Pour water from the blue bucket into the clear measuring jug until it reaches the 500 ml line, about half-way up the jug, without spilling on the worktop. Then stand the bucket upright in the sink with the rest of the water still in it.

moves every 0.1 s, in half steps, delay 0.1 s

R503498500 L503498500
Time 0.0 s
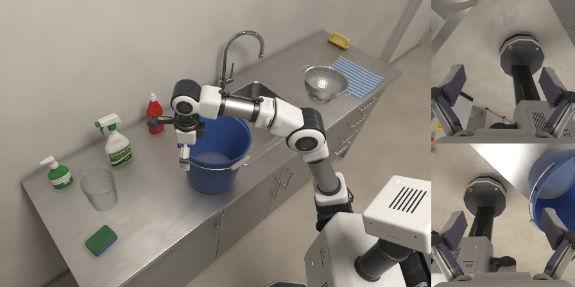C548 R488680395500600500508500600096e565643389 L479694271500600500508500600096e558642265

R497502500500500503500
R489510505501502506494
R472522512503506509500
R455534520504510515489
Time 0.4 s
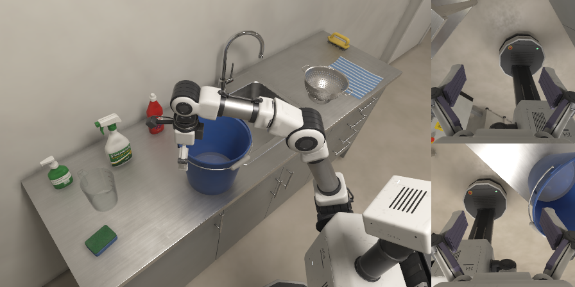C548 R486681396498600500509500600091e565643389 L479694271500600500508500600096e558642265

R437546527505512521500
R425556531506514526494
R418560533507516529500
R416560534508516530495
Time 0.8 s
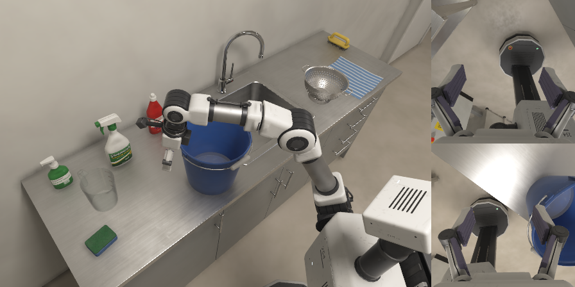C548 R473691401484599505517498598078e561646391 L479694271500600500507500600096e558642265

R418560533510516531500
R418560533510518531494
R417560532509518533500
R416558534509516533494
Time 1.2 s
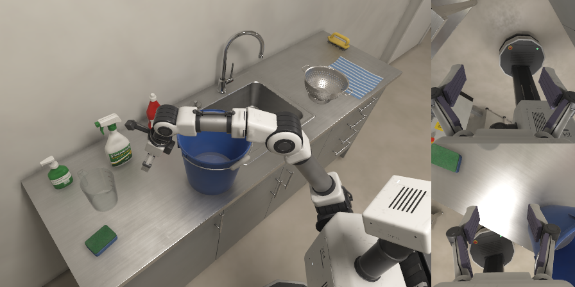C548 R456704408467593514530497595066e554651393 L479694271500600500507500600096e558642265

R416560534509516533500
R417560535509516533494
R418560533507516532500
R418558533508516530495
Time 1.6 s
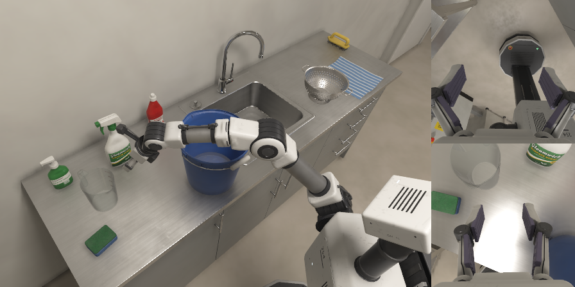C548 R438716415451584523541499591053e545659394 L479694271500600500508500600096e558642265

R416558534510518531500
R416560534510518531496
R422556531508516530500
R433548526508512527500
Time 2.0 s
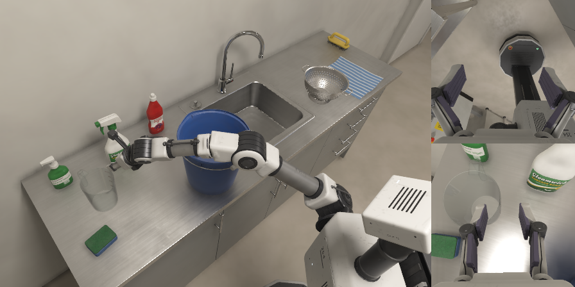C548 R421728422439572534551503586044e534673395 L479694271500600500507500600096e558642265

R449536521507510522500
R466522513504506515500
R483510507503504509500
R495502504503502507497
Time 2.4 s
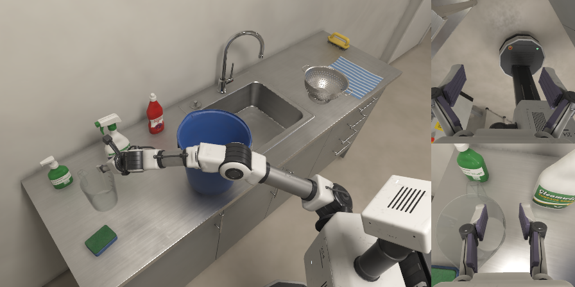C548 R411735426433563540556506583044e526687396 L479694271500600500508500600096e558642265

hold
hold
R506498499500500500500
hold
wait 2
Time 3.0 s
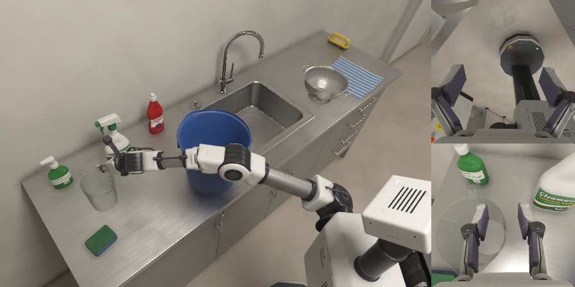C548 R411736426433561541556507582041e525688396 L479694271500600500507500600096e558642265

hold
R506496499
R507496500
hold
R506498499
hold
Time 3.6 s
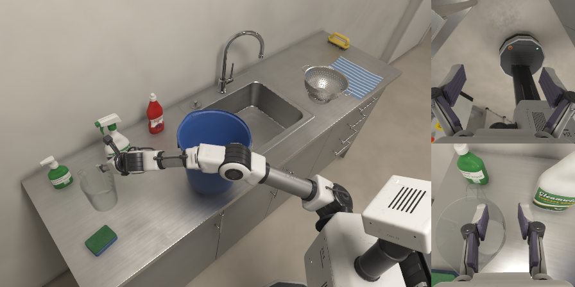C548 R411736426433561541556507582041e526688396 L479694271500600500507500600096e558642265

hold
R504504498
R504512498
R504524498
R504534498
R504542498
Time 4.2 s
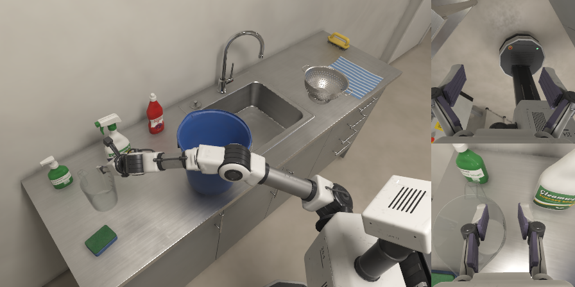C548 R411738426433561541556506582041e525688396 L479694271500600500508500600096e558642265

R502542497
R501532498
R504518498
R506508499
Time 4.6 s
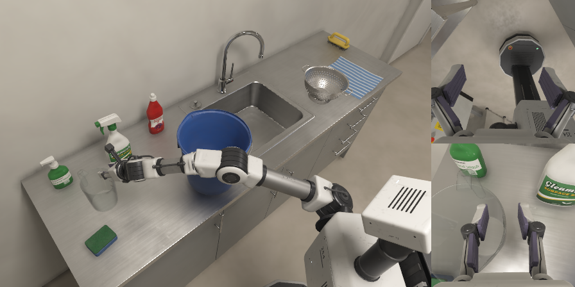C548 R410746426433561541556507582041e524692395 L479694271500600500507500600096e558642265

hold
hold
R504498501500500500460
hold
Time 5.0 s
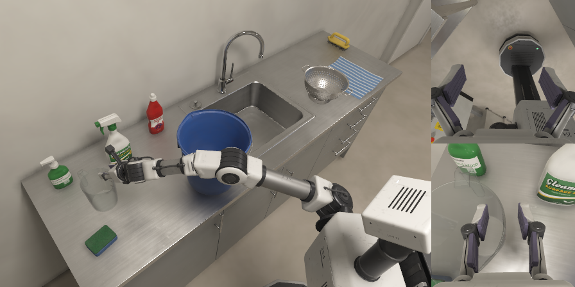C548 R411747426433561541556507582041e524692395 L479694271500600500508500600096e558642265

hold
hold
hold
R504498498
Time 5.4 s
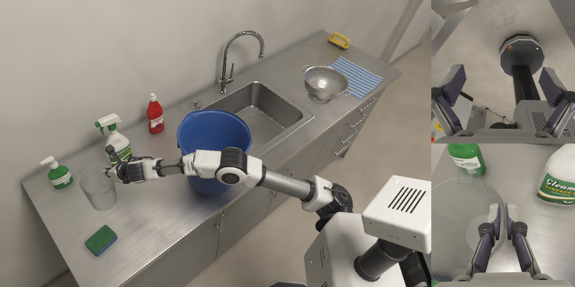C548 R411747426433561541556506582007e524693396 L479694271500600500507500600096e558642265

hold
hold
R506498499
hold
hold
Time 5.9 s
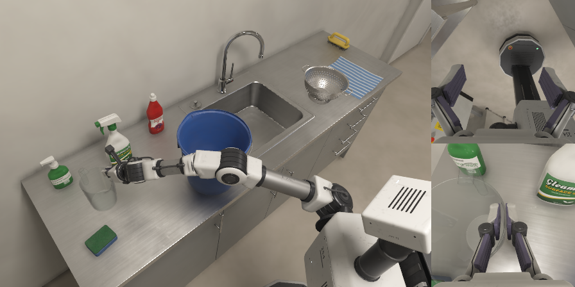C548 R410747426433561541556506582007e523693395 L479694271500600500508500600096e558642265

R506494499
R510490500
R517484497
R528484495
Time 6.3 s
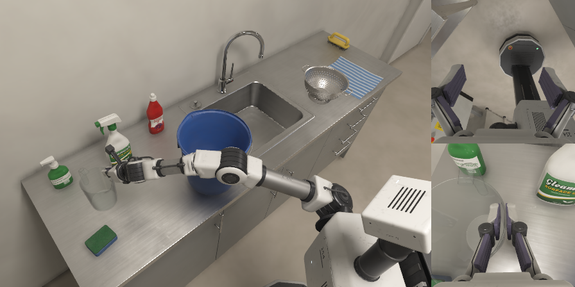C548 R411747426433561541556506582007e524692395 L479694271500600500507500600096e558642265

R539486493
R546492493
R543498494
R536504494
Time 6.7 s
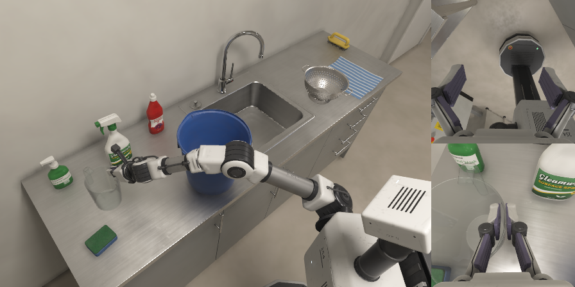C548 R416745425432561541556506583007e528683395 L479694271500600500507500600096e558642265

R523510494
R515510496
R508510499
R507506500500500500533
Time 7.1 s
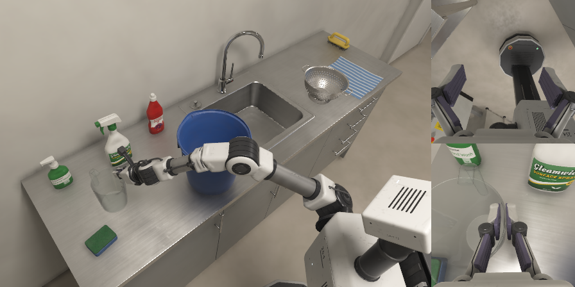C548 R422746424433561541556506582007e530679395 L479694271500600500507500600096e558642265

hold
hold
hold
hold
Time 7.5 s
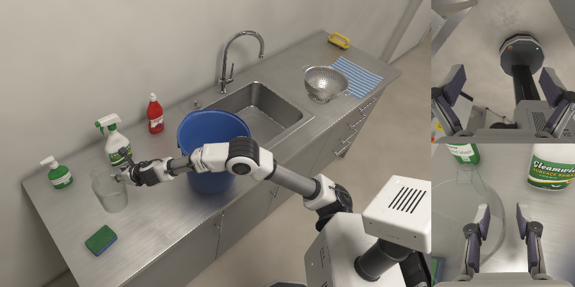C548 R422747424433561541556506582040e530679395 L479694271500600500508500600096e558642265

hold
hold
R504496498 L503496500
R504488498e496498499 L503490500e492494501
R503478500e494486501 L503478500e492482501
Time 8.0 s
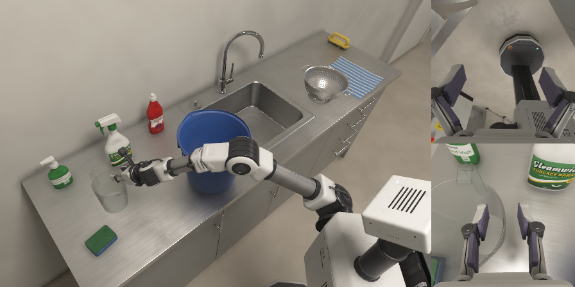C548 R422747424433561541556506582040e530679395 L479694271500600500508500600096e558642265

R504466501e494474501 L503466500e492470501
R504458501e496468502 L504456501e492464501
R506446499e497460500 L504448501e490460500
R504442498e497458500 L503442500e490460500
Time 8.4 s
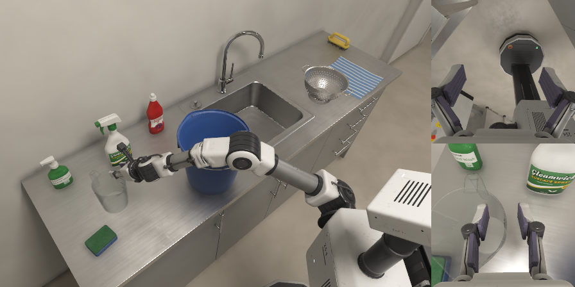C548 R422740424433561541556506582040e530673395 L479686271500600500508500600096e558636265

R504444498e497458500 L503444500e490460500
R503450500e494462501 L504452498e490460500
R504452501e494462501 L503456500e490460500
R504454501e494464501 L503454500e490460500
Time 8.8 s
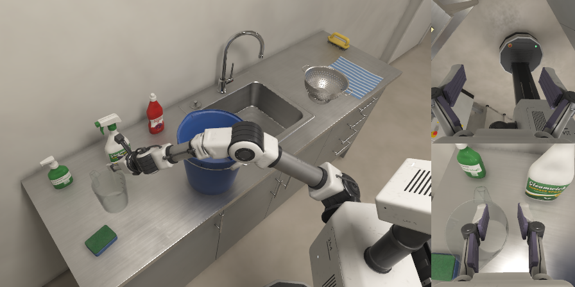C548 R422730424433561541556506582040e530663395 L479677271500600500507500600096e558626265

R504452501e494464501 L503452500e490460500
R503454500e494464501 L503454500e490460500
R504454498e494464501 L503454500e490460500
R504454498e494464501 L503454500e490460500
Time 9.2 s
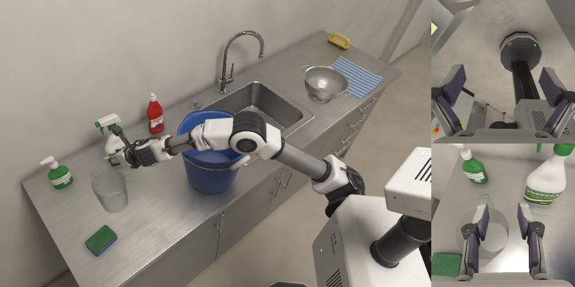C548 R422720424433561541556506582040e530653395 L479666271500600500507500600096e558617265

R504454501e494464501 L503454500e490460500
R504454501e494464501 L503454500e490460500
R506452499e494462501 L504452501e490460500
R504452498e496464499 L506454499e490460500
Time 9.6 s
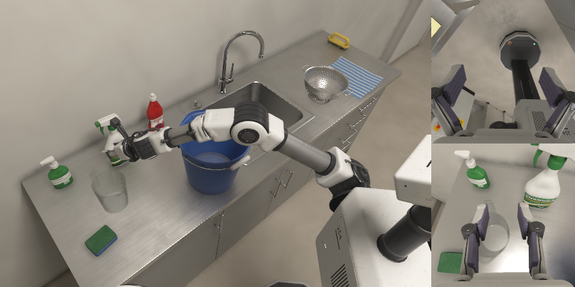C548 R422711424433561541556506582040e530644395 L479657271500600500507500600096e558608265

R504454498e494464501 L504454498e490462500
R504454501e494466501 L504454498e490462500
R504456501e494466501 L503456500e489462502
R504458501e494466501 L503458500e490462500
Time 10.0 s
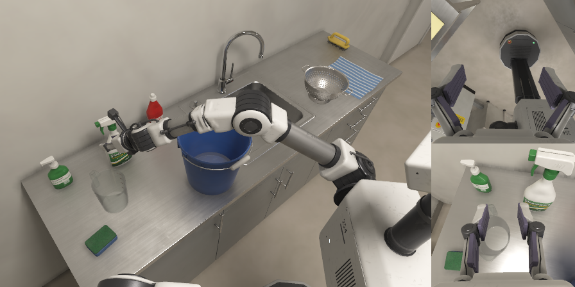C548 R422703424433561541556506582040e530635395 L479649271500600500508500600096e558599265

R504462498e493468500 L503462500e490462500
R504470498e492474501 L503472500e490466500
R504482498e493488500 L503484500e490480500
hold
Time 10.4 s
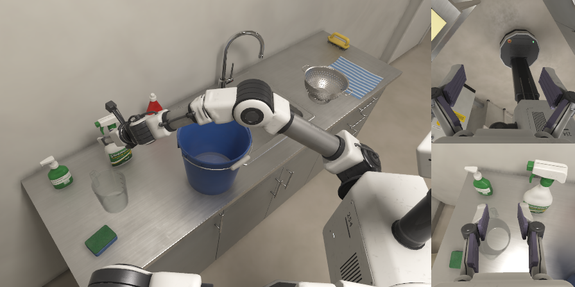C548 R422695424433561541556506582040e530627395 L479642271500600500508500600096e558590265

hold
R504498501
hold
hold
R510498502500504500500
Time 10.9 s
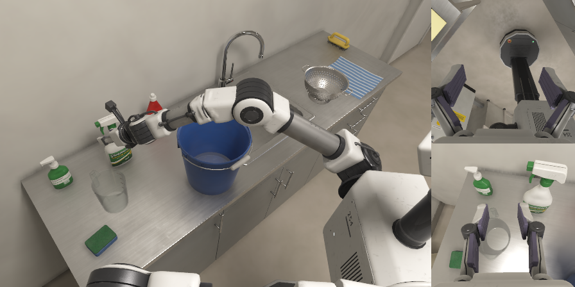C548 R422695424433561541556506582040e530626395 L479642271500600500507500600096e558589265

R519500508498508499500
R532502517497516498500
R543504525496524495503
R553506532497532493500
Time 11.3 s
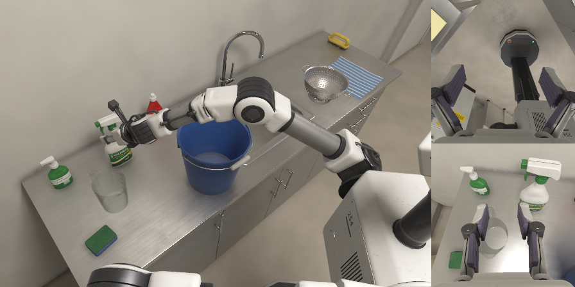C548 R424695425435562543559507580040e530625395 L479641271500600500508500600096e558589265

R560508537496536492500
R563510539496538492500
R563510539494540491500
R563508539495542489500
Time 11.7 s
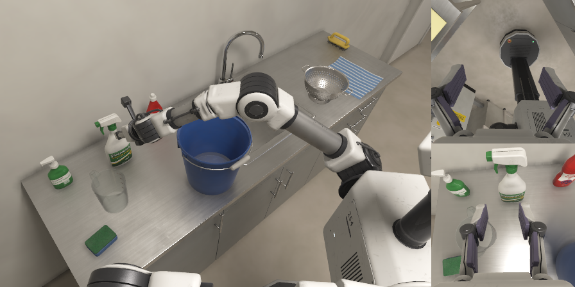C548 R434697432448566554575506565043e532622396 L479641271500600500508500600096e558589265

R563508539495542489500 L503498500
R565510540495542489503
R566508539494542491500
R564508537494542491500
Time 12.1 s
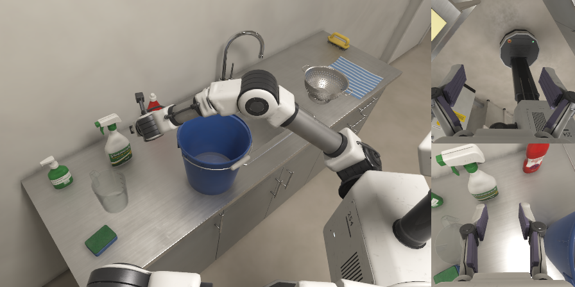C548 R447699440471571564592502539044e533622398 L479641271500600500508500600096e558589265

R564508537496542492500
R564510537497540491500
R564508537495540489503
R564508537495540489500
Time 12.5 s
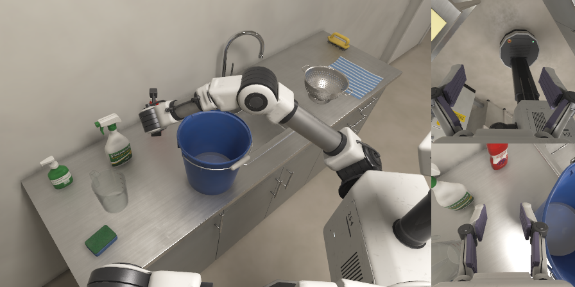C548 R460701448493575566599498512046e533623402 L479641271500600500507500600096e558589265

R562508536494540491500
R558508533496536492500
R551508528497532493500
R538504519499522494500
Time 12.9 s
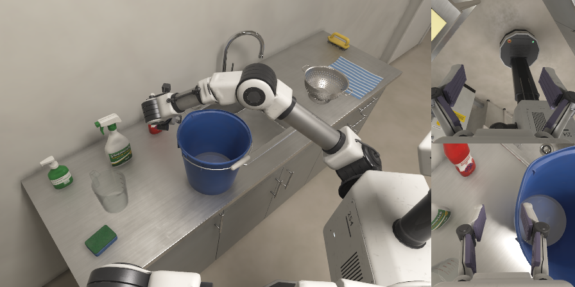C548 R471703455515577562599492486049e533625409 L479641271500600500507500600096e558589265

R525502513498514496500
R514498505
hold
hold
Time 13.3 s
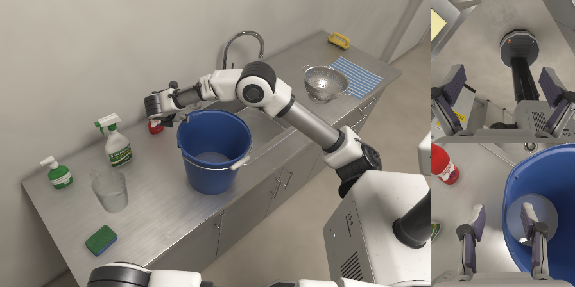C548 R477705458524578559596489476049e534626412 L479641271500600500507500600096e558589265

hold
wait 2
R501498498
hold
R502498497
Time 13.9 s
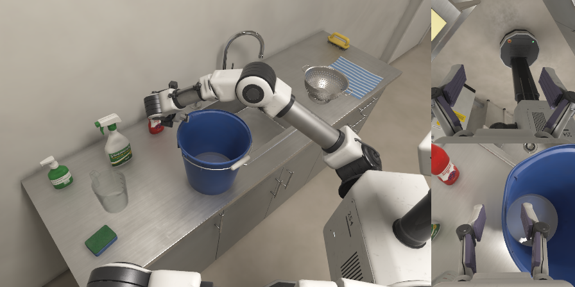C548 R476704458524577559596489476049e534626412 L479641271500600500508500600096e558589265

hold
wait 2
R504506498
R505516496
R508532496500498500500
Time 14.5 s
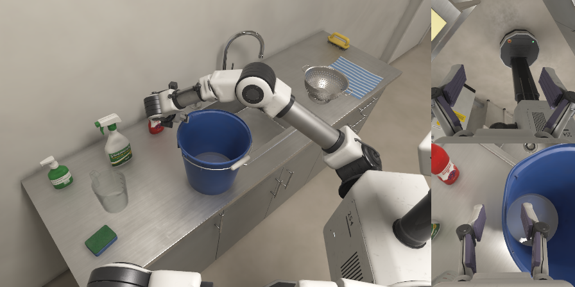C548 R476705458524577559596489476049e533627412 L479641271500600500507500600096e558589265

R509544494
R509552494500496500500
R507550493
R507538493
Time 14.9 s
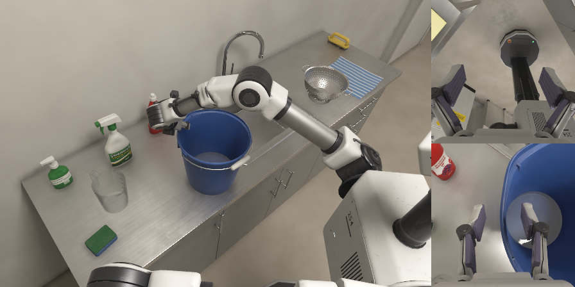C548 R478715457523577559597489478049e532630412 L479641271500600500507500600096e558589265

R506524495502498501500
hold
R504502498
hold
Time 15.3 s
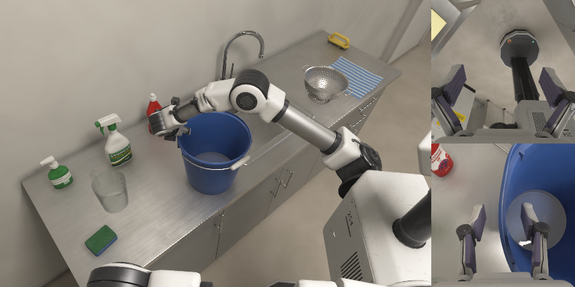C548 R478720457522577560597489478049e530632412 L479641271500600500507500600096e558589265

R503498500497500500460
R503498500500500500460
R503498500500500500460
R504498498500500500466
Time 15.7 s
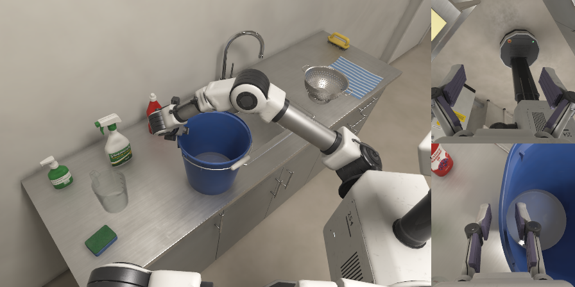C548 R478720457522577560597489478021e530632412 L479641271500600500507500600096e558589265

hold
hold
hold
hold
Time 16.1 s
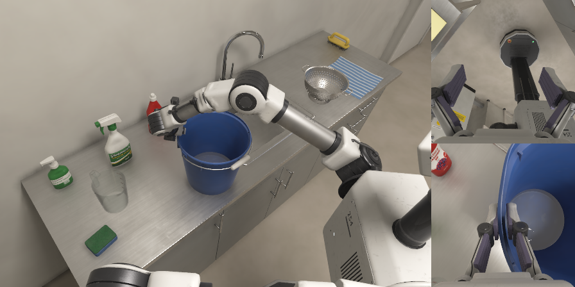C548 R478720456523577559597488478009e530633412 L479641271500600500507500600096e558589265

R506494499
R511490498501498506500
R519484497
R526478494501498508500
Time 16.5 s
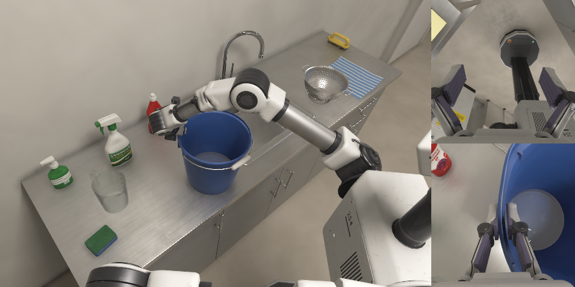C548 R479719456523577559597488478009e531631412 L478641271500600500508500600096e558589265

R536472491503500509500
R544466489502500511500
R550458488502500511500
R552448488501502513500
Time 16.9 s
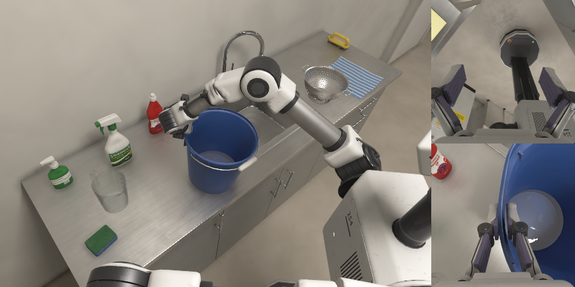C548 R485715455518577561598493479008e536622413 L479641271500600500508500600096e559589265

R549438486502502514500
R541430480502500514500
R527424475503496517500
R516422470502492511500
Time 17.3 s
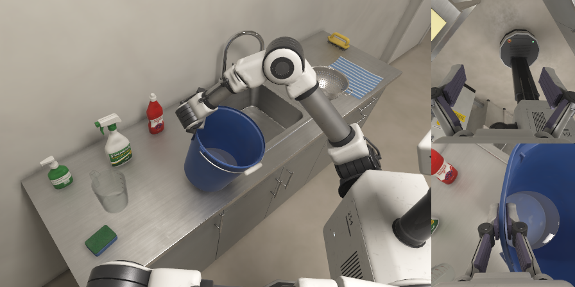C548 R495703452507577563598506481008e548609414 L479641272500600500507500600096e558589265

R501420464501488508500
R487416456503484507500
R472416453501480508500
R458418449503476509500
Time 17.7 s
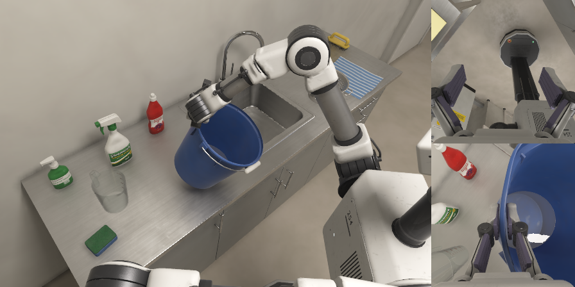C548 R494691446495577563598516488008e559598409 L479641272500600500507500600096e558589265

R446422445502472511500
R439426440501472516500
R437428437501470513500
R437430437501470513500
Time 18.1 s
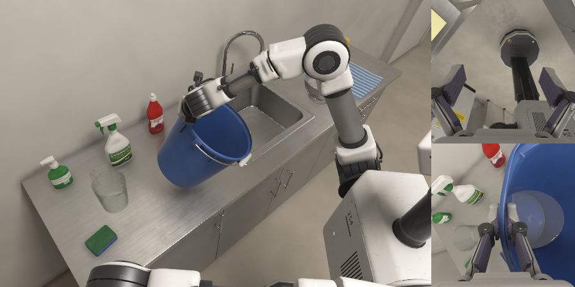C548 R482675435473575560596528508007e564592399 L478641271500600500507500600096e558589265

R435428435501468513500
R435434435500468514500
R435440435500468514500
R434444434498468513500
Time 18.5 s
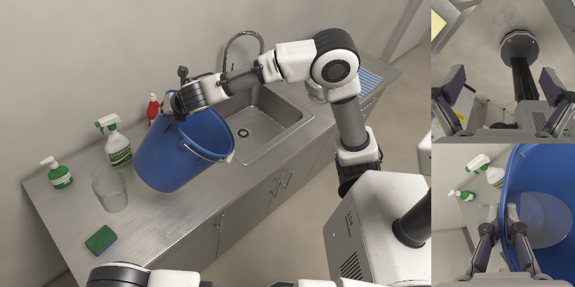C548 R468664423453573550588537528007e566590390 L479641271500600500507500600096e558589265

R429448434497468515500
R428452432496470517500
R426454431496470517500
R427458430496468517500
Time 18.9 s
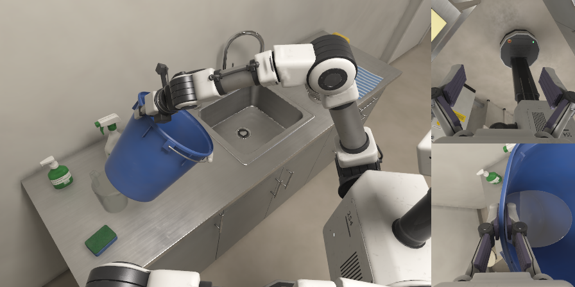C548 R453656410438570535577547544007e564591386 L478641271500600500507500600096e558589265

R429460431494468513500
R429462434492468514500
R431466435491470516500
R431476438492470519500
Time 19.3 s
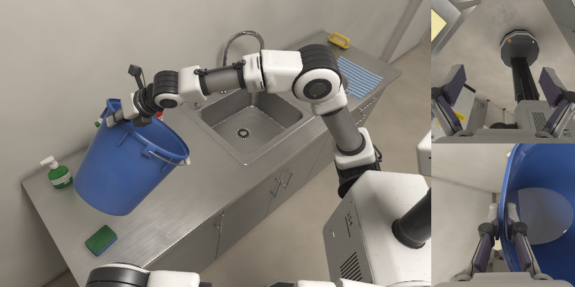C548 R440651398429568518565553555007e557596384 L478641271500600500507500600096e559589265

R436488441490472518500
R441498444489472512500
R445510449485474514500
R452522454485476511500
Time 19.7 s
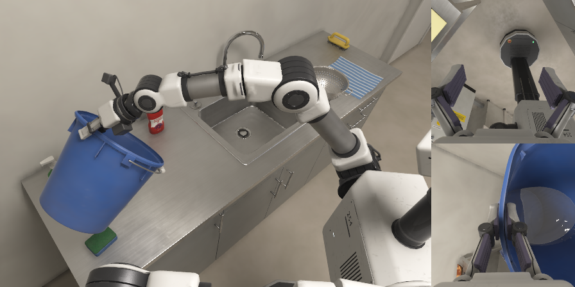C548 R426651386421562499547562563007e548603384 L478641271500600500507500600096e559589265

R457532457484478513500
R460540463482478512500
R462544466483480510500
R466544472483482510500
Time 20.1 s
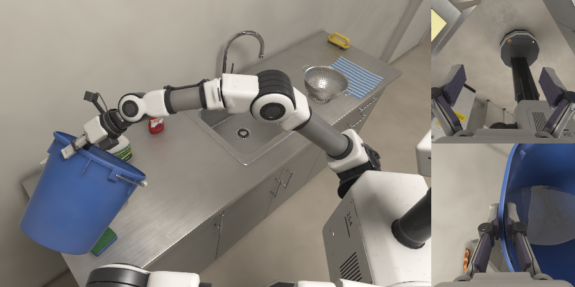C548 R415661377420556477532571563008e538613385 L478641271500600500508500600096e559589265

R471538475485486511500
R479532478485486507500
R485522482487488505500
R489512488488492506500
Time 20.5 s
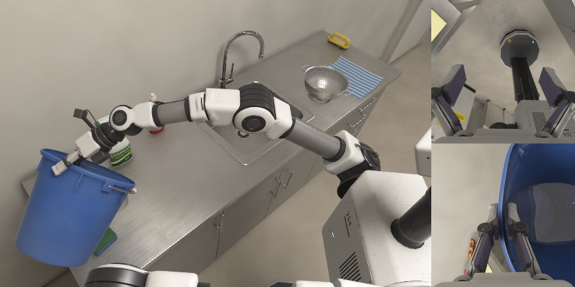C548 R408670372421551466523576561009e530624387 L478642271500600500508500600096e559589265

R494504491491496506500
R500500493493496503500
R502494497495498504500
R504490498494500505500
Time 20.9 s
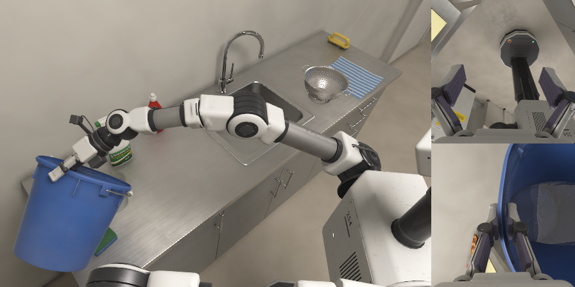C548 R405674370422548460519579559009e527631388 L478641271500600500508500600096e559589265

hold
R509490501
hold
R506488502495500504500
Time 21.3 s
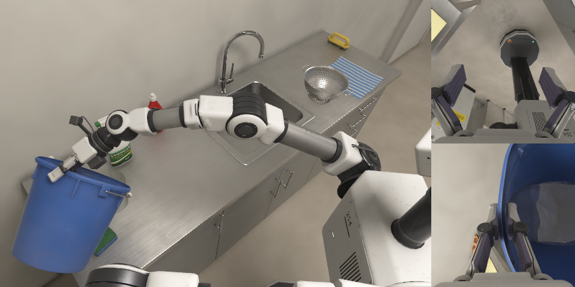C548 R405674370422549460519579558009e527631388 L478641271500600500507500600096e559589265

hold
hold
R506490499
R510494500496500502500
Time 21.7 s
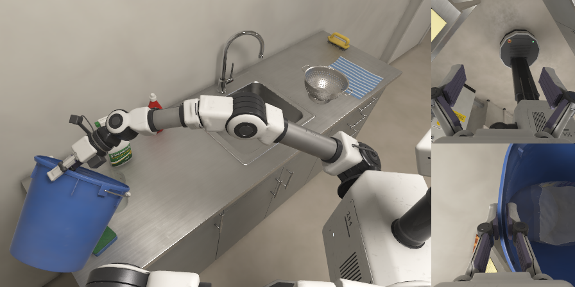C548 R405674370421547460518580557009e527631388 L478641271500600500508500600096e559589265

hold
hold
hold
R506488499
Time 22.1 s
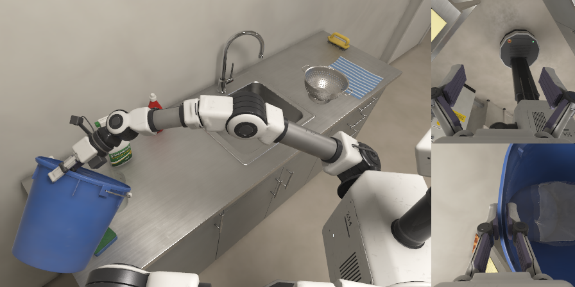C548 R405674370422548460519580558009e527631388 L478641271500600500507500600096e559589265

hold
hold
R506490499495500504500
R510492500
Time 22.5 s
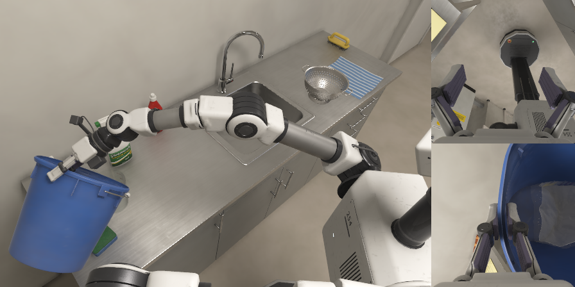C548 R405674370421547460518580557009e527631388 L478641271500600500508500600096e559589265

hold
hold
hold
hold
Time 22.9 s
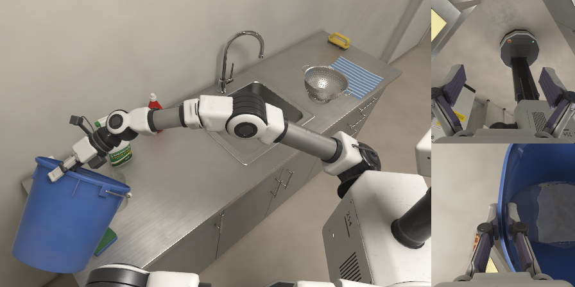C548 R405674370422547460518580557009e527631388 L478641271500600500507500600096e559589265

hold
hold
hold
hold
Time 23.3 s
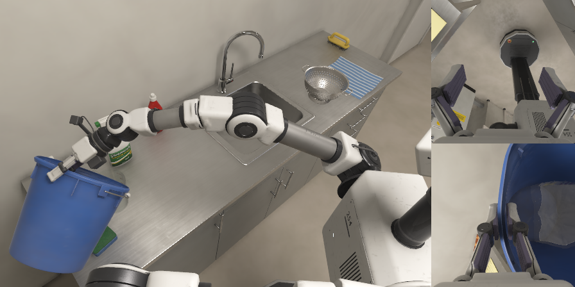C548 R405674370422547459519580557009e527631388 L478641271500600500507500600096e559589265

hold
hold
hold
hold
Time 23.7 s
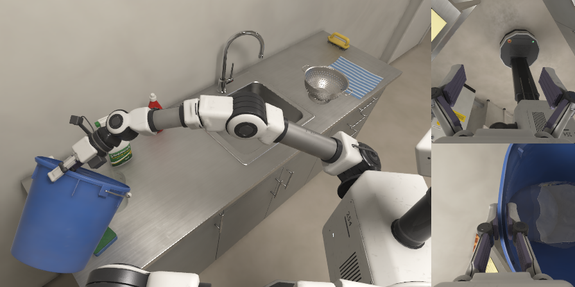C548 R405674370421547460518580557009e527631388 L478641271500600500507500600096e559589265

hold
hold
hold
hold
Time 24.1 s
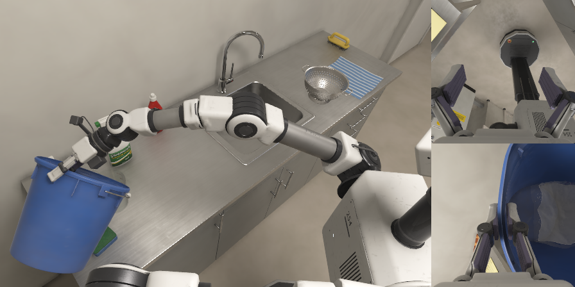C548 R405674370422548459519580557009e527631388 L478641271500600500507500600096e559589265

hold
hold
hold
hold
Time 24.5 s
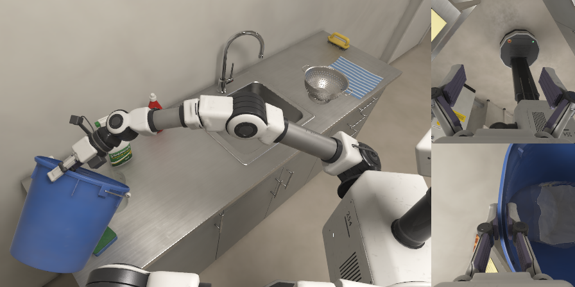C548 R405674370421546460518580557009e527631388 L478641271500600500507500600096e559589265

hold
hold
hold
hold
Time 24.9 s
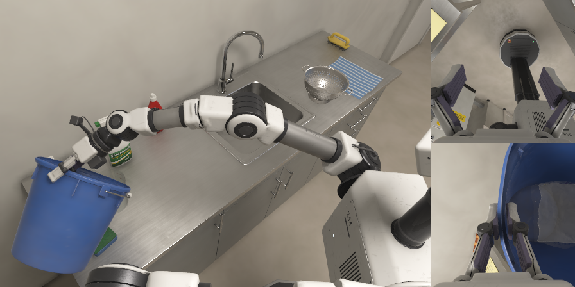C548 R405674370422548459519580557009e527631388 L478641271500600500507500600096e559589265

hold
hold
hold
hold
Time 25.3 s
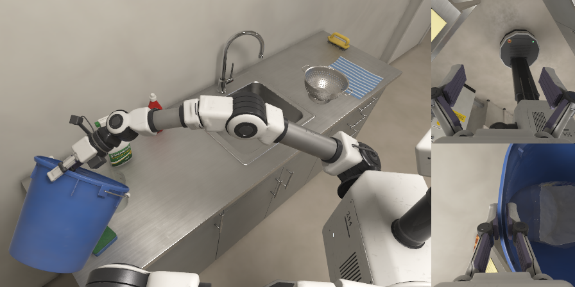C548 R405674370421546460518580557009e527631388 L478641271500600500507500600096e559589265

hold
hold
hold
hold
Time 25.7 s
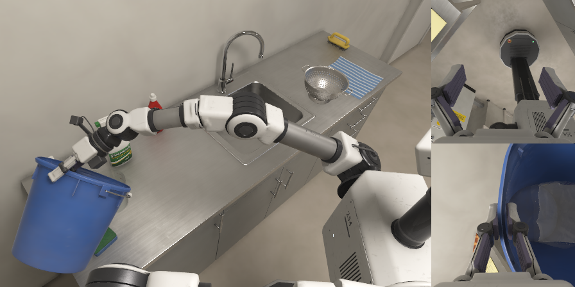C548 R405674370422547460519580557009e527631388 L478641271500600500507500600096e559589265

hold
hold
hold
hold
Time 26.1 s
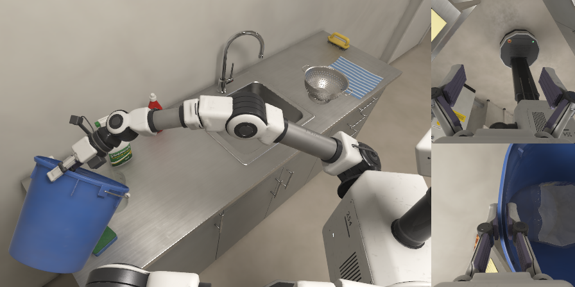C548 R405674370421546460518580557009e527631388 L478641271500600500507500600096e559589265

hold
hold
hold
hold
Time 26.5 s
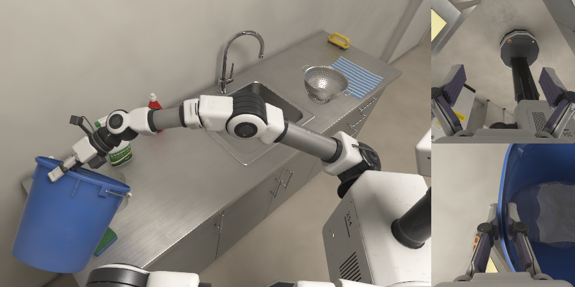C548 R405674370421547460518580557009e527631388 L478641271500600500507500600096e559589265

hold
hold
hold
hold
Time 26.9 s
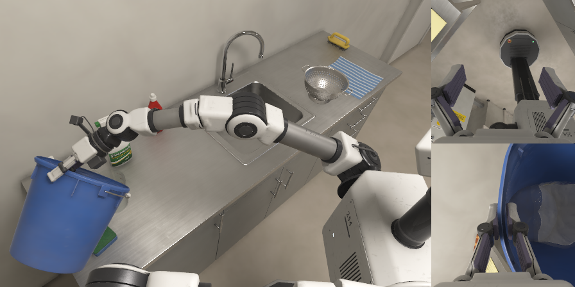C548 R405674370422548459519580557009e527631388 L478641271500600500507500600096e559589265

hold
hold
hold
hold
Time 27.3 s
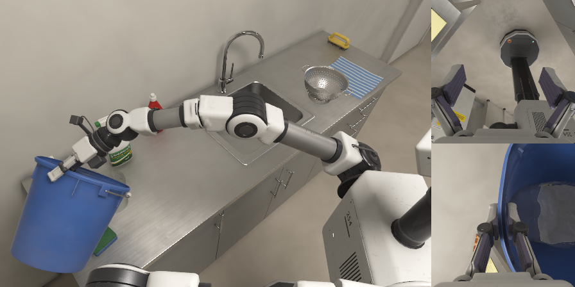C548 R405674370421546460518580557009e527631388 L478641271500600500507500600096e559589265

hold
hold
hold
hold
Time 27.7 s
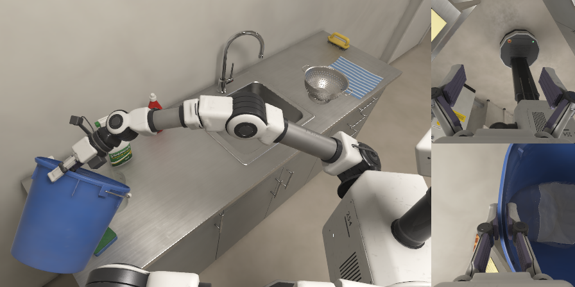C548 R405674370422547459519580557009e527631388 L478641271500600500507500600096e559589265

hold
hold
hold
hold
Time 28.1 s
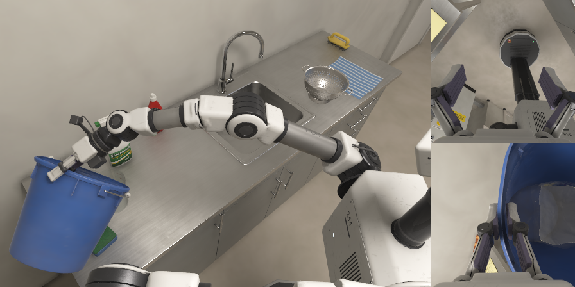C548 R405674370421547460518580557009e527631388 L478641271500600500507500600096e559589265

hold
hold
hold
hold
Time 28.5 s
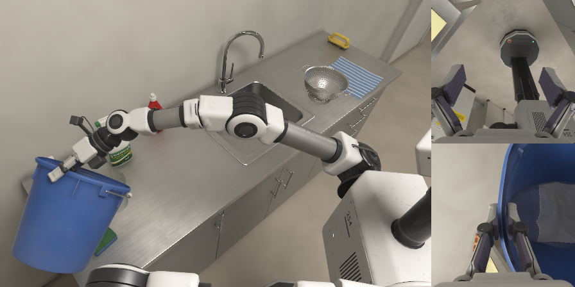C548 R405674370422548460519580557009e527631388 L478641271500600500507500600096e559589265

hold
hold
hold
hold
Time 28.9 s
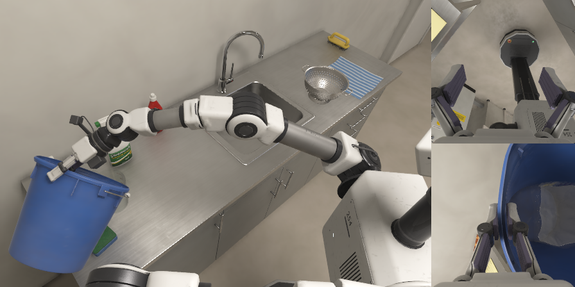C548 R405674370421547459518580557009e527631388 L478641271500600500507500600096e559589265

hold
hold
hold
hold
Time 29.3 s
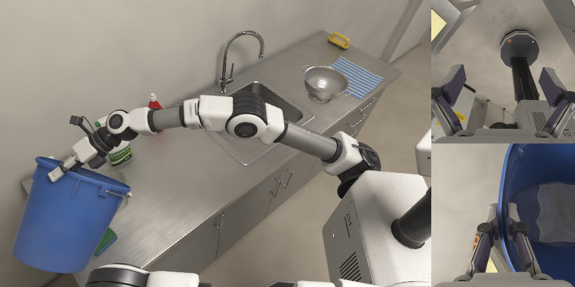C548 R405674370422547460518580557009e527631388 L478641271500600500507500600096e559589265

hold
hold
hold
hold
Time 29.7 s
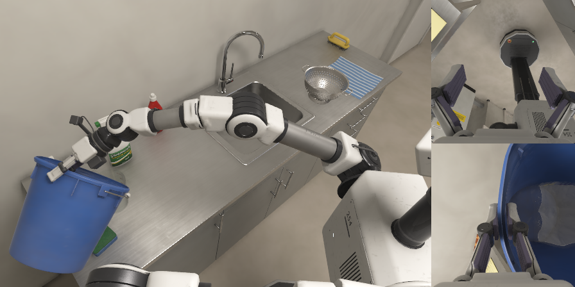C548 R405674370421546459518580557009e527631388 L478641271500600500507500600096e559589265

hold
hold
hold
hold
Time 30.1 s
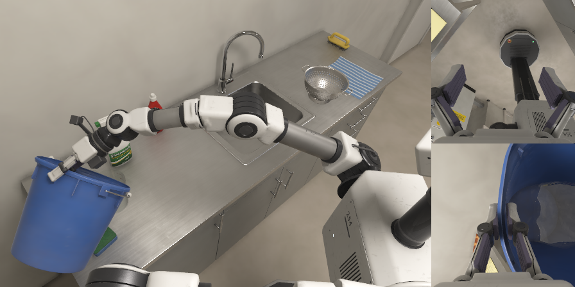C548 R405674370421547460518580557009e527631388 L478641271500600500507500600096e559589265

hold
hold
hold
hold
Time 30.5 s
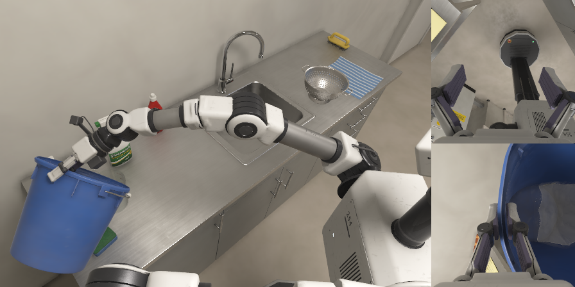C548 R405674370422548459519580557009e527631388 L478641271500600500507500600096e559589265

hold
hold
hold
hold
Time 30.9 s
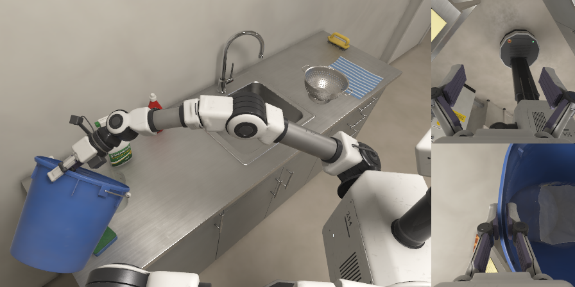C548 R405674370421546460518580557009e527631388 L478641271500600500507500600096e559589265

hold
hold
hold
hold
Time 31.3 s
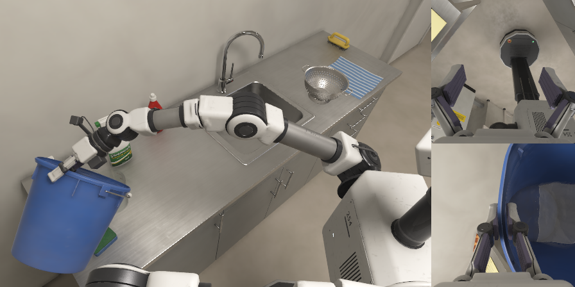C548 R405674370422548459519580557009e527631388 L478641271500600500507500600096e559589265

hold
hold
hold
hold
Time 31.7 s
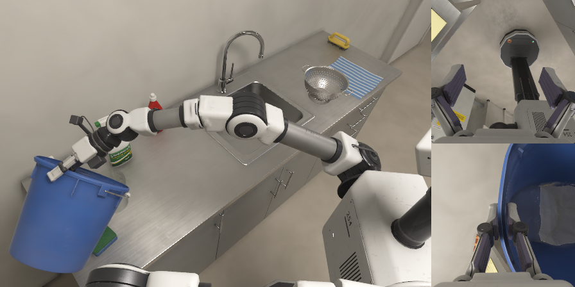C548 R405674370421546460518580557009e527631388 L478641271500600500507500600096e559589265

hold
hold
hold
hold
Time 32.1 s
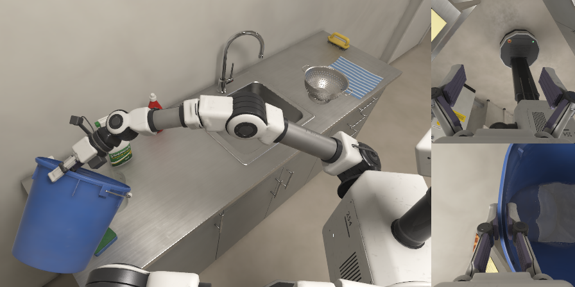C548 R405674370422547460519580557009e527631388 L478641271500600500507500600096e559589265

hold
hold
hold
hold
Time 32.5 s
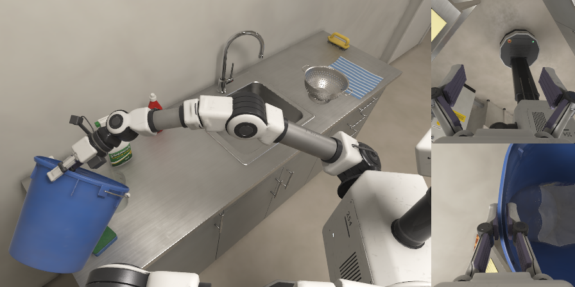C548 R405674370422547459518580557009e527631388 L478641271500600500507500600096e559589265

hold
hold
hold
hold
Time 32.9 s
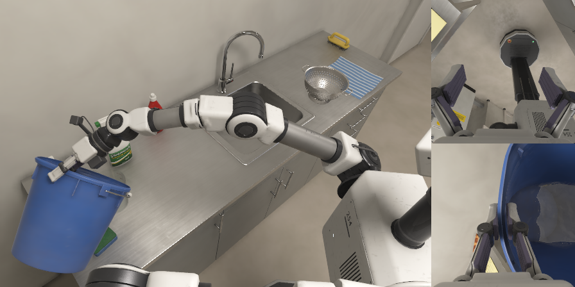C548 R405674370421547460518580557009e527631388 L478641271500600500507500600096e559589265

hold
hold
hold
hold
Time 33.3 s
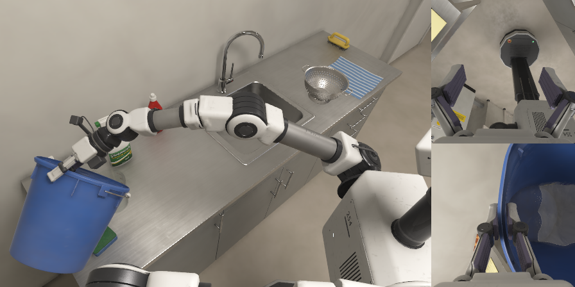C548 R405674370422547459519580557009e527631388 L478641271500600500507500600096e559589265

hold
hold
hold
hold
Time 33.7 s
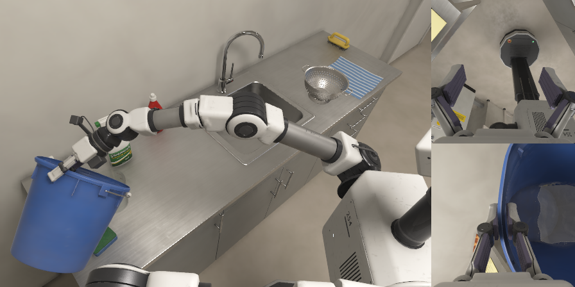C548 R405674370421546460518580557009e527631388 L478641271500600500507500600096e559589265

hold
hold
hold
hold
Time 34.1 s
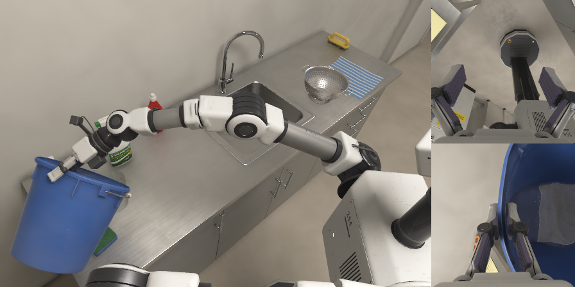C548 R405674370422547459518580557009e527631388 L478641271500600500507500600096e559589265

R507490500495500504500
R509492504
R505488506494500505500
R509490509493500503500
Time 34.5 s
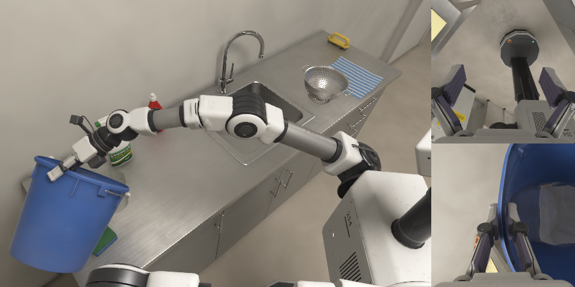C548 R405674370421546459518580557009e527631388 L478641271500600500507500600096e559589265

R506488512492500504500
R505488513491500506500
R507492515491500503500
R502488518488502506500
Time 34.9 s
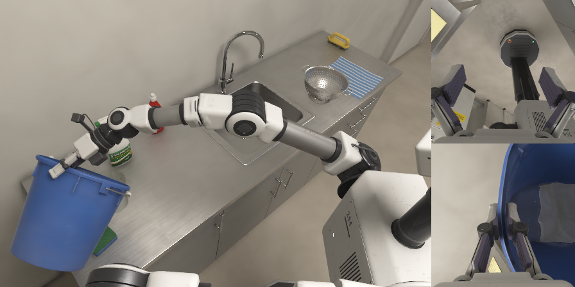C548 R405674372421544458517582555009e526632390 L478641271500600500508500600096e559589265

R507490522486500502500
R504488525487500508500
R504490525485500507500
R507492525486500502500
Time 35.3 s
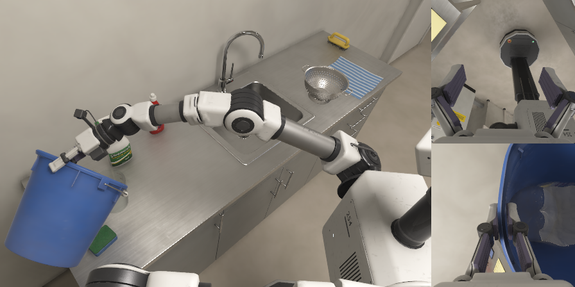C548 R404673376420540456515585550009e526633393 L478641271500600500508500600096e559589265

R504488525485502507500
R508488520485502507500
R512486518485500504500
R513482516487500505500
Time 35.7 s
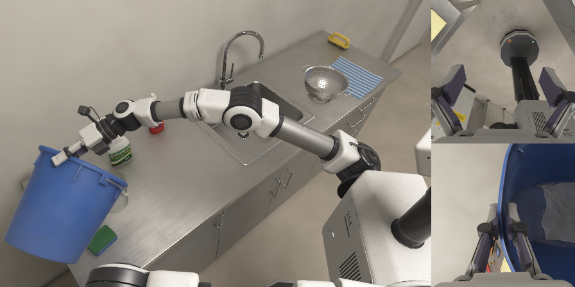C548 R404673381419536453514589544009e526635397 L478641271500600500507500600096e559589265

R514482512487500505500
R512484511489500505500
R510484510489500505500
R510488507
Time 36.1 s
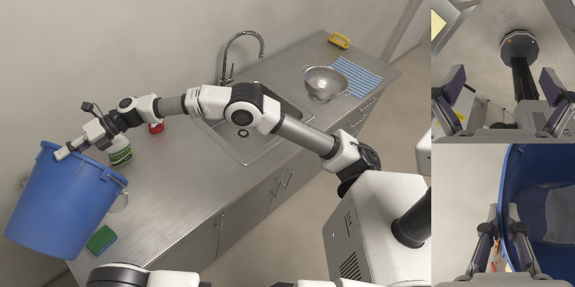C548 R405671384419532451513591539009e527634400 L478641271500600500507500600096e559589265

R507488505491502506500
R507490500
R508490499
R508490499493498503500
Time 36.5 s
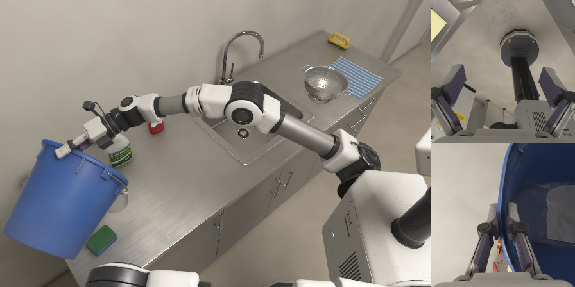C548 R405671386418531451512592538009e527633401 L478641271500600500507500600096e559589265

hold
hold
hold
hold
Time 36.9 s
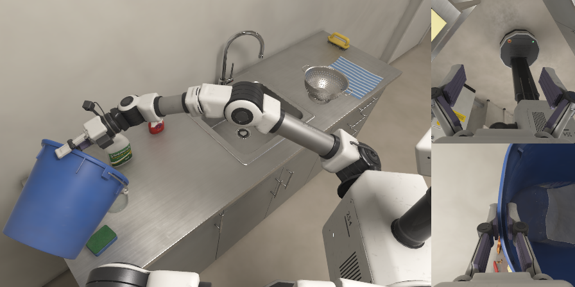C548 R405671386419531450512592537009e527634401 L478641271500600500508500600096e559589265

hold
R511488498
R511488498
hold
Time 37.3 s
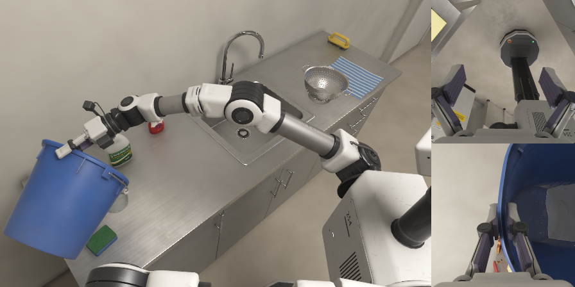C548 R406671386419531450512592538009e527633401 L478641271500600500508500600096e559589265

hold
hold
hold
hold
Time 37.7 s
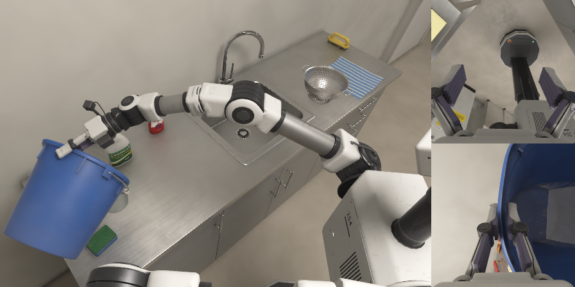C548 R406671386419531450512592537009e527633401 L478641271500600500507500600096e559589265

hold
hold
hold
hold
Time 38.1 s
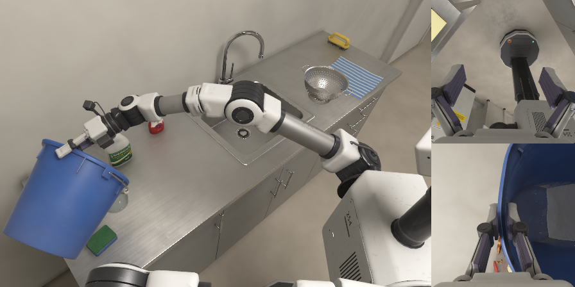C548 R406671386419531450512592538009e527633401 L478641271500600500507500600096e559589265

hold
hold
R507490500492500504500
R508490503
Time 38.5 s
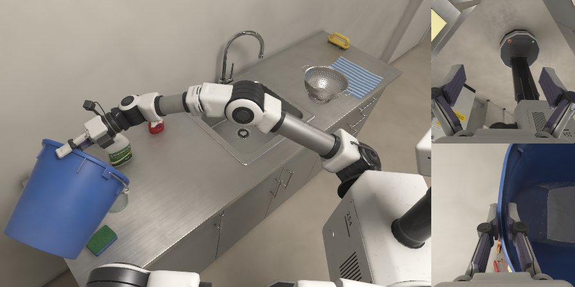C548 R406670386419531450512592537009e527633401 L478641271500600500507500600096e559589265

R509488504491500503500
R511488505491500503500
R509488504
R508490503
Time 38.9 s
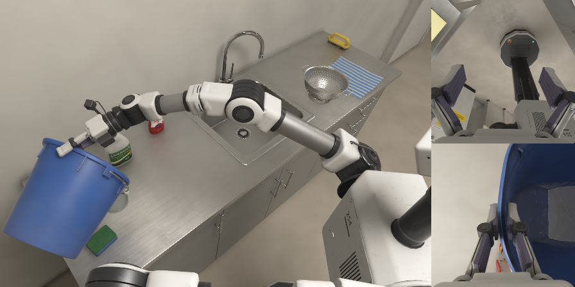C548 R406670387419529450511593535009e527633402 L478641271500600500508500600096e559589265

hold
R506490499492502504500
hold
hold
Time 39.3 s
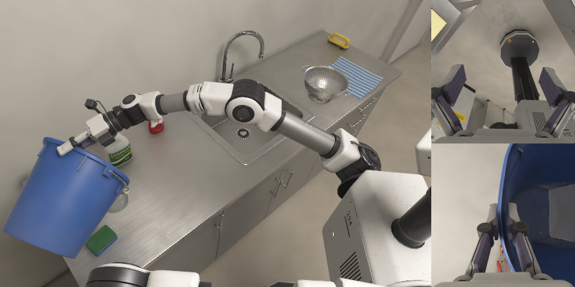C548 R406670387418529450511593535009e527633402 L478641271500600500507500600096e559589265

hold
R507490500
hold
hold
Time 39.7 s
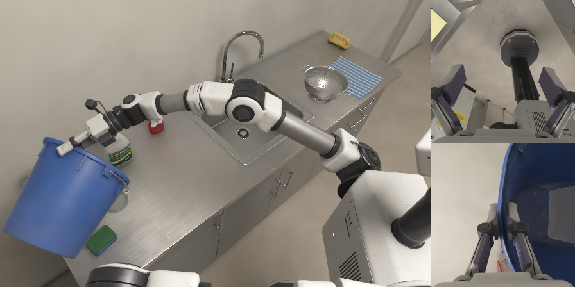C548 R406670387419529450512593534009e528633402 L478641271500600500507500600096e559589265

R506492499495500504500
hold
hold
R509490501492500504500
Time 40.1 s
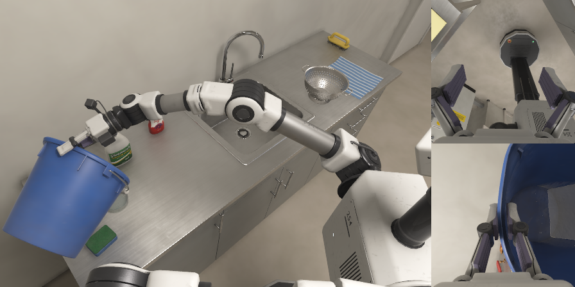C548 R406670387418529450511593535009e528633402 L478641271500600500507500600096e559589265

R509488504491500503500
R510488507
R510488507492500504500
R509490504491500506500
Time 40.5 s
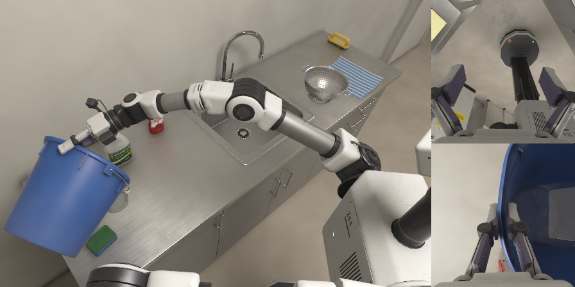C548 R407669388418528449511594533009e528633403 L478641271500600500508500600096e559589265

R509490501
hold
R506490499
hold
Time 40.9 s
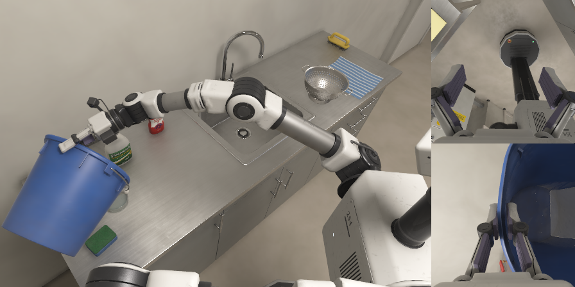C548 R407669389418526449510594532009e528632404 L478641271500600500507500600096e559589265

hold
hold
hold
hold
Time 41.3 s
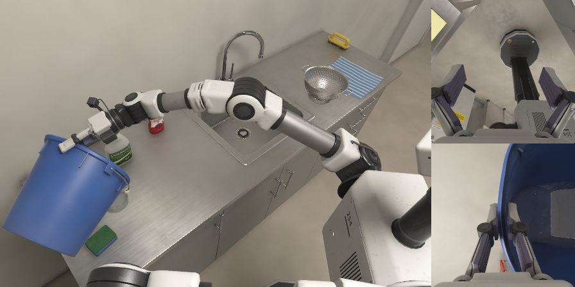C548 R407669389418526449510594532009e528632404 L478641271500600500508500600096e559589265

hold
R507492500493500503500
R508490503
R509490504492500504500
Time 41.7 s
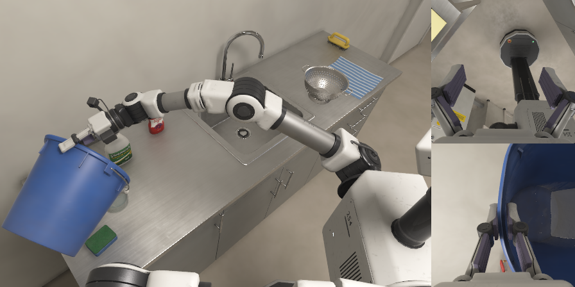C548 R407669389418526449510594532009e528632404 L478641271500600500507500600096e559589265

R508490503
R508492503
R507492500493500503500
hold
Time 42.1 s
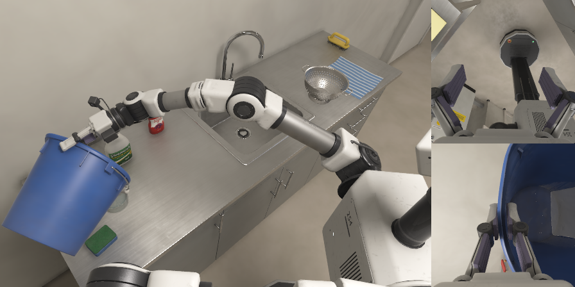C548 R408669390418525448510595531009e528632405 L478641271500600500507500600096e559589265

hold
R507492500494500501500
hold
hold
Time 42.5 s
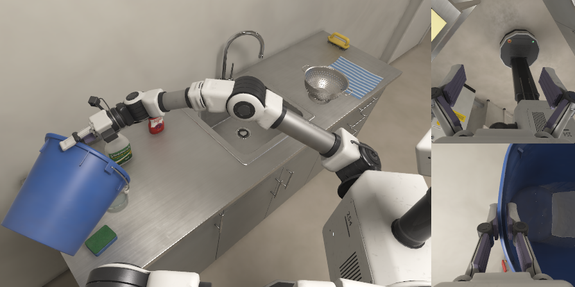C548 R408668390418525448510595530009e528632405 L478641271500600500507500600096e559589265

hold
hold
R507494497
hold
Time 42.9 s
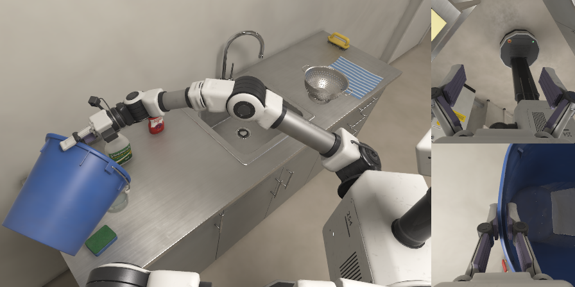C548 R408669390418525448510595530009e528632405 L478641271500600500507500600096e559589265

hold
R507490500493500503500
R506490502
hold
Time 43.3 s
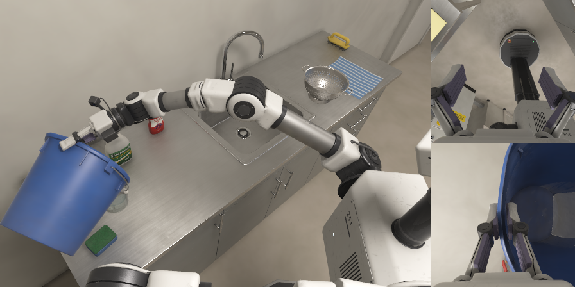C548 R408668390418524448509595529009e528632405 L478641271500600500508500600096e559589265

R506492502
hold
hold
hold
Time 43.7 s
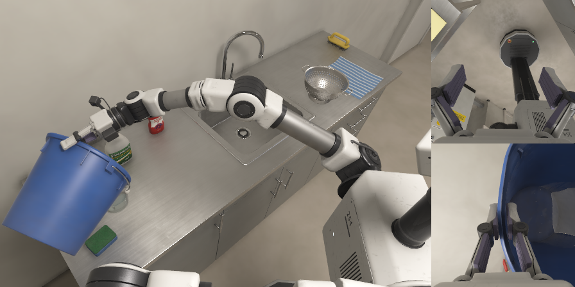C548 R408668391418525448510595529009e528632405 L478641271500600500507500600096e559589265

hold
hold
hold
R506498492497500500500
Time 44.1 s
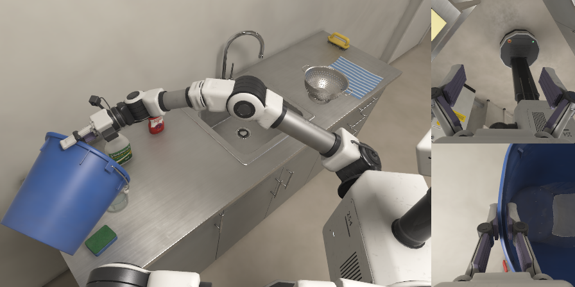C548 R408668391418524448509595529009e528632405 L479641271500600500508500600096e559589265

R502498487502500501500
R496504475508500499500
R495510465515500496500
R493510454518500498500
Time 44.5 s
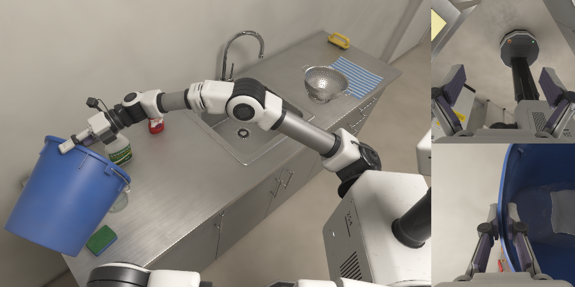C548 R407670388419530450512593536009e528633403 L479641271500600500507500600096e559589265

R497508452517500497500
R501502460509500497500
R504494473506500502500
R509494487
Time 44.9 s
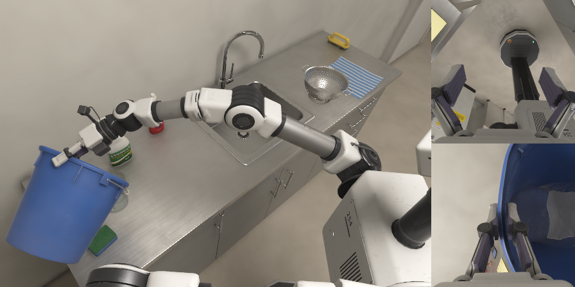C548 R405672379419538455514587547009e526633396 L478641271500600500508500600096e559589265

hold
hold
hold
hold
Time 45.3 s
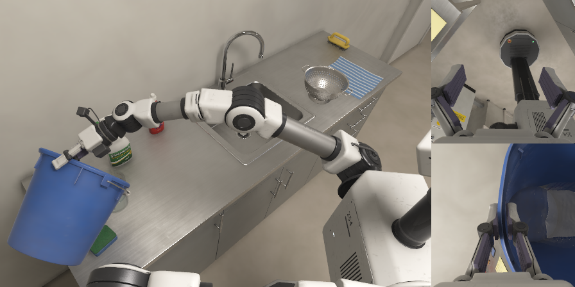C548 R405673378420540455515586548009e526633395 L479641271500600500507500600096e559589265

hold
hold
hold
hold
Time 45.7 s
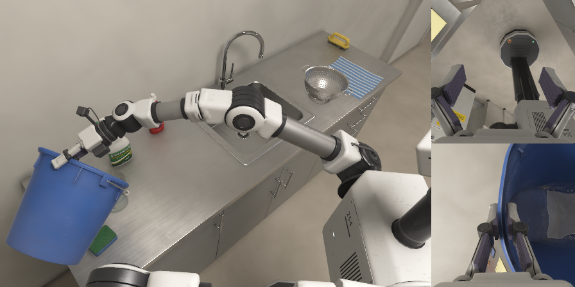C548 R405672378420539455514586548009e526633395 L478641271500600500507500600096e559589265

hold
hold
R507494500
hold
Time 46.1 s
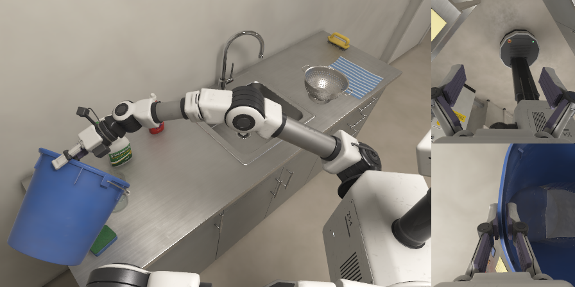C548 R405673378420540454515586548009e526633395 L478641271500600500507500600096e559589265

hold
hold
hold
hold
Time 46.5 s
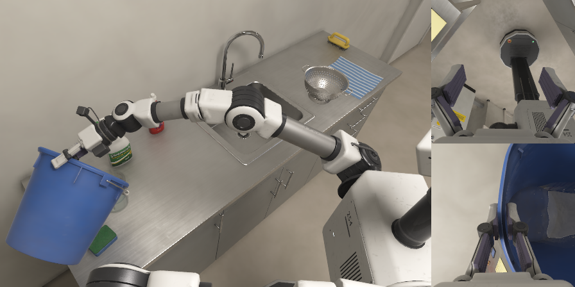C548 R405672379420539455515586548009e526633395 L478641271500600500508500600096e559589265

hold
hold
hold
R506492499
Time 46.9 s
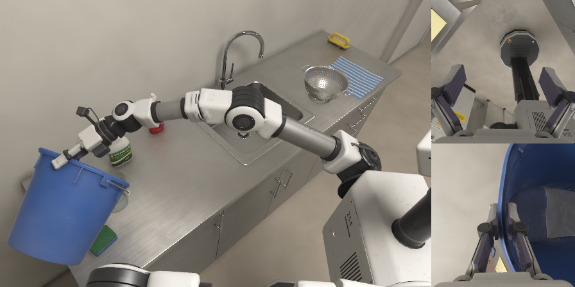C548 R405673378420540455515586549009e526633395 L478641271500600500508500600096e559589265

hold
hold
hold
hold
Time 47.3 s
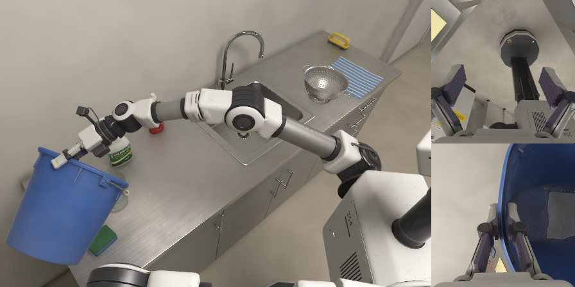C548 R405672378420539455515586548009e526633395 L478641271500600500508500600096e559589265

hold
hold
hold
hold
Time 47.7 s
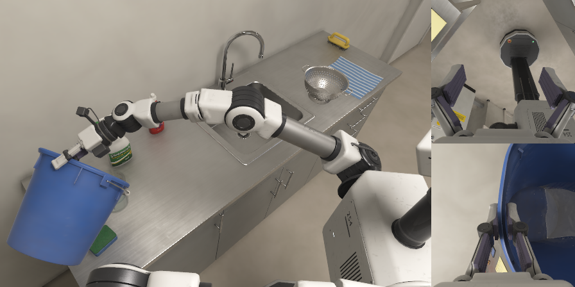C548 R405673378420540455515586548009e526633395 L478641271500600500508500600096e559589265

hold
hold
hold
hold
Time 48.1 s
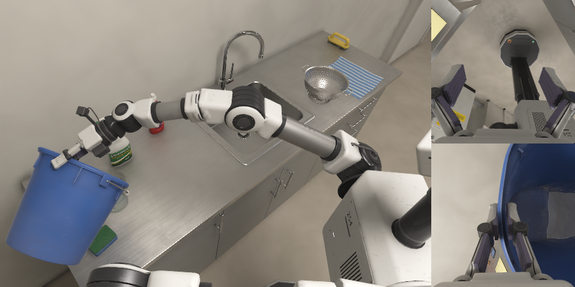C548 R405672378420539455515586548009e526633395 L479641271500600500508500600096e559589265

hold
hold
hold
hold
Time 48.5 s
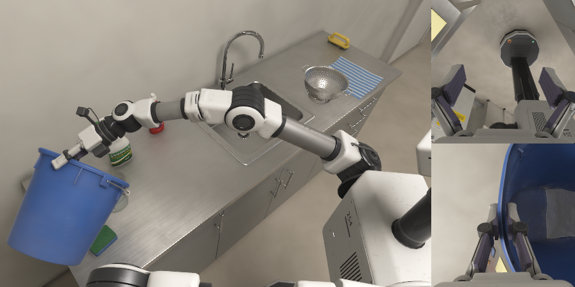C548 R405673378420539455515586548009e526633395 L478641271500600500508500600096e559589265

hold
hold
hold
hold
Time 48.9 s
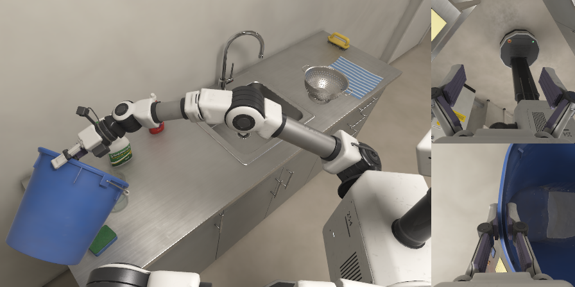C548 R405672378420539455515586548009e526633395 L478641271500600500508500600096e559589265

hold
hold
hold
hold
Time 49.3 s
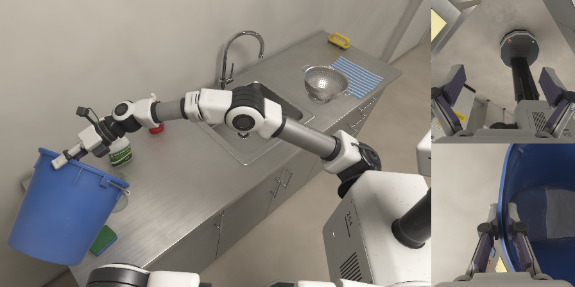C548 R405672378420539455515586548009e526633395 L478641271500600500508500600096e559589265

hold
hold
hold
hold
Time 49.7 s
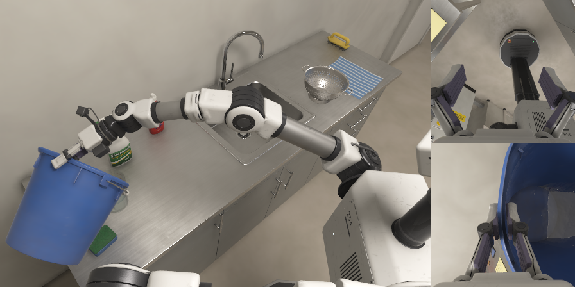C548 R405672378420539455515586548009e526633395 L478641271500600500508500600096e559589265

hold
hold
hold
hold
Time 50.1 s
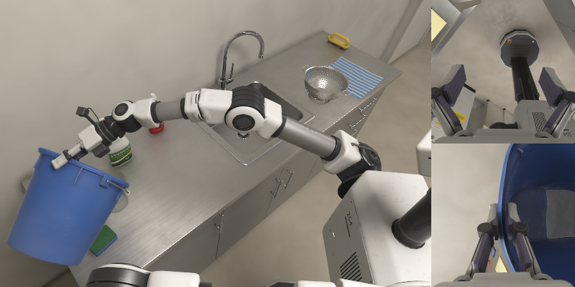C548 R405672378420539455515586548009e526633395 L478641271500600500508500600096e559589265

hold
hold
hold
hold
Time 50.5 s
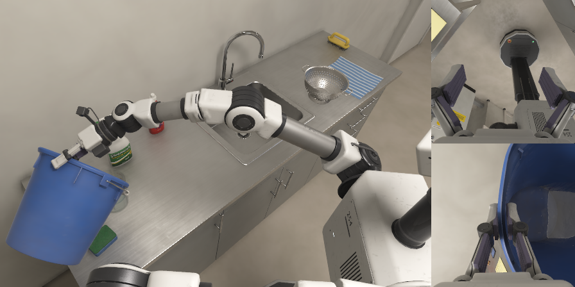C548 R405673378420539455515586548009e526633395 L478641271500600500508500600096e559589265

hold
hold
hold
hold
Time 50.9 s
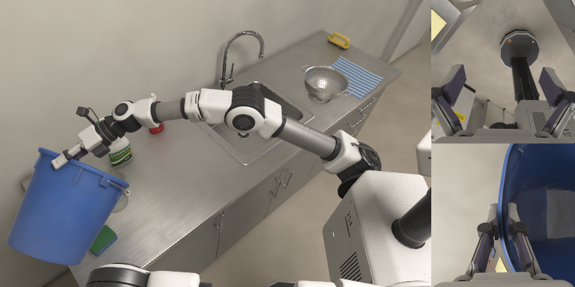C548 R405673378420540455515586548009e526633395 L478641271500600500508500600096e559589265

hold
hold
hold
hold
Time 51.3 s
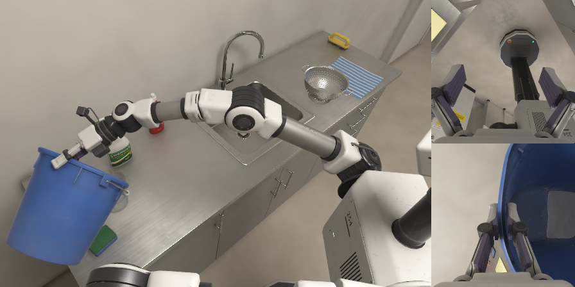C548 R405673378420539455515586548009e526633395 L478641271500600500508500600096e559589265

hold
hold
hold
hold
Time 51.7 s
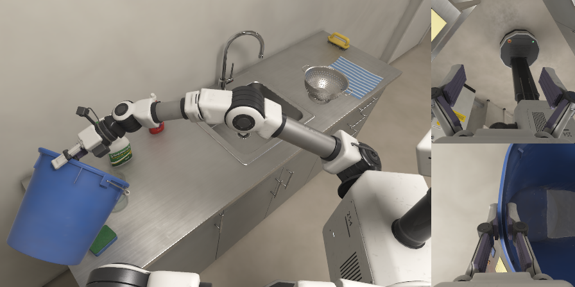C548 R405672378420539455515586548009e526633395 L478641271500600500508500600096e559589265

hold
hold
hold
hold
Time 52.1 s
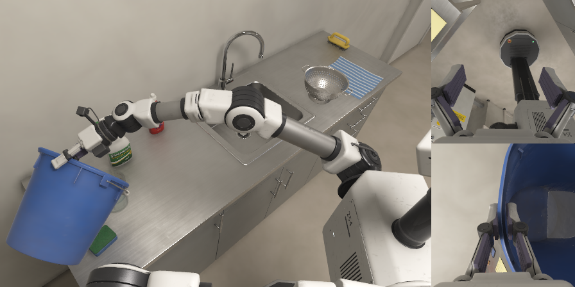C548 R405673378420540455515586548009e526633395 L478641271500600500508500600096e559589265

hold
hold
hold
hold
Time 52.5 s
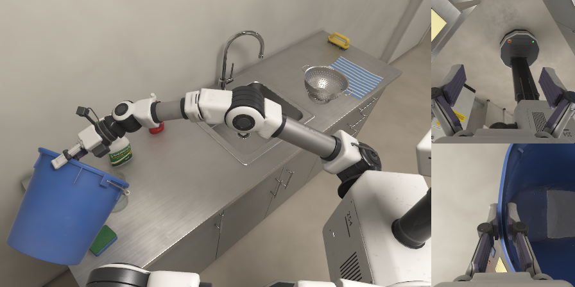C548 R405672378420539455515586548009e526633395 L478641271500600500508500600096e559589265

hold
hold
hold
hold
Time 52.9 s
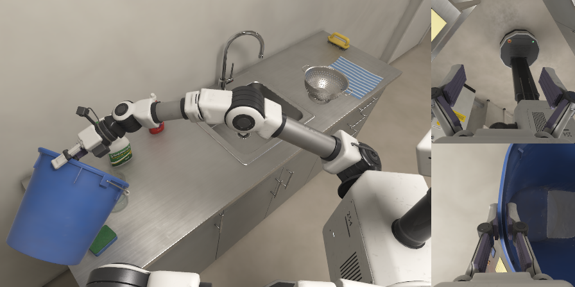C548 R405673378420540455515586548009e526633395 L478641271500600500508500600096e559589265

hold
hold
hold
hold
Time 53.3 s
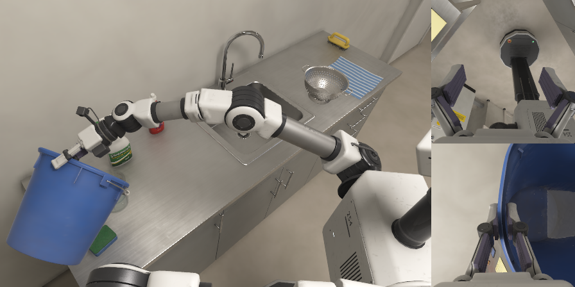C548 R405672378420539455515586548009e526633395 L478641271500600500508500600096e559589265

hold
hold
hold
hold
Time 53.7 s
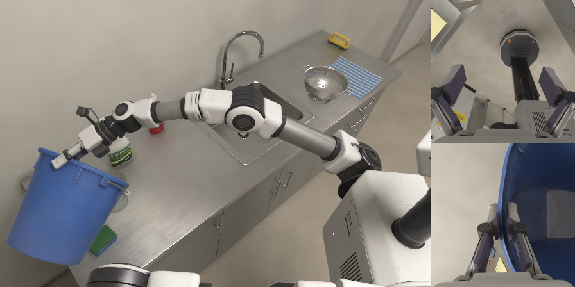C548 R405673378420540455515586548009e526633395 L478641271500600500508500600096e559589265

hold
hold
hold
hold
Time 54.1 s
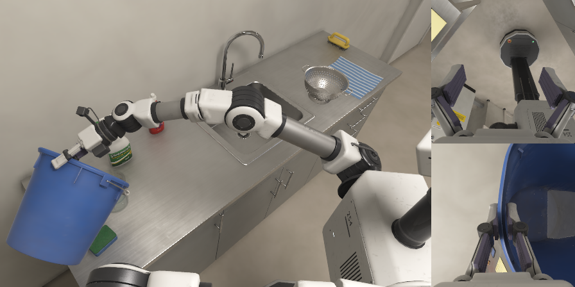C548 R405672378420539455515586548009e526633395 L478641271500600500508500600096e559589265

hold
hold
hold
hold
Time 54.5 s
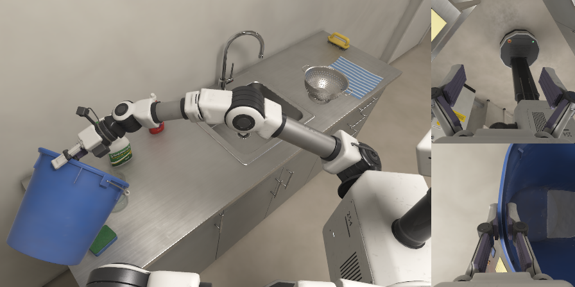C548 R405673378420540455515586548009e526633395 L478641271500600500508500600096e559589265

hold
hold
hold
hold
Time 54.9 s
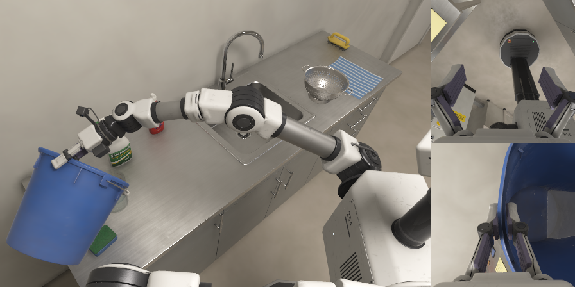C548 R405672378420539455515586548009e526633395 L478641271500600500508500600096e559589265

hold
hold
hold
hold
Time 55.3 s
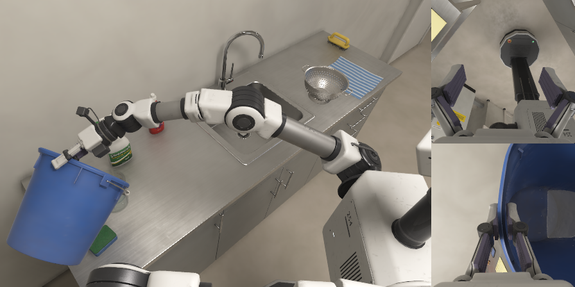C548 R405673378420540455515586548009e526633395 L478641271500600500508500600096e559589265

hold
hold
hold
hold
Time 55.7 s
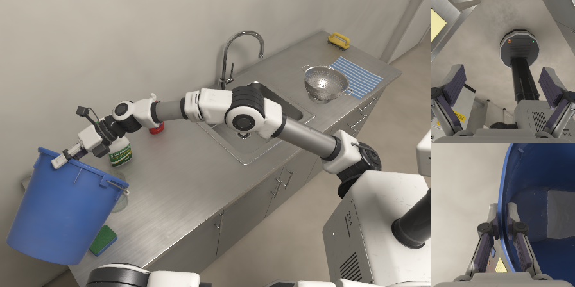C548 R405672378420539455515586548009e526633395 L478641271500600500508500600096e559589265

hold
R511488505496502502500
R518484510498502499500
R526472523503504500500
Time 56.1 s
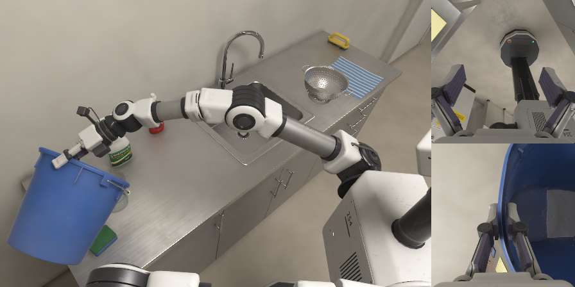C548 R406672379420540455516586548009e527632395 L478641271500600500508500600096e559589265

R533464533504504501500
R544452545507508500500
R553446554509508497500
R559436563512510496500
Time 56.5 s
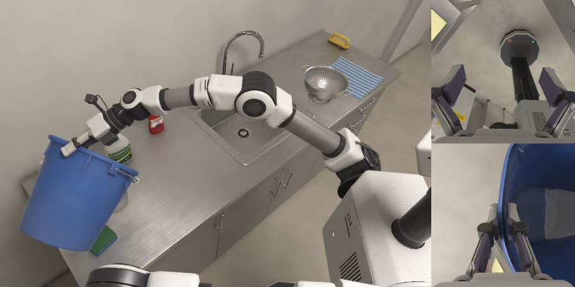C548 R411667385420544460519583552009e532623398 L478641271500600500507500600096e559589265

R561432570513512495500
R563430573515514496500
R565434575515514496500
R565446575516514494500
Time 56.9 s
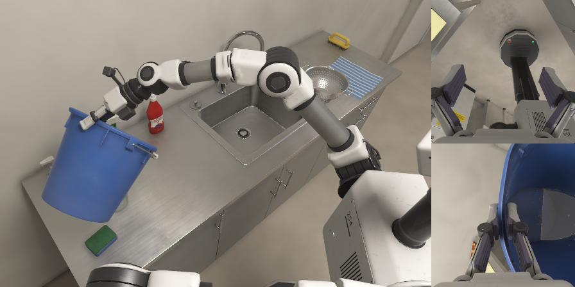C548 R424654400419552473529575560008e544609403 L479641271500600500507500600096e559589265

R563460578515516493500
R562476582515518493500
R564492586516520491500
R563508588515522489500
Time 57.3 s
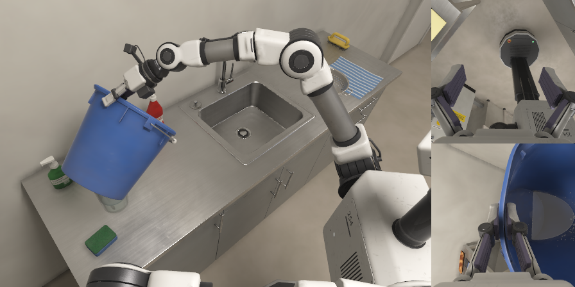C548 R436648417420559487539567563007e556600410 L479641271500600500507500600096e558589265

R564520591515524489500
R562524592512524489500
R562528592514524488500
R565530592513526485500
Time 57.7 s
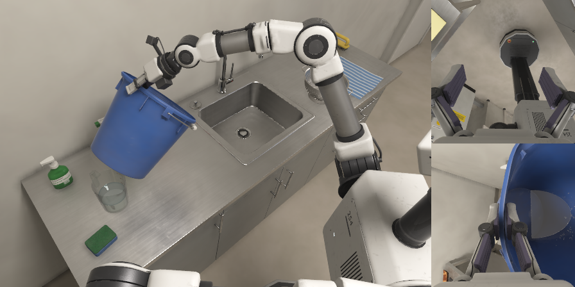C548 R448653435425566506555556562007e565597418 L479641271500600500508500600096e558589265

R564528591512526486500
R565528589510526485500
R565528592510524485500
R568530591511524484500
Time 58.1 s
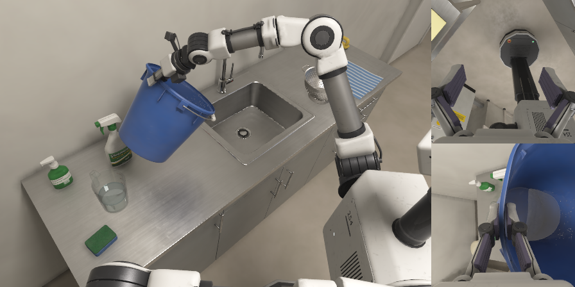C548 R459659452433571522568546557007e571598428 L479641271500600500507500600096e558589265

R565530592511524484500
R566530590510526482500
R565530589508526481500
R565528589508526481500
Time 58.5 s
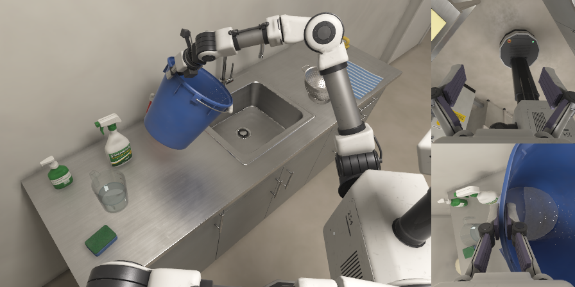C548 R473667473448576539583533546007e576602438 L479641272500600500508500600096e558589265

R567528589508526481500
R569528590508524481500
R570528588507524480500
R571528586505522479500
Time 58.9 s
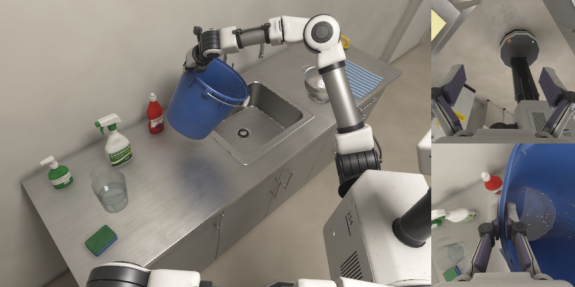C548 R485674492465580549592520532007e579609447 L479641271500600500508500600096e558589265

R574526583504520481500
R576526580503518482500
R580526578504516483500
R584528576503516482500
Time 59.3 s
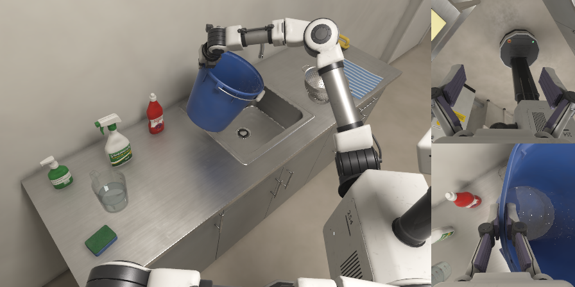C548 R499681509480582554597510520007e584617456 L479641272500600500508500600096e558589265

R585526574503514482500
R587526575501514484500
R587526575501514484500
R586526572500514483500
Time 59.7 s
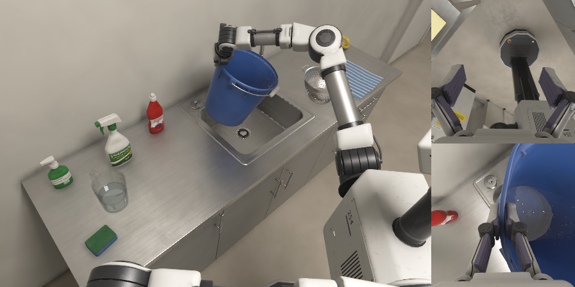C548 R513687523490582557599503513007e592627466 L479641272500600500508500600096e558589265

R586526572501514481500
R583530570503514482500
R576534563501514484500
R567542551501512484500
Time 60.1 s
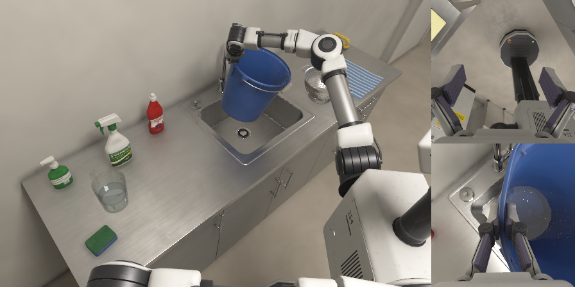C548 R530695540502582557600495503007e599638472 L479641272500600500508500600096e558589265

R557550540500510486500
R544562528499506487500
R533570516498504489500
R524580504
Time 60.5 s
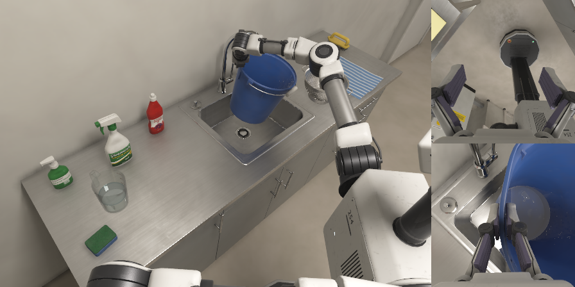C548 R539708549508582556600491498007e600647476 L479641272500600500508500600096e558589264

R515586496
R510590492
R510590492
R510586492
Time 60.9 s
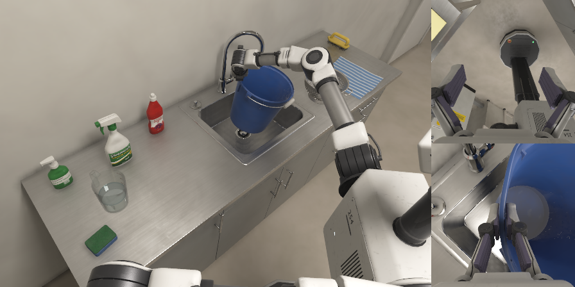C548 R540727550510582556600491497007e596653476 L479641272500600500508500600096e558589264

R509582491
R504578491
R499570492500500493500
R491560491
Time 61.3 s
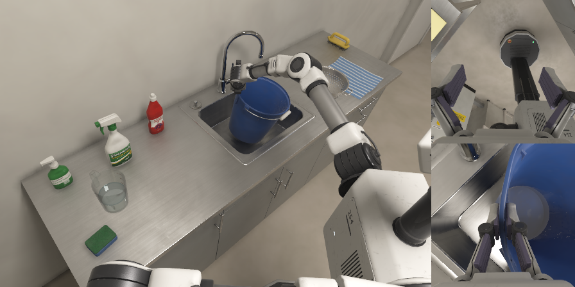C548 R540746550510582556599491497007e586657475 L479641272500600500508500600096e558589265

R486552492502500494500
R481542492501498496500
R477538494
R478534500501500506500
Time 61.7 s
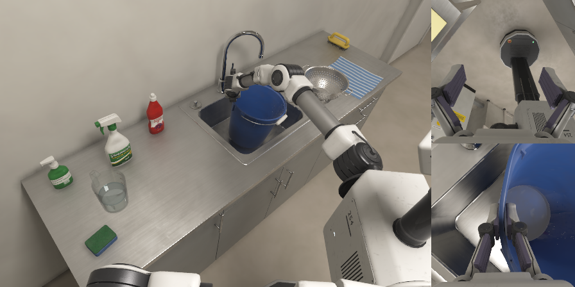C548 R536755549513582556599487496007e571663470 L479641271500600500507500600096e558589265

R482528502500500507500
R487518501
R494510498
hold
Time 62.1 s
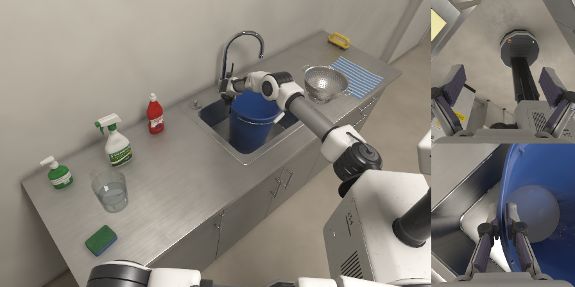C548 R531761550512582556599488496008e564670467 L479641272500600500508500600096e558589265

hold
hold
hold
hold
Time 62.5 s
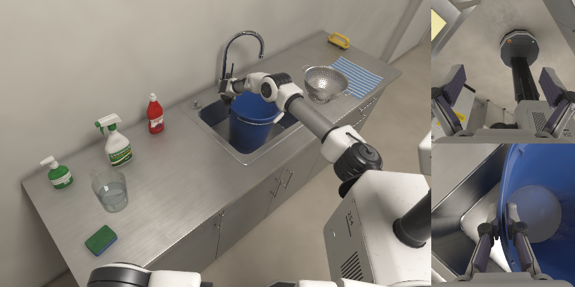C548 R531761550511582556599489496008e563671467 L479641271500600500508500600096e558589265

R506498499506500502536
R506496499
R504494498
R503490495
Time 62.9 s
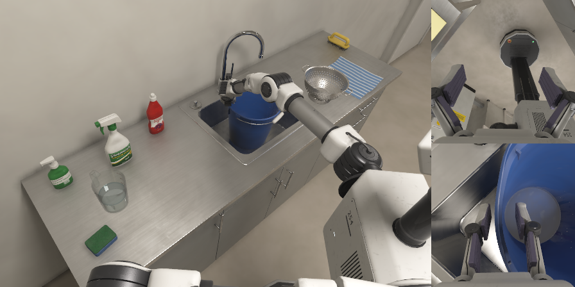C548 R531761550512580558599489496044e563671467 L479641272500600500508500600096e558589265

R502484494
R501476496
R498458496
R498440496
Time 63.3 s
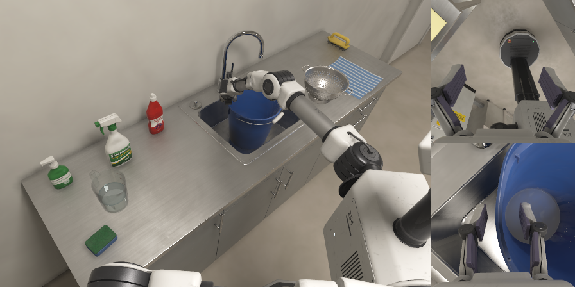C548 R531758550511580559599489496045e565669467 L479641271500600500507500600096e558589265

R499422494
R502412490
R504406483
R509406480
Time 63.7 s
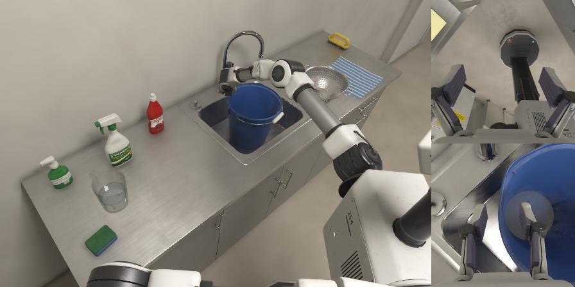C548 R530746550510580559599490496045e571659469 L479641271500600500507500600096e558589265

R514408476
R517408473
R517416475
R516426477
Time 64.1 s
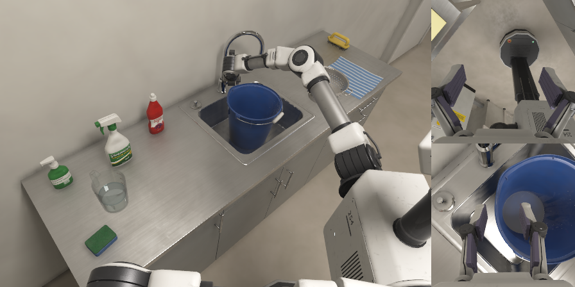C548 R531725545510580559599490497045e584649473 L479641271500600500508500600096e558589265

R514446483
R509464487
R506484495
hold
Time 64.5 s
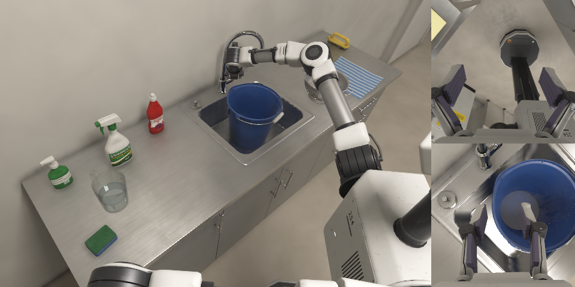C548 R533716542510580559599490496045e593646474 L479641271500600500507500600096e558589265

hold
R505496496
hold
hold
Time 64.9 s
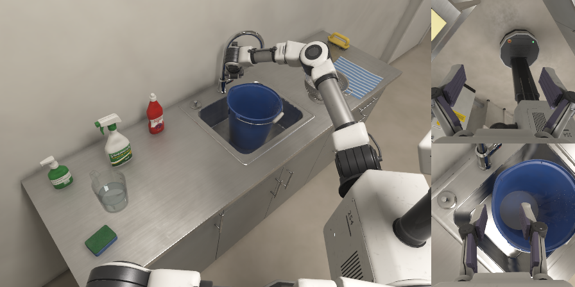C548 R533716542511580559599489496045e592646474 L479641271500600500508500600096e558589265

hold
hold
R501498496
hold
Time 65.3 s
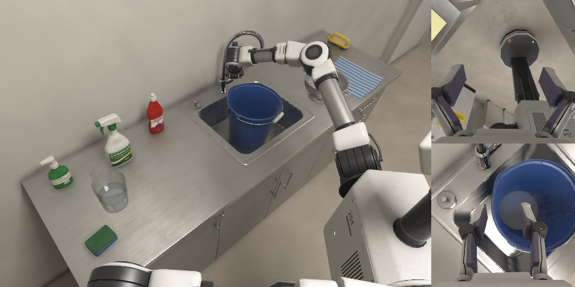C548 R533716542511580558599489496045e593646474 L479641271500600500508500600096e558589265

R503498495
hold
hold
hold
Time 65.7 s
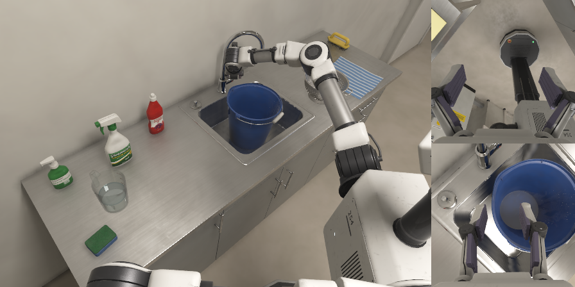C548 R533716542511580559599489496045e592646474 L479641271500600500508500600096e558589265

hold
hold
R502496497
hold
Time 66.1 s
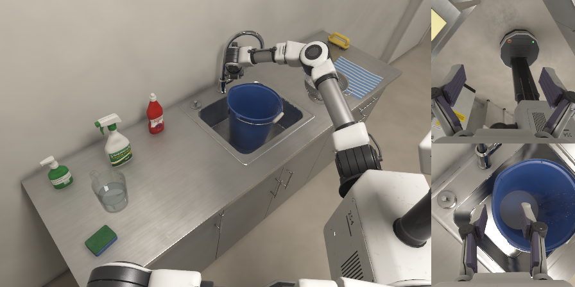C548 R533716542511580558599489496045e592646474 L479641271500600500507500600096e558589265

hold
hold
hold
hold
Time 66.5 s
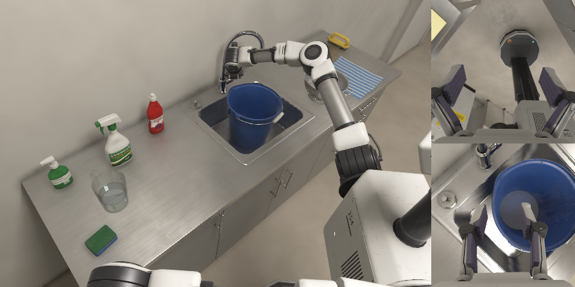C548 R532716542511580558599489496045e592645474 L479641271500600500507500600096e558589265

hold
hold
hold
hold
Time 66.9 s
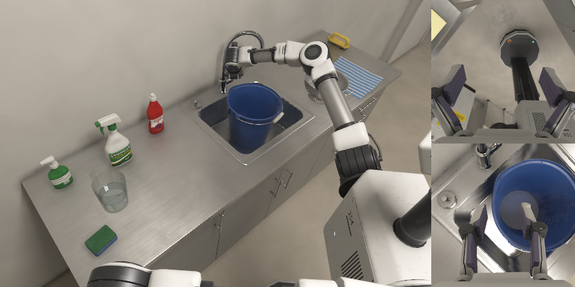C548 R532716542511580558599489496045e592645474 L479641271500600500508500600096e558589265

done
